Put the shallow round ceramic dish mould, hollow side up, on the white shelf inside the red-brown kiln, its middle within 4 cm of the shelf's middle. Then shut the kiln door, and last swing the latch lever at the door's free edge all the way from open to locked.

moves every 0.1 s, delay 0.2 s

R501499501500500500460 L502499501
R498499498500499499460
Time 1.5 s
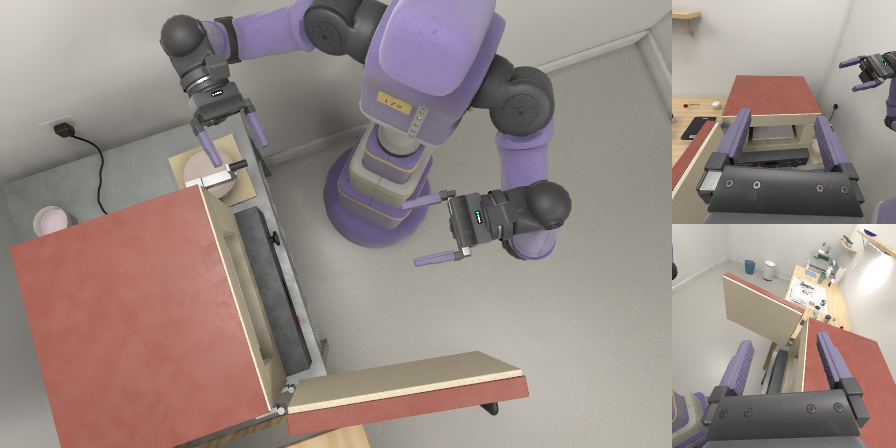C583 R465682299543522412422460452068e449721367 L524672269402508480480505598068e584722274

R493498494500499498460
R486498488500498497465 L501500501
R478498483500497495500
R470499478500497491500
R463501475501498488500
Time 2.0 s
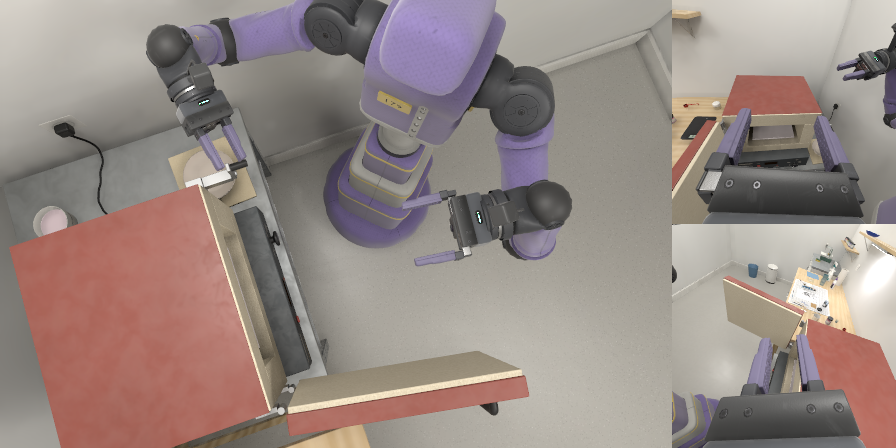C583 R459682295547520414422464449019e448720365 L524672269402508480480505598068e584721274

R458506476502501486500
R455511478502503484500
R456518484503507481500
R457525491504511479500
R461532498504515478500
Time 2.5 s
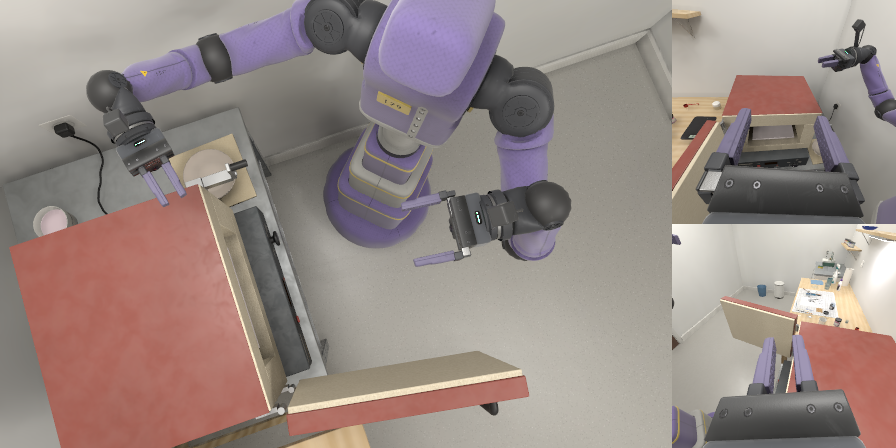C583 R437685282551509414415487448018e446715355 L524672269402508480480505598068e584721274

R465537505504518477500
R470540512503519477500
R474542516502520477500e516528516
R479543520500521478500e521530517
R482544523499521479500e525529518
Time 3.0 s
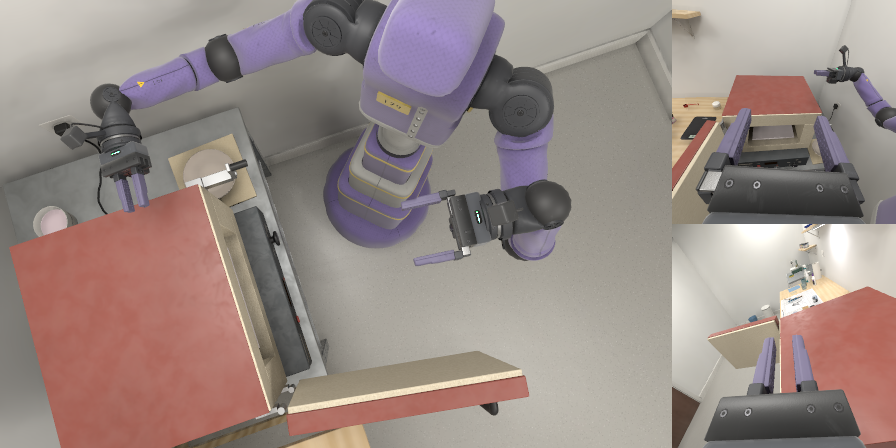C583 R416705284525498403407528475018e449721358 L524672269402508480480505598068e584721274

R484544526497521480500
R486544528496522480500
R489545530496522481500
R491545530495522481500
R494546530495522481500
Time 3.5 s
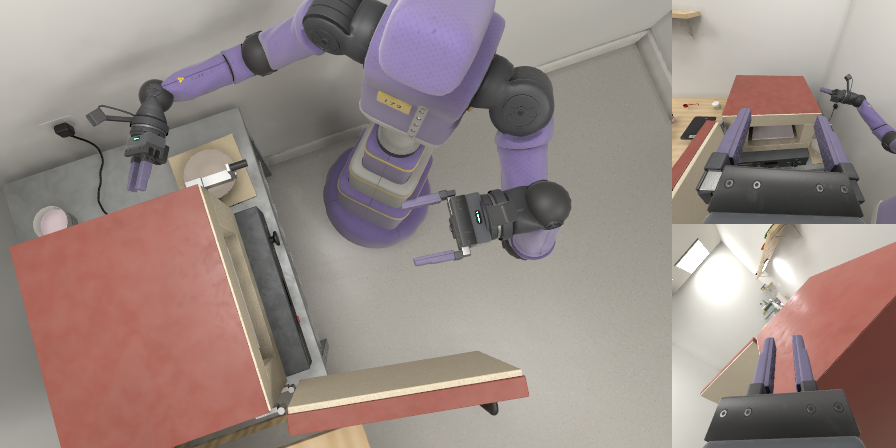C583 R406729297484491402422562508018e463737368 L524672269402508480480505598068e584722274

R497547530495521482500
R499548530496521482500
R502549529496521481500
R507548528496522480500
R511548528497522479500
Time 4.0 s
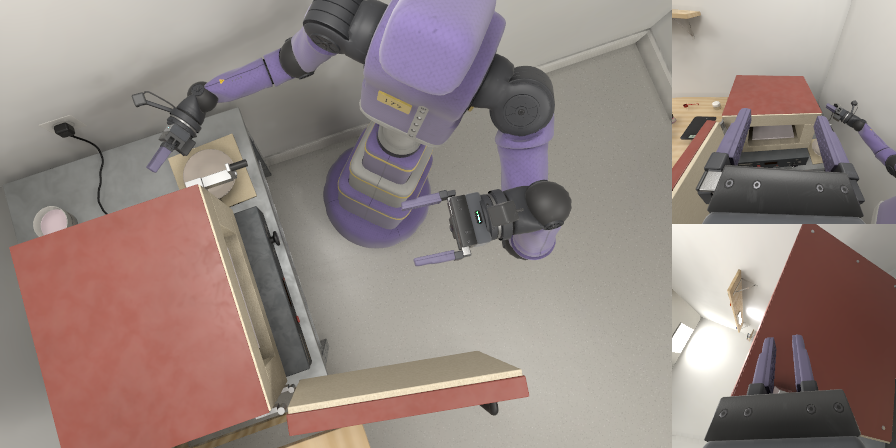C583 R404752311448495415451584525018e481747370 L524672269402508480480505598068e584721274

R515548527498521479500
R519548525499520479500
R522546522500520478500
R525543520501519477500
R528541518501518477500
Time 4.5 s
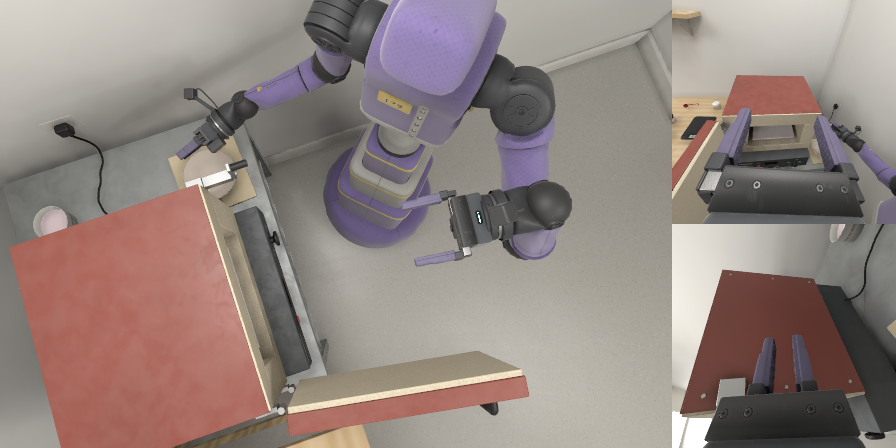C583 R411782327419521445504595530018e497750369 L524672269402508480480505598068e584722274

R531540518501517477500
R532538516502515477500
R531532512503512478500
R526524508503509482500
R519516506502506487500
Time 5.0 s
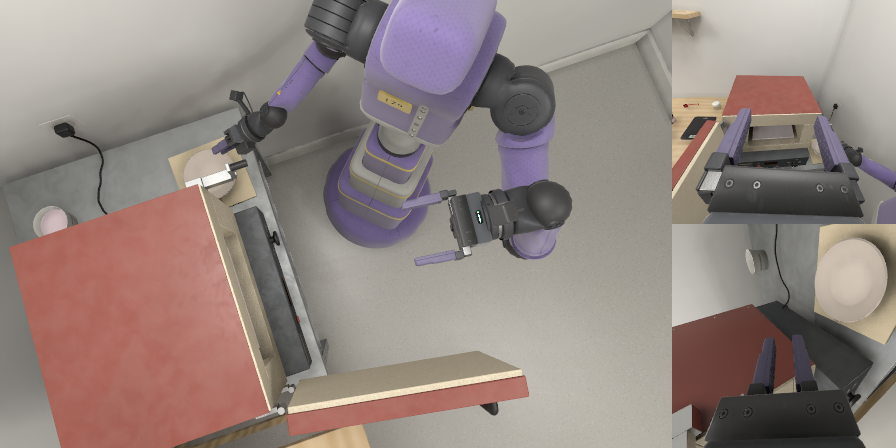C583 R427803336422556472552583523018e499747381 L524672269402508480480505598068e584722274

R511509504501504492500
hold
hold
R500499500
hold
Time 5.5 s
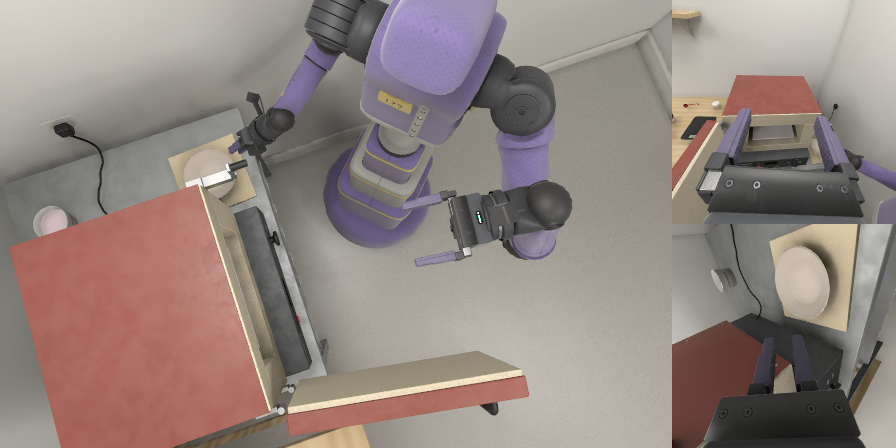C583 R435810338431570480567572520018e498746383 L524672269402508480480505598068e584722274

hold
R500499501
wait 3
R501504501e497504501 L501504501e507503500
R501511501e498512501 L501511501e513509500
R501517501e499519500 L501518501e514514500
R500523501e500522497 L500523501e514519502
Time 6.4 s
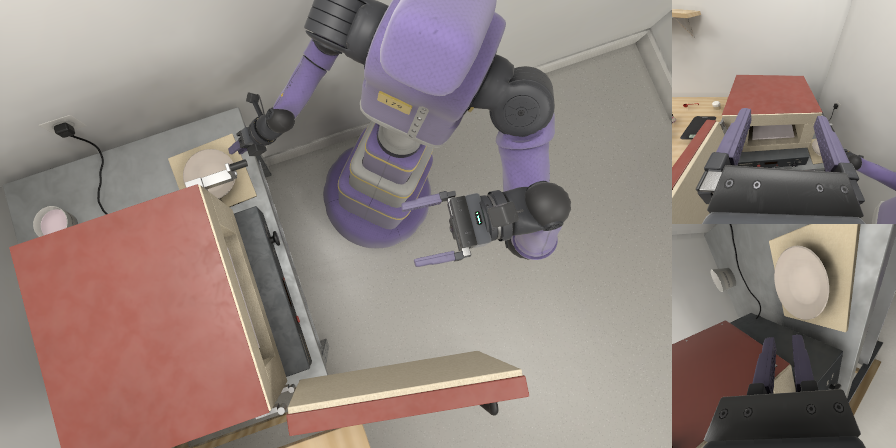C583 R434811338431570480567572520018e498747383 L524674268402508480480505598068e585722274

R500526501e500523495 L500526501e512522504
R501524500e500522496 L501525501e510522503
R500521501e500521498 L501521502e507519501
R500519501e500520499 L501518502e505516499
R500519501e500520499 L500519501e506517500
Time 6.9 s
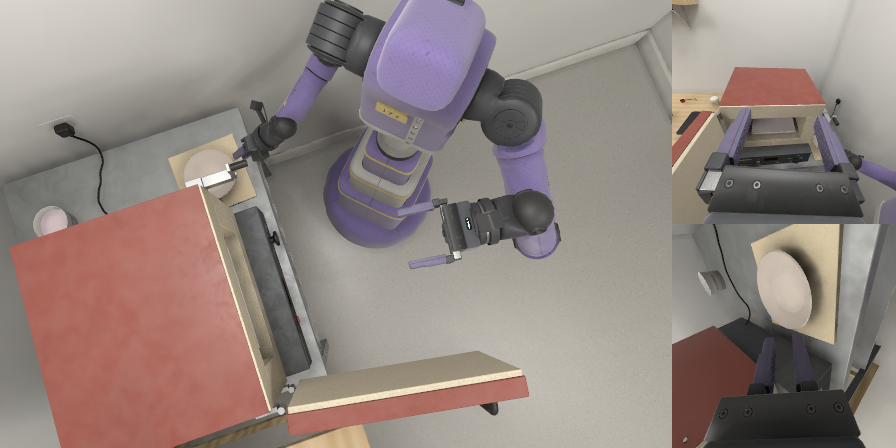C583 R435823338431570480567572520018e498759382 L524686268402508480480505598068e593733275

R500519501e500520499 L500520501e506517500
R501519500e499520499 L501519502e506517500
R501519500e499520499 L501518502e506516500
R500515501e500519501 L501515502e506512498
R500508501e500515504 L500508502e506506496
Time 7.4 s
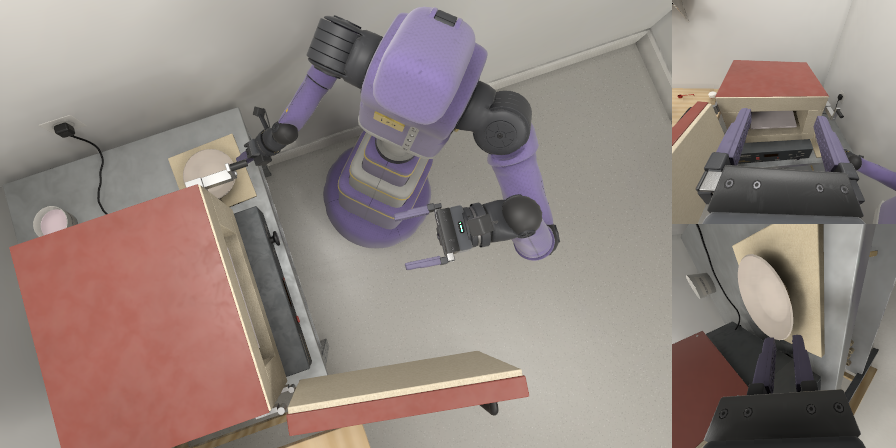C583 R435835338431570480567572520018e498770382 L524698268402508480480505598068e596742275

Le503501497
L501500501
hold
hold
hold
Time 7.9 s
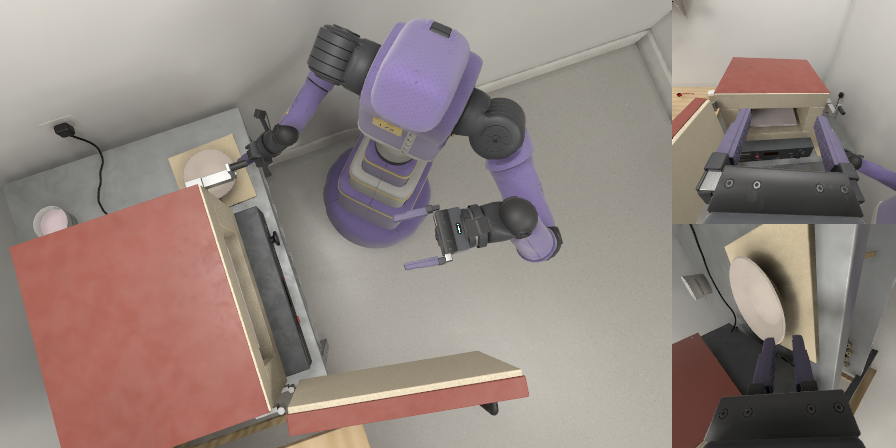C583 R435838338431570480567572520018e499775383 L525701269402508480480505598068e599745274

R493506499
R486512498
R485514497499500500500
R486514497
R488513497
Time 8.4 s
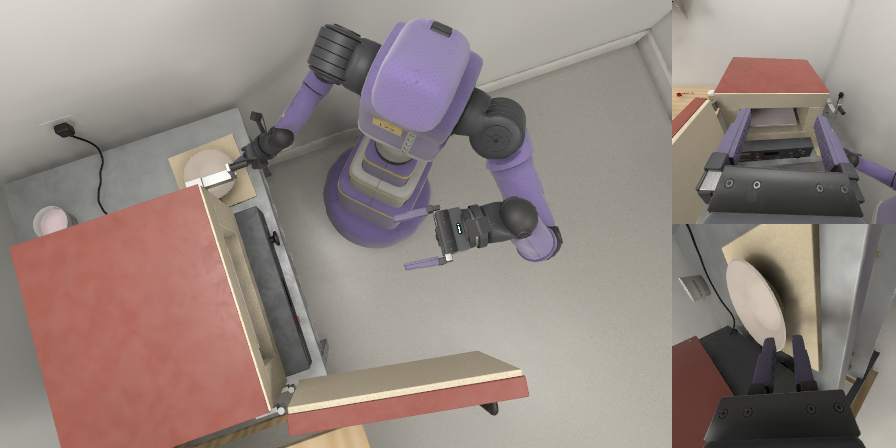C583 R431842337431569479566572520018e496776380 L525701268402508480480505598068e599745275

R490510498
R493507499
R495505499
R498503500
hold
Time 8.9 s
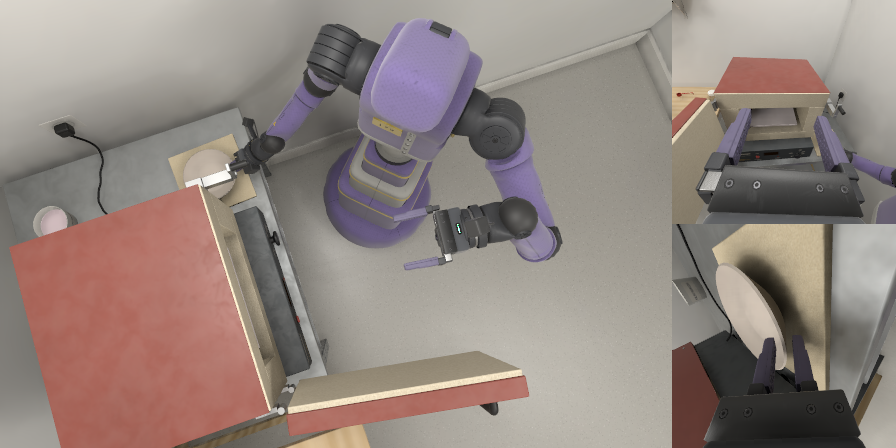C583 R425848335431569479566572520018e491778372 L524701269402508480480505598068e599745275

hold
R500499501500500500482
hold
hold
R501500500
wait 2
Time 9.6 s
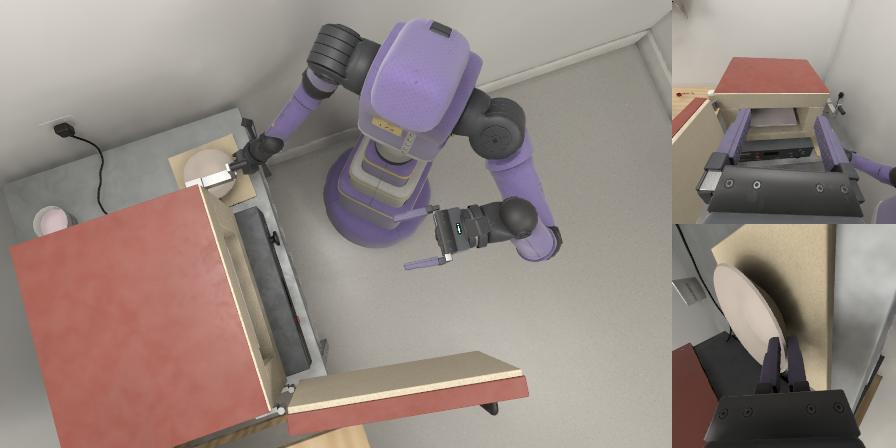C583 R424848335431569479566572520006e490778371 L525701269402508480480505598068e599745275

R501500501
R500495501
R500488501
R500480501
R500475501 L501499502
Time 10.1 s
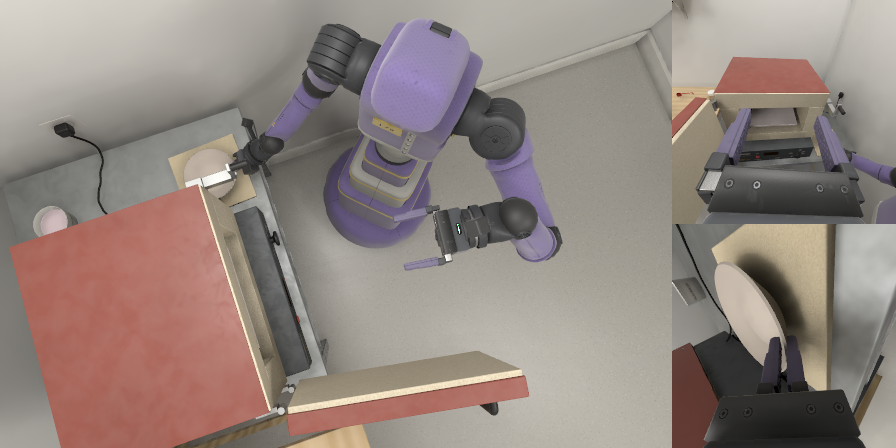C583 R424847335431570479567572520006e490778372 L524701268402508480480505598068e599745275

R500476501
R501481500
R501489500
hold
hold
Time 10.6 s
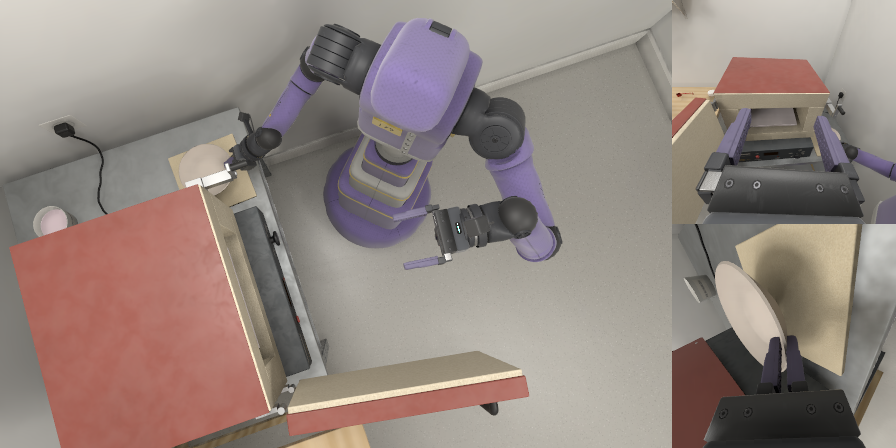C583 R424837335432570479567572520006e489775381 L524701269402508480480505598068e599745274

hold
R510493502500498500500 L502503491502497499460
R521487504500496500500 L504507480505494497460
R531482505500494501500 L506511471508492495460
R539477504500492501500 L508513464511489494460
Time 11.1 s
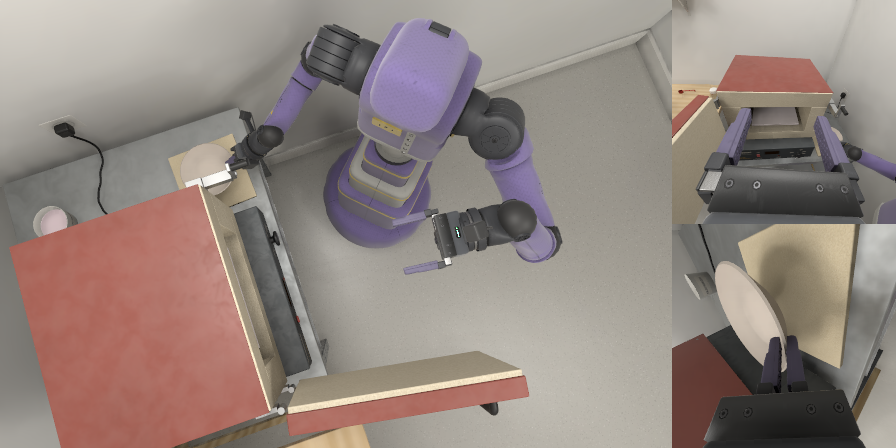C583 R427834336432570478567571521006e490774383 L524702265403510477477503597067e599745275

R544474500499490501500 L510514461512488493460
R545473495499489502500 L511514461512487493469
R543472487499487503500 L511514463511486493500
R540471480498485503500 L512514465511486493500
R536472472496484504500 L514513467512486494500
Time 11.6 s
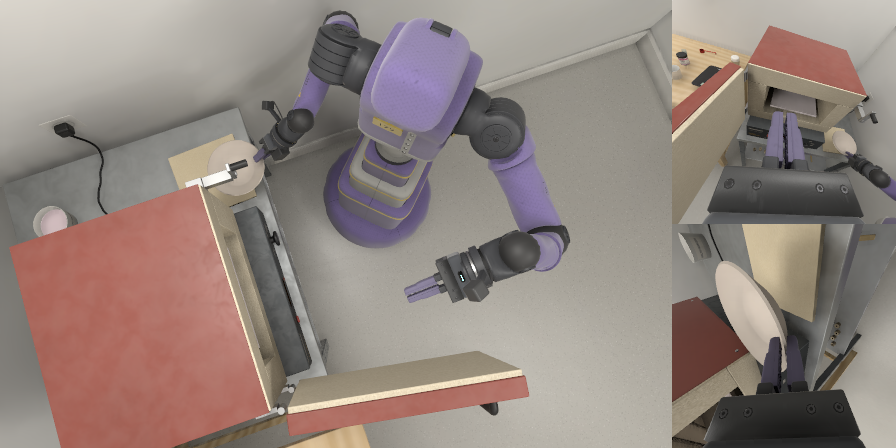C583 R449821335436569466561573532006e502767396 L529710245412528462458487590000e601742274

R532473465495484505500 L514512469512486494500
R526474459495484506500 L515512471511486493500
R521476455495484506500 L516511473511486493500
R516477453494485505500 L517510475511486494500
R511477452494488504500 L517510477511486494500
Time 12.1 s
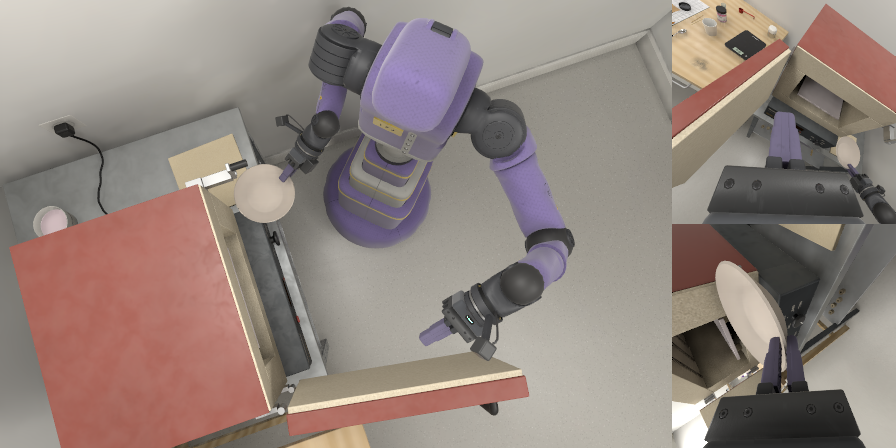C583 R467806316444561444543579543006e506766398 L537717227428547450435476572000e600737272

R505478451495491503500 L518510478511486494500
R498480451495494503500 L519510479512485494500
R489482452496500503500 L519510480512485494500
R481484454498505502500 L518510481511486495500
R475487457499508500500 L518510482511486495500
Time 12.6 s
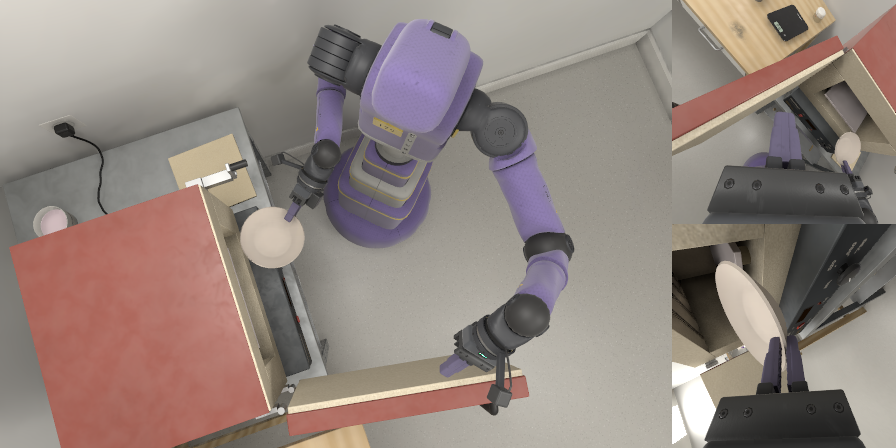C583 R470796289451553431531585543006e498776381 L546723214448566446416471546000e598732269

R470490461500511500500 L518510482511486495500
R469493465500513499500 L518511482511486496500
R471494467501512499500 L517512481511486496500
R473496470501511498500 L517514480511485496500
R474497473501511498500 L514517481510486496500
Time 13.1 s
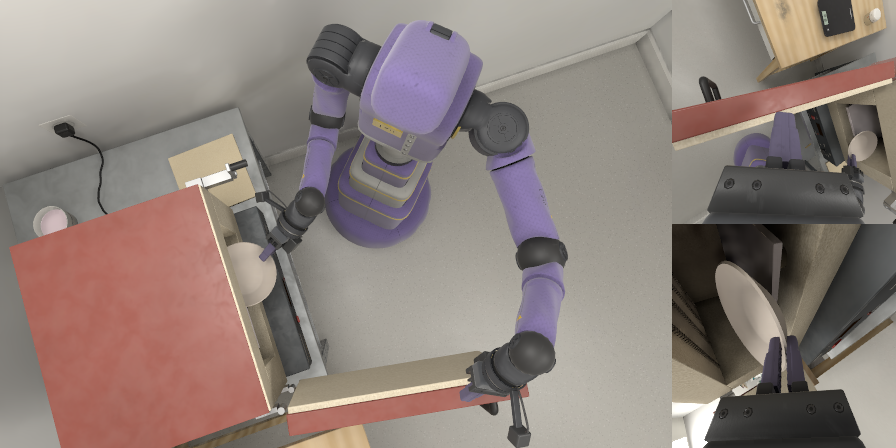C583 R455791267439554442539584537006e494780351 L557730202467581452406471516000e592726266

R476498476501511498500 L506524483506491497500
R478499478502510497500 L498530486502496499500
R480501481502509497500 L494529489
R482501484501507497500 L493524492
R485501486501506497500 L494518496
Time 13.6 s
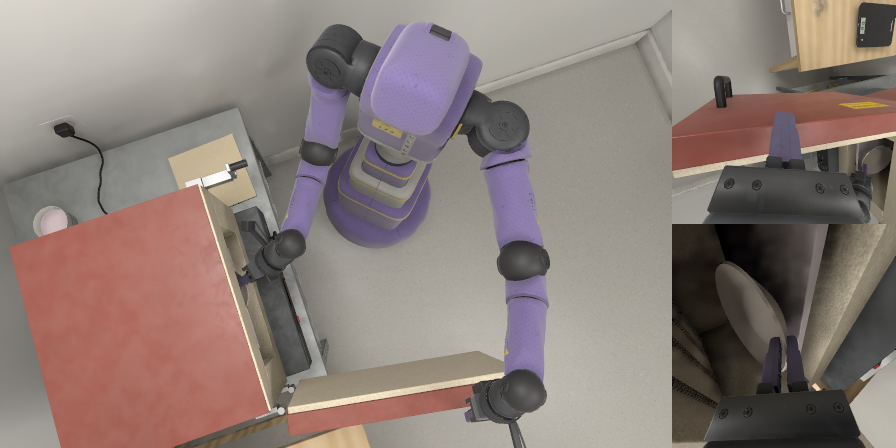C583 R442792252432560458551580532006e490771328 L560743191478588459403475496000e582720264

R488501489501506497500 L496512500
R491501492501504498500 L498506503
R494502496501503498500
R497502500501502498500
R499501502501501498500
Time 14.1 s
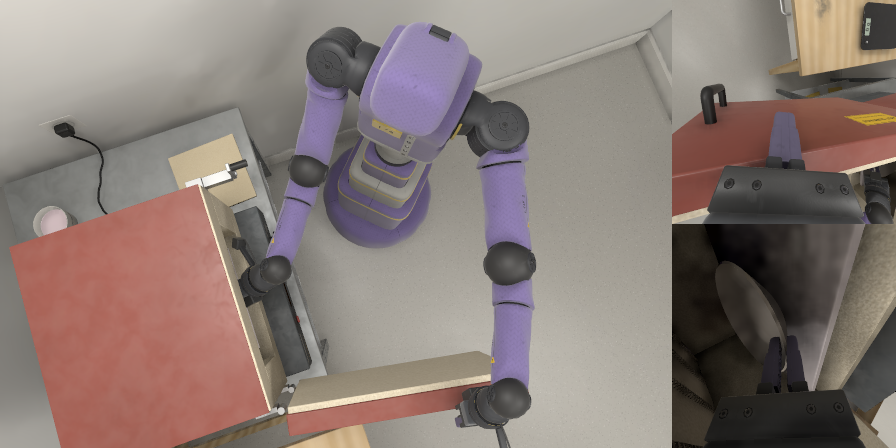C583 R435794244432565467559576529006e485759315 L558751187479588458403475496000e576720263

hold
hold
hold
hold
hold
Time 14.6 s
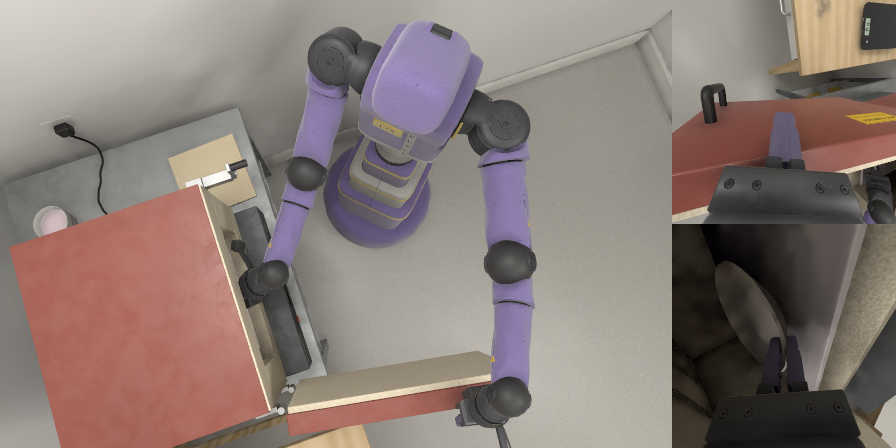C583 R434794244433567469561574528006e484755312 L558751187479588458403475496000e575720263

hold
R500502503499499499513
hold
R500501503500500500500
R500498504
R502496505
R506493506
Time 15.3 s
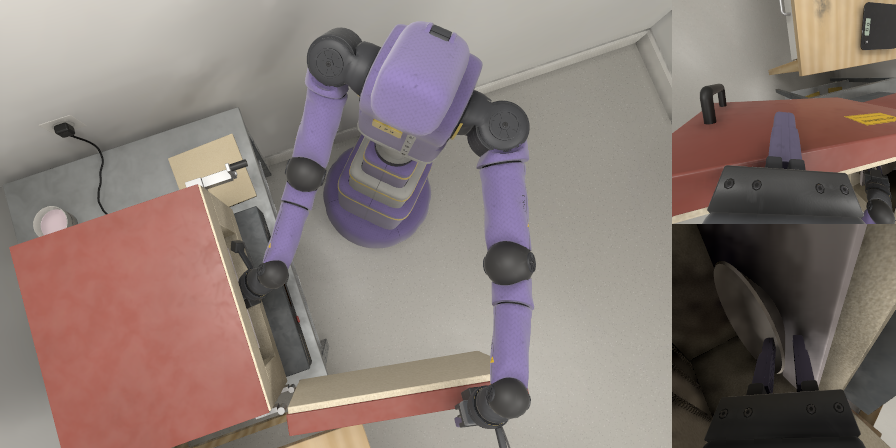C583 R434795243433567468561574529019e484755312 L558751187479588458403475496000e575720263

R510489508
R513486510
R517488507499499502500
R522495501497497505500
R524502495496496508500
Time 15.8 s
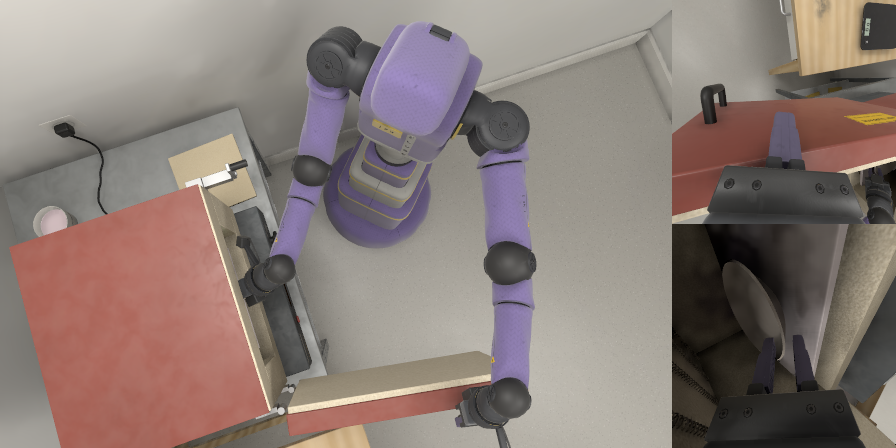C583 R439790246433567468560574528019e487760316 L558751187479588458403475496000e576720263

R524508491495495510500
R522510490494494510500
R518508492495495508500
R511506496497497506500
R504502499
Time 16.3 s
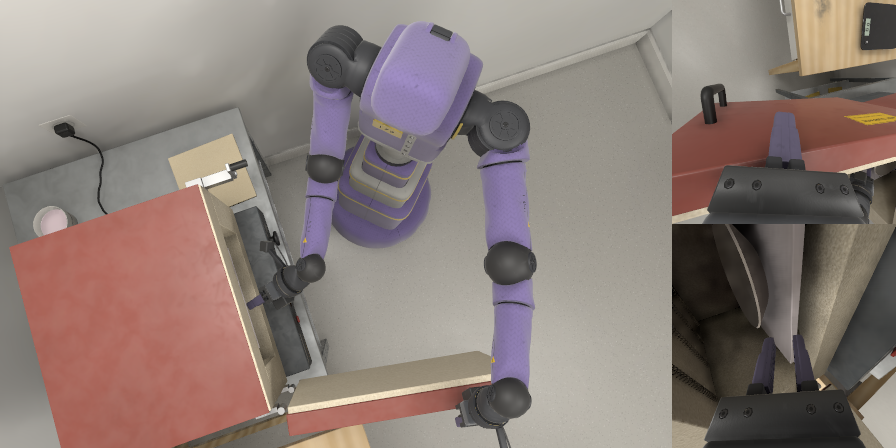C583 R452793241426552457545585526019e493764318 L558751187479588458403475496000e575720263

hold
hold
hold
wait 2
R499498505
hold
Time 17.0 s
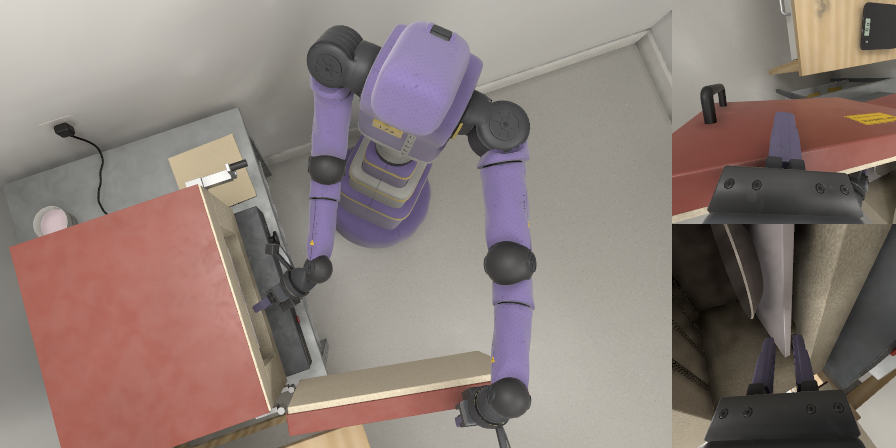C583 R454795240425549455541587525019e495764318 L558751187479588458403475496000e575720263

hold
R500498503499500500500
hold
R499499503500500500515
R503501501499499502500
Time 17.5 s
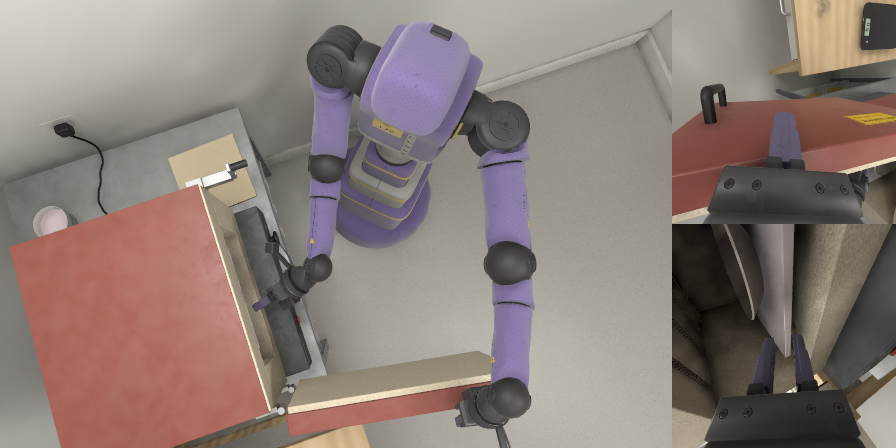C583 R454795241425548454541588525019e495765319 L558751187479588458403475496000e575720263

R509504497497497504500
R514508495495494507500
R517510496493492510500
R516510500492489511500 L499500510
R514509504492487511500 L498499518501500500500
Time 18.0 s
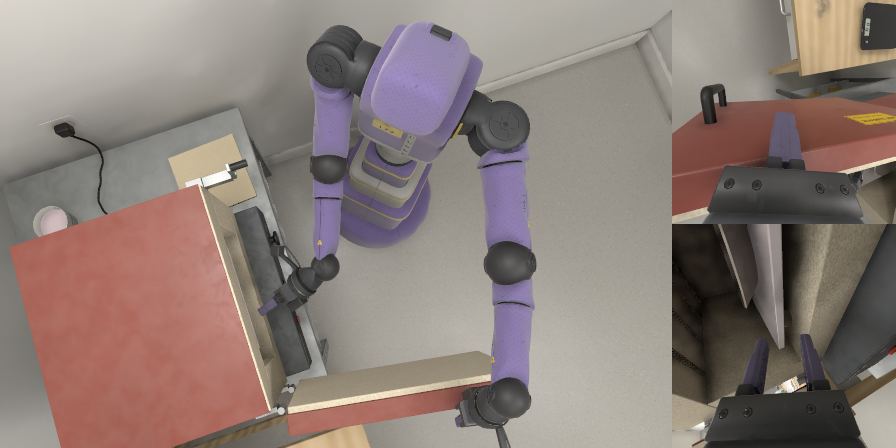C583 R458798238425539447532592522034e496765319 L558751187479588458403475496000e575720263

R510508508492487510500 L498499526502504499500
R507506511492487509500 L498500531502508499500
R505504514492486509500 L497500539502512499500
R503504516492485509500 L495500546502515498500e523519510
R501503519492485508500 L492500551502516498500e520518511
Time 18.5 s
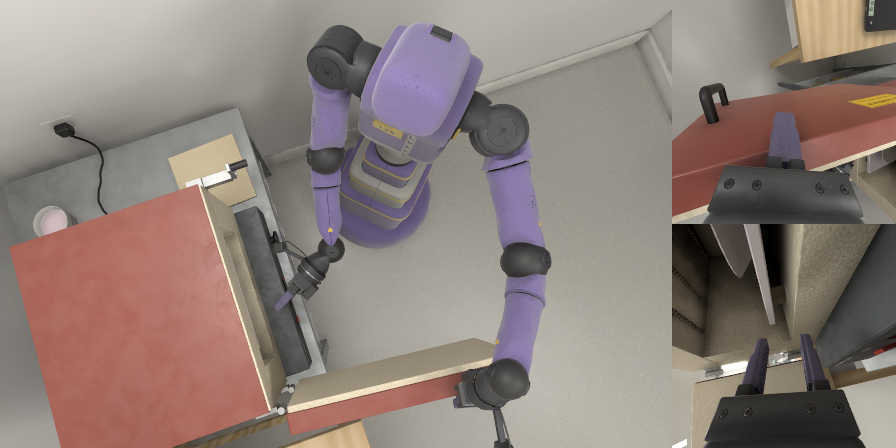C583 R464803240433518428511598514034e493770326 L558751196477589461403476501000e586729265

R500502520492485507500 L488501552502516499500
R498498524491485506500 L484501552502516500500
R496493530491485505500 L481501551502515500500
R494487537491485503500 L477501550501514501500e509504506
R493480543491486502500 L473501549500514501500e505501503
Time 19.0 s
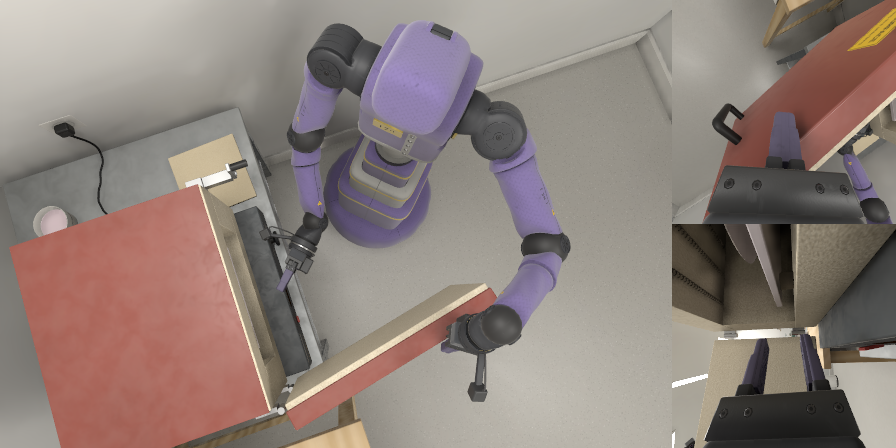C583 R465804251458494410493600497034e482774339 L551751224469591471407478531000e599738272

R492474546491487501500 L470501547500513502500
R491471546492489500500 L468500544500512502500
R490469545493490499500 L465500541500512502500
R490467544494492498500 L462500539500511503500e478502490
R490466543495493498500 L460501536499510504500e473501490
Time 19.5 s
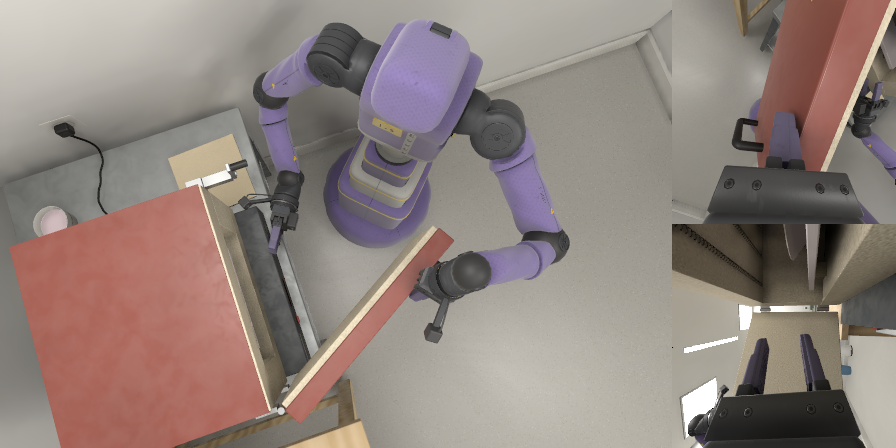C583 R461792275481480404494598481034e464768362 L536752249462590479418477552000e600740273

R490466543495493498500 L458500534499509504500
R489466542495494498500 L456500531499507504500
R489465541496495498500 L455500527499506504500
R490464541496495497500 L454500523499505504500
R491464541496496497500 L452500520499504504500
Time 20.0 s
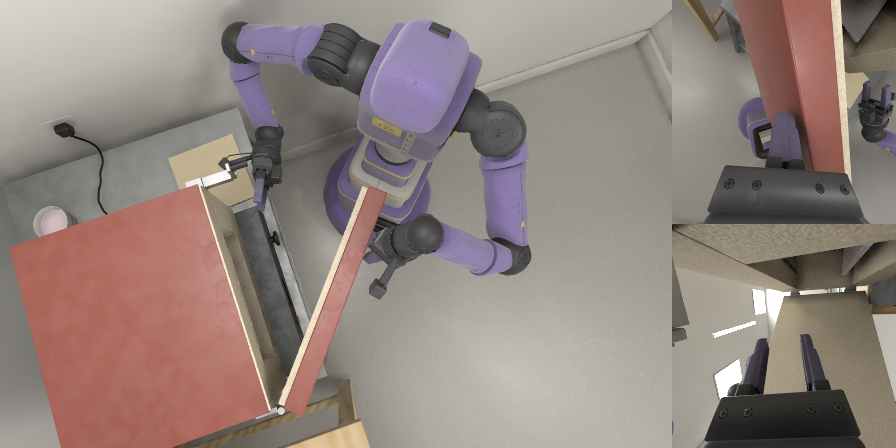C583 R455775299493474404502597474034e450747379 L512753267453587484429474565000e583743268

R500498504499500500500 L514499498500499499500
hold
hold
R499499501500500499500
hold
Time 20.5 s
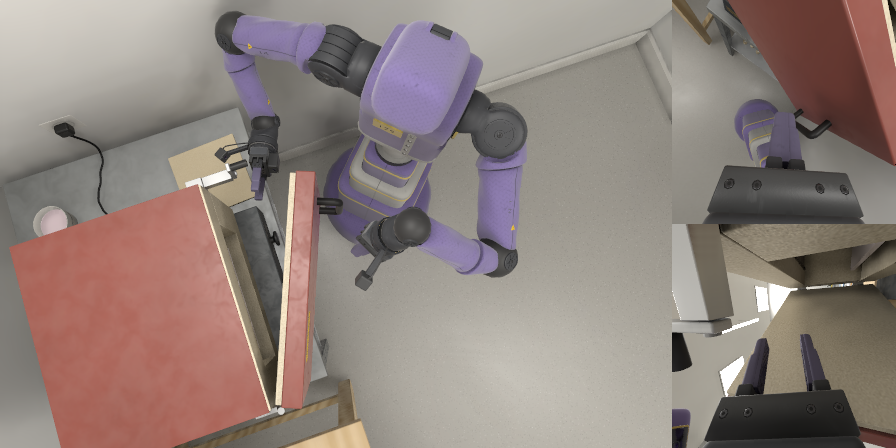C583 R455772302495473404502596473034e448741381 L509753269452586484430473567000e576743267

hold
hold
hold
R499506503498499501500 L495499503
R496512505495498501500 L488499505500501501500
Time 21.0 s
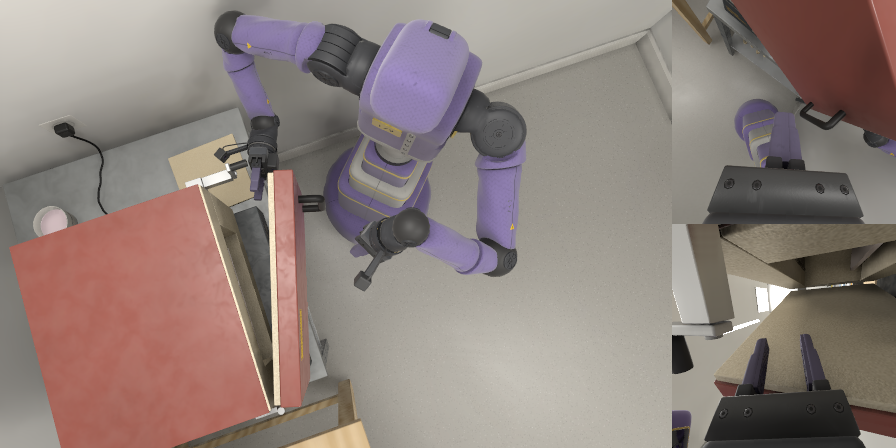C583 R455772302495474404504596473034e448741381 L508753269452586484430473566000e576743267

R492517510492499501500 L481499507500502502500
R490521515490500502500 L476499507499502503500
R488521521489501503500 L473500507499501503500
R487519526488502503500 L471499507499501503500
R488515527489503504500 L472499508499501503500
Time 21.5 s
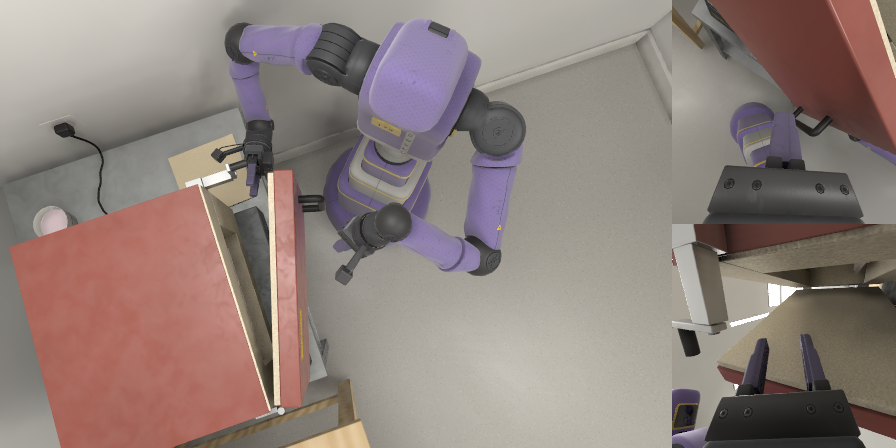C583 R450781307497461408501592461034e452749380 L498753272449585485433472568000e569743268

R489512526491504504500 L474499507499501503500
R492508521493504503500 L478499505500500503500
R495504514495503502500 L482499503500500503500
R497501507497502501500 L484499502
L484499502499500502500
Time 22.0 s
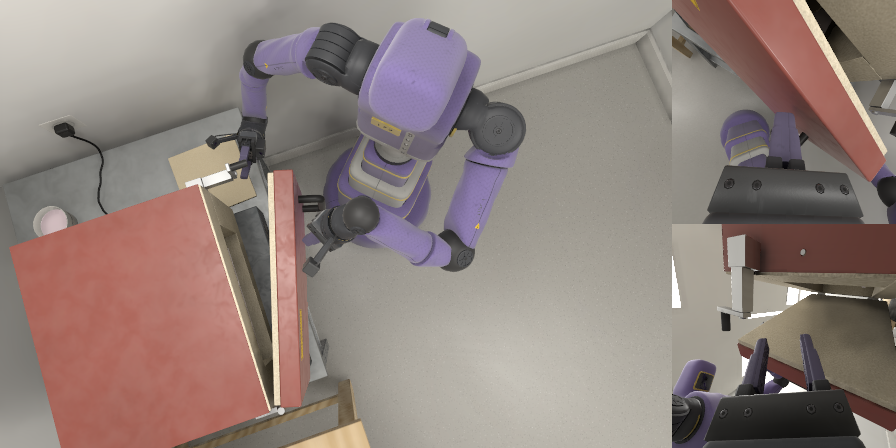C583 R444788320496446416494584446034e459761376 L483753275445582485435469569000e557742269

L481499502499500503500
L479500502499500503500
L479500501
L480499500500500502500
L482499500500499503500
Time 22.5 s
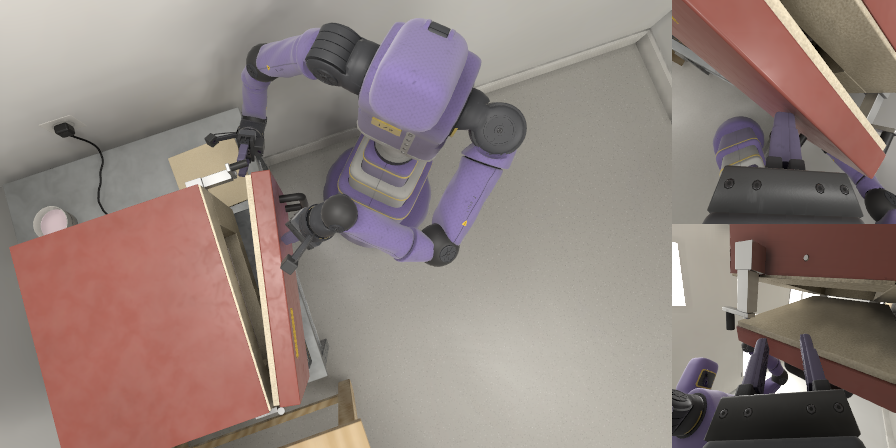C583 R443788321495444417493583445034e461763375 L472753275442580484436468570000e549741272

L483499499499499503500
L485498499
L487498499499500502500
L489499499
L491499499500499502500
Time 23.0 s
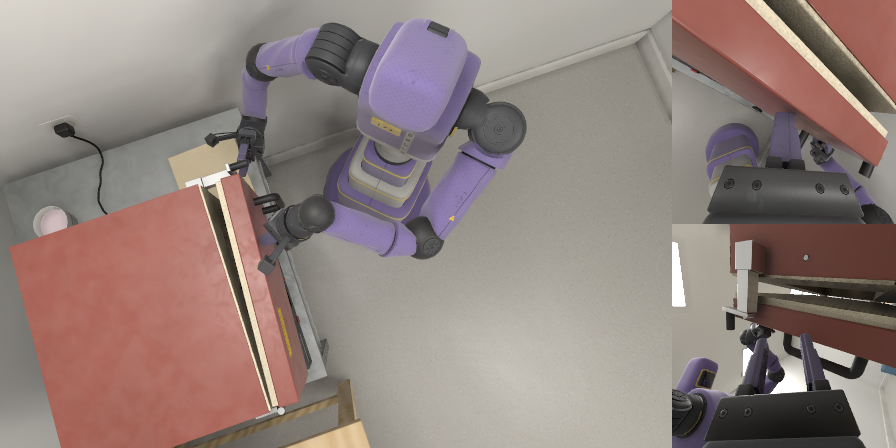C583 R443788321495444417493583445034e461763375 L462753275440578483436467570000e541739275

L493499499
L496499499
L498499500499500501500
L499499500
L505497505
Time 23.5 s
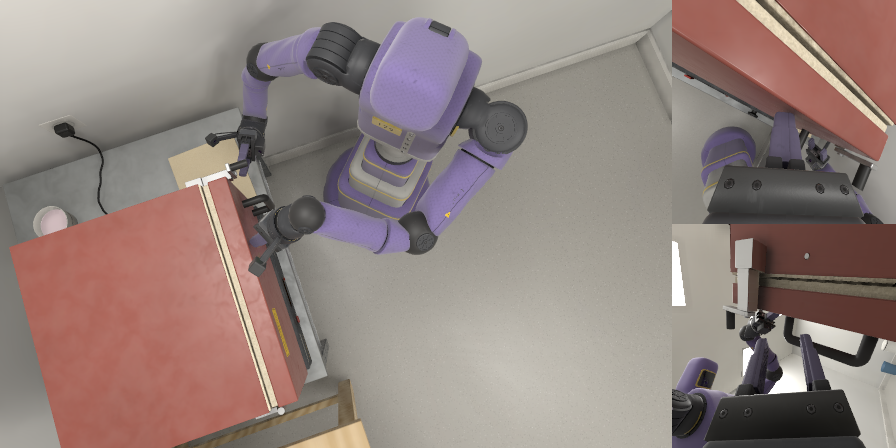C583 R444788321495444417492583445034e461763375 L457753274439577482436466569000e538738277

L511496513500502502500
L510495526500505505500
L505493536500507508500
L498493540500508508500
L493494538500508508500
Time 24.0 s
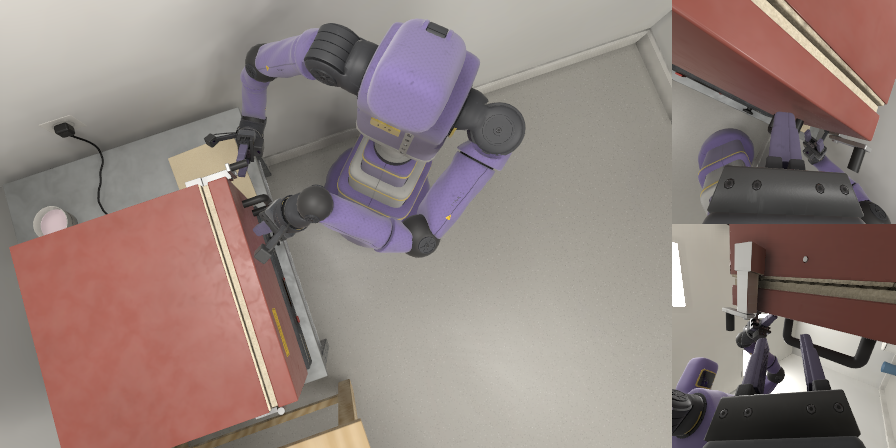C583 R443788321495444417493583445034e461763375 L459751282434574485442463572000e540740276

L492496530501507506500
L495497522501505504500
L499498512500503503500
hold
hold
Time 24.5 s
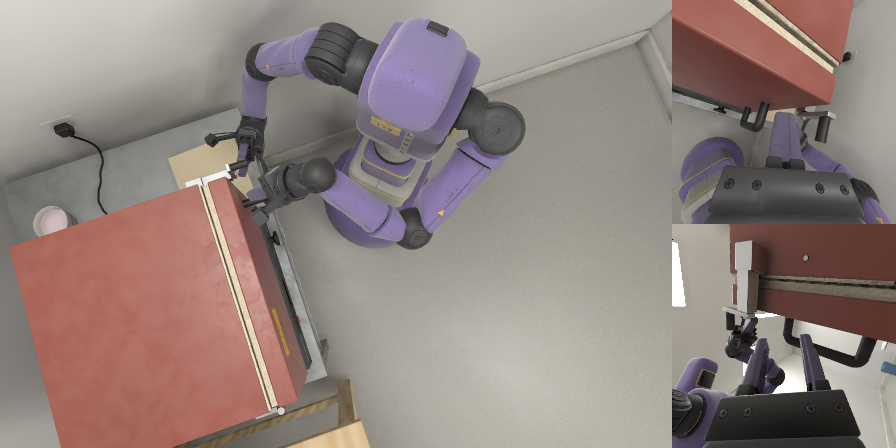C583 R443788321495444417493583445034e461763375 L456749298425566493455457578000e537743280

hold
hold
L502499501
R502499500
R503499499
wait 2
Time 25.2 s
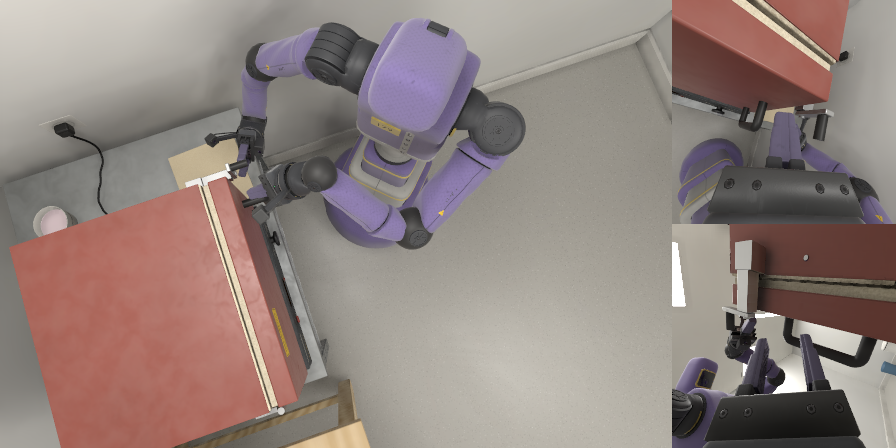C583 R443788321495444417493583445034e461763375 L456749298424565494456456579000e538744280

R502498500 L502499502500500500534
L503498507501502501500
L504496513501504502500
L505494520501505503500
L504493526501506504500
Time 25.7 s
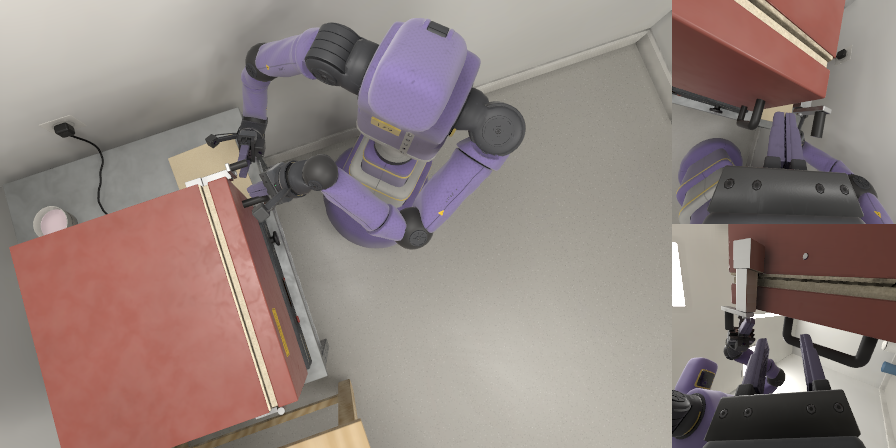C583 R444788320495444417493583445034e461763375 L456749300424564496458455579007e538744280

L501496528501507504500
L496500526502507504500
L489506517501505503500
L484511507
L484512502e493495504
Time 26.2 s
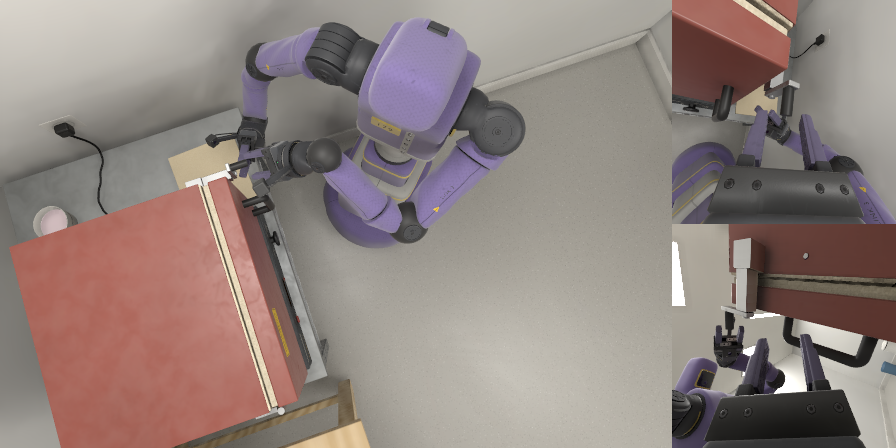C583 R444788321495444417493583445034e461763375 L455748313420559506471451582034e536746283

L487510501e494493502
L491508501
L494506501
hold
hold
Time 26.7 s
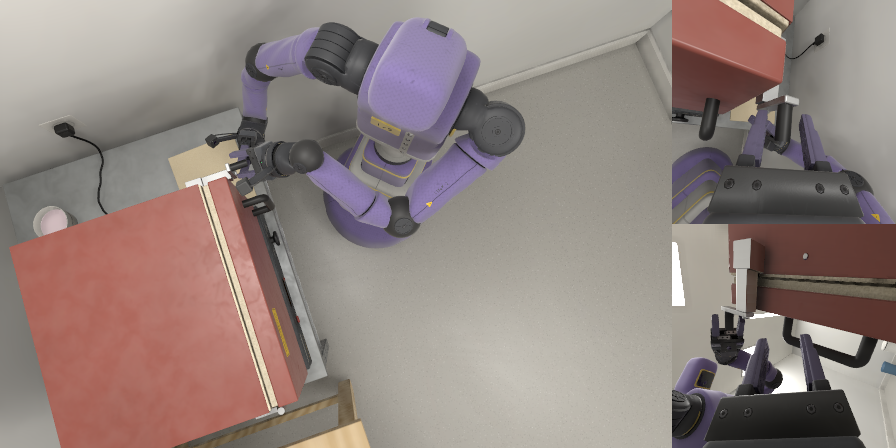C583 R444788320495444417493583445034e461763375 L447754314419559507471451583034e532745286

hold
hold
hold
L503498501
hold
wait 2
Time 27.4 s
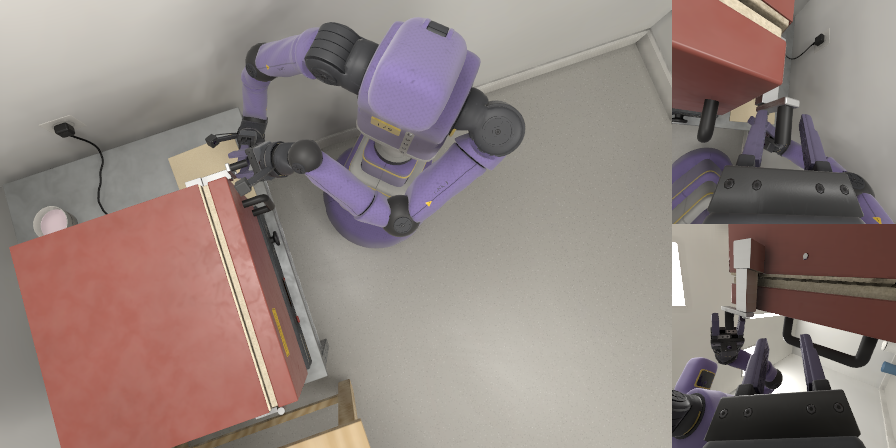C583 R444788321495444417493583445034e461763375 L447754314419559507471451583034e532745287

L502499501500500500466
hold
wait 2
L501499501
R501499501
L502499500501500501500
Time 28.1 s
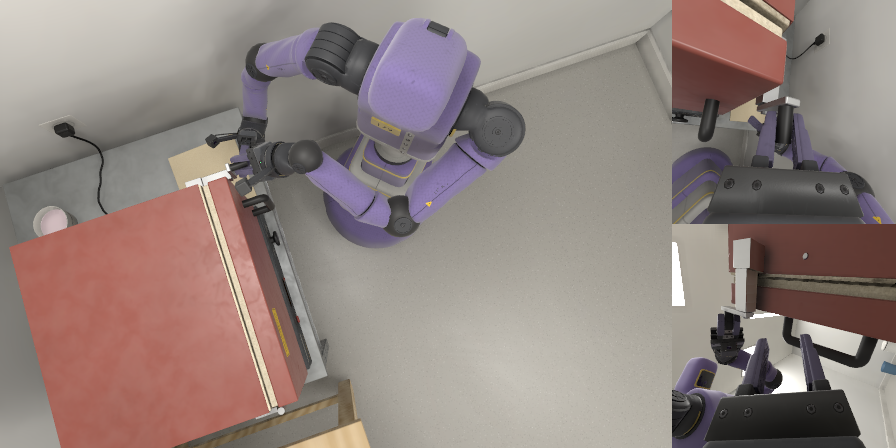C583 R444788320495444417493583445034e461763375 L447754314419559507471451582015e532745287

L502499498504500502500
L503499495507500503500
L505500491509499504500
L506502488511499505500
L506504486513499505500
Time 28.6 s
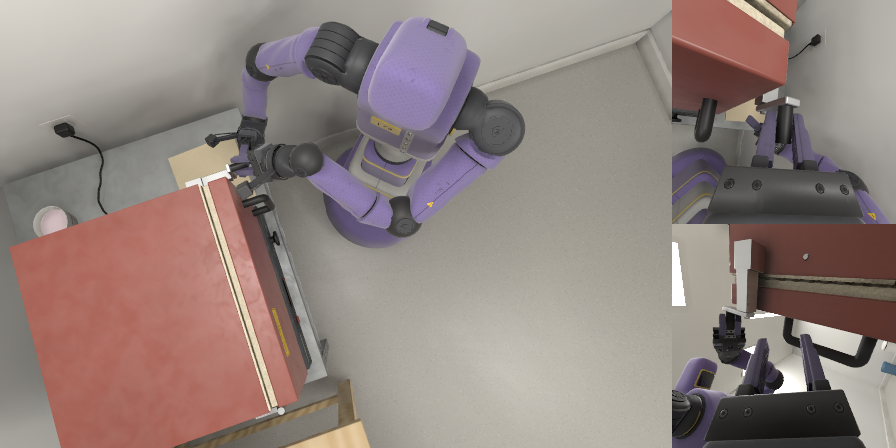C583 R443788321495444417493583445034e461763375 L447754314418556510473446580016e534747286

L506507486513499505500
L506509487513499505500
L505511489513499505500
L504512492513498505500
L503513494513498505500
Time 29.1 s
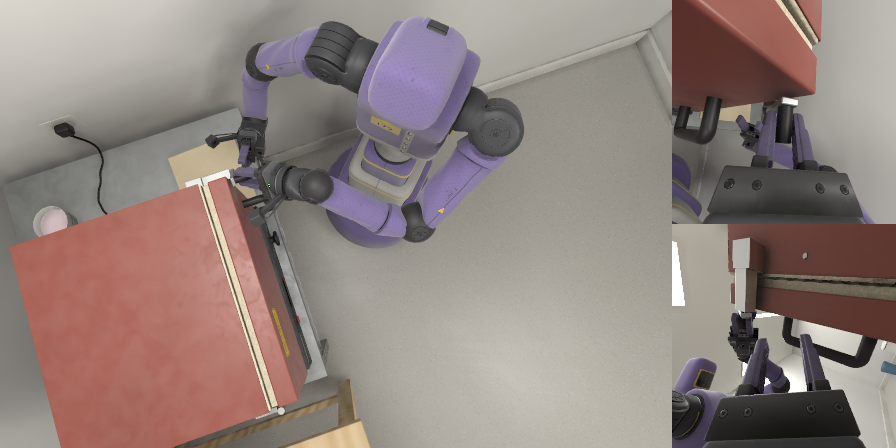C583 R444788320495444417493583445034e461763375 L449755308413544522478425563016e542754284

L503514496512499504500
L502513497510500503500
L502511499509500503500
L502510500508499503500
L501509501506499502500
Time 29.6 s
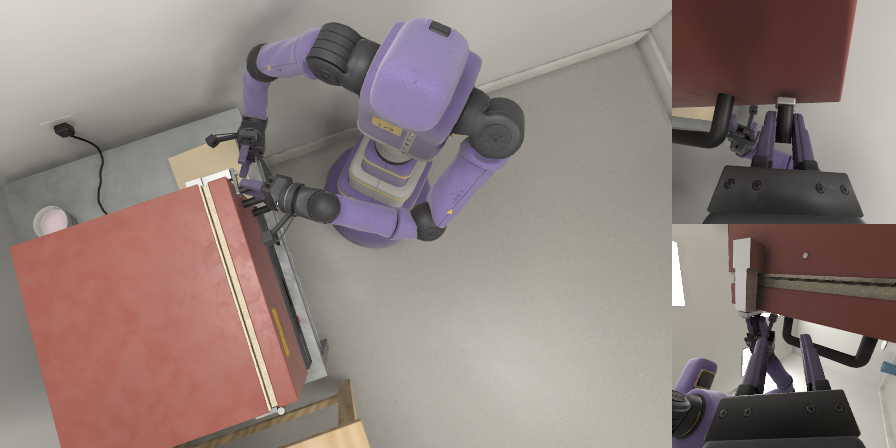C583 R444788320495444417492583445034e461763375 L450760304409529530486410542016e548760286

L501507501504500501500
L501506501503500501500
L501506501502500500500
L501504501501500500500
hold
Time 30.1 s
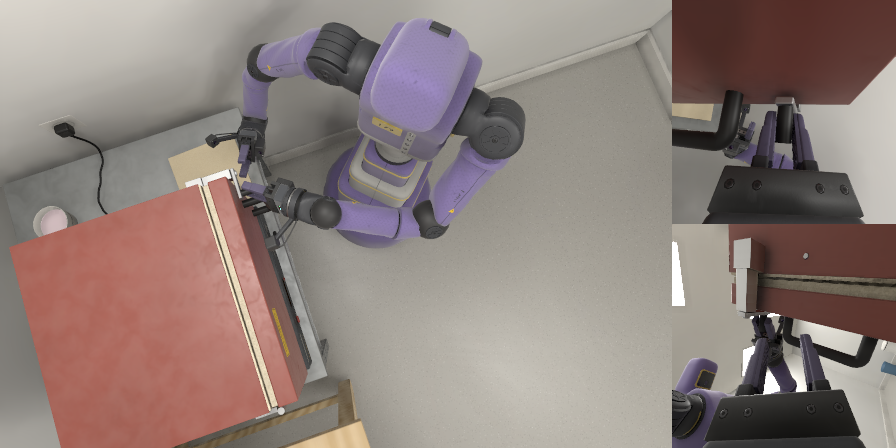C583 R444788321495444417493583445034e461763375 L450764304408521532489406531016e549763288

L501502501
hold
L501502501499500500514
hold
hold
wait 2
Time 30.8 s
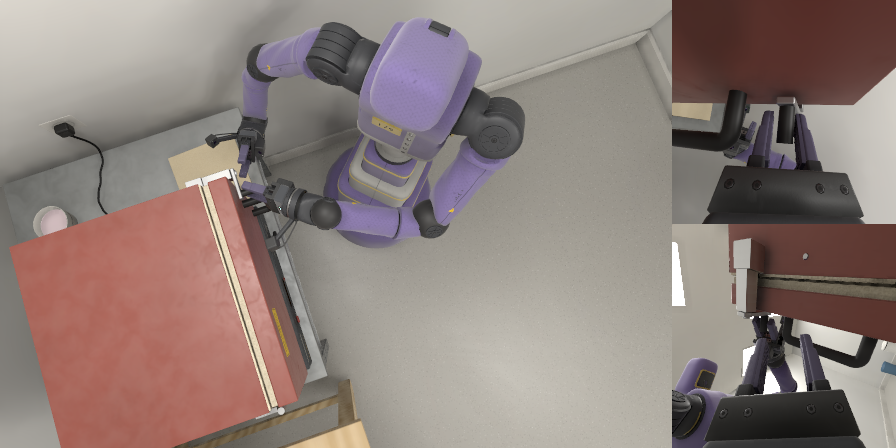C583 R443788320495444417493583445034e461763375 L450765304408520532490405530028e550763288

hold
L507498500
L515495497
L524492493
L533490490
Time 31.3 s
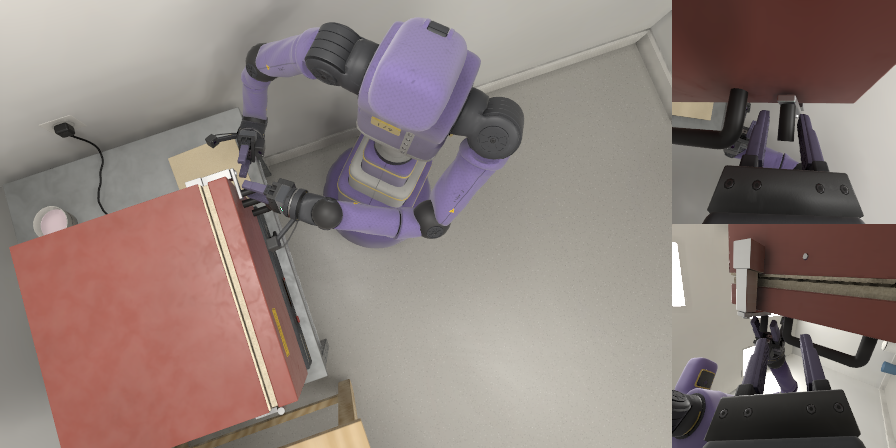C583 R443788321495444417493583445034e461763375 L451764304407520532490405530030e550763288

L537488489e530498486
L534488490e528495487
L528490492e523495490
L521492494
L514494497
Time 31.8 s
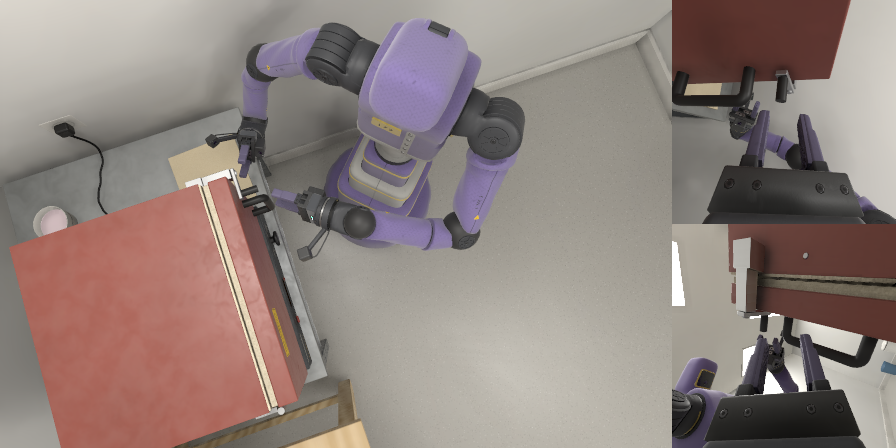C583 R444788320495444417493583445034e461763375 L468759298407520532490405531030e565764282

L507496499500500500500
hold
hold
hold
hold
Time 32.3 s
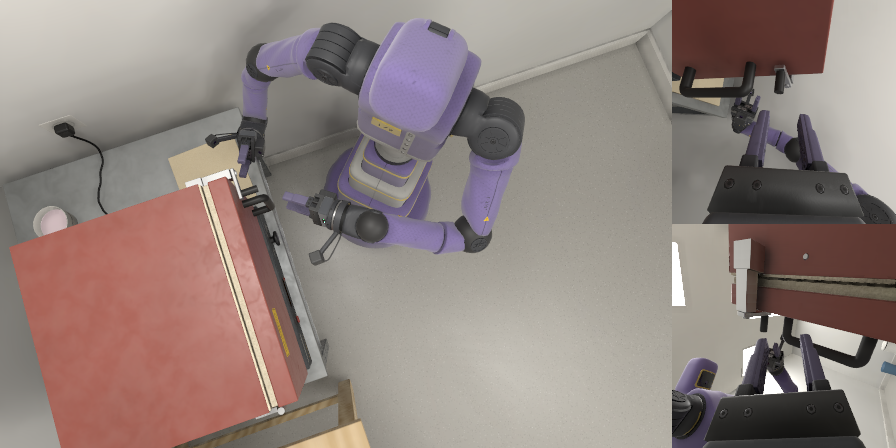C583 R443788320495444417493583445034e461763375 L473757296407521532489405530030e571763280

hold
hold
hold
hold
hold
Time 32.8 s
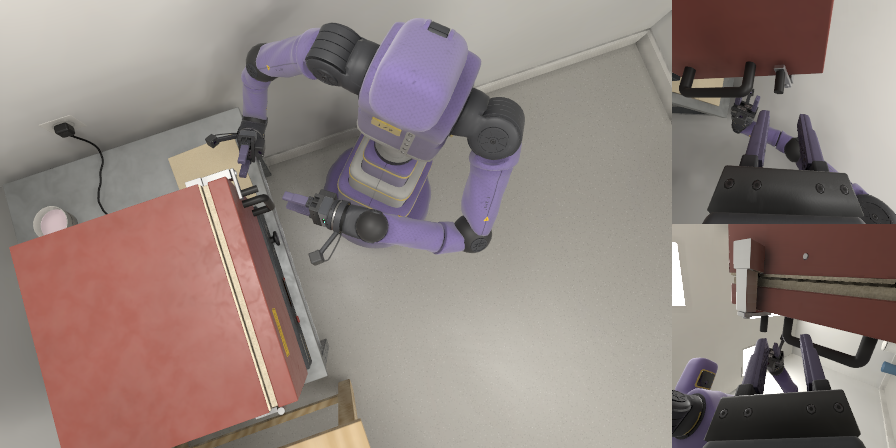C583 R444788320495444417493583445034e461763375 L473757296407521532489405530030e571762280

done
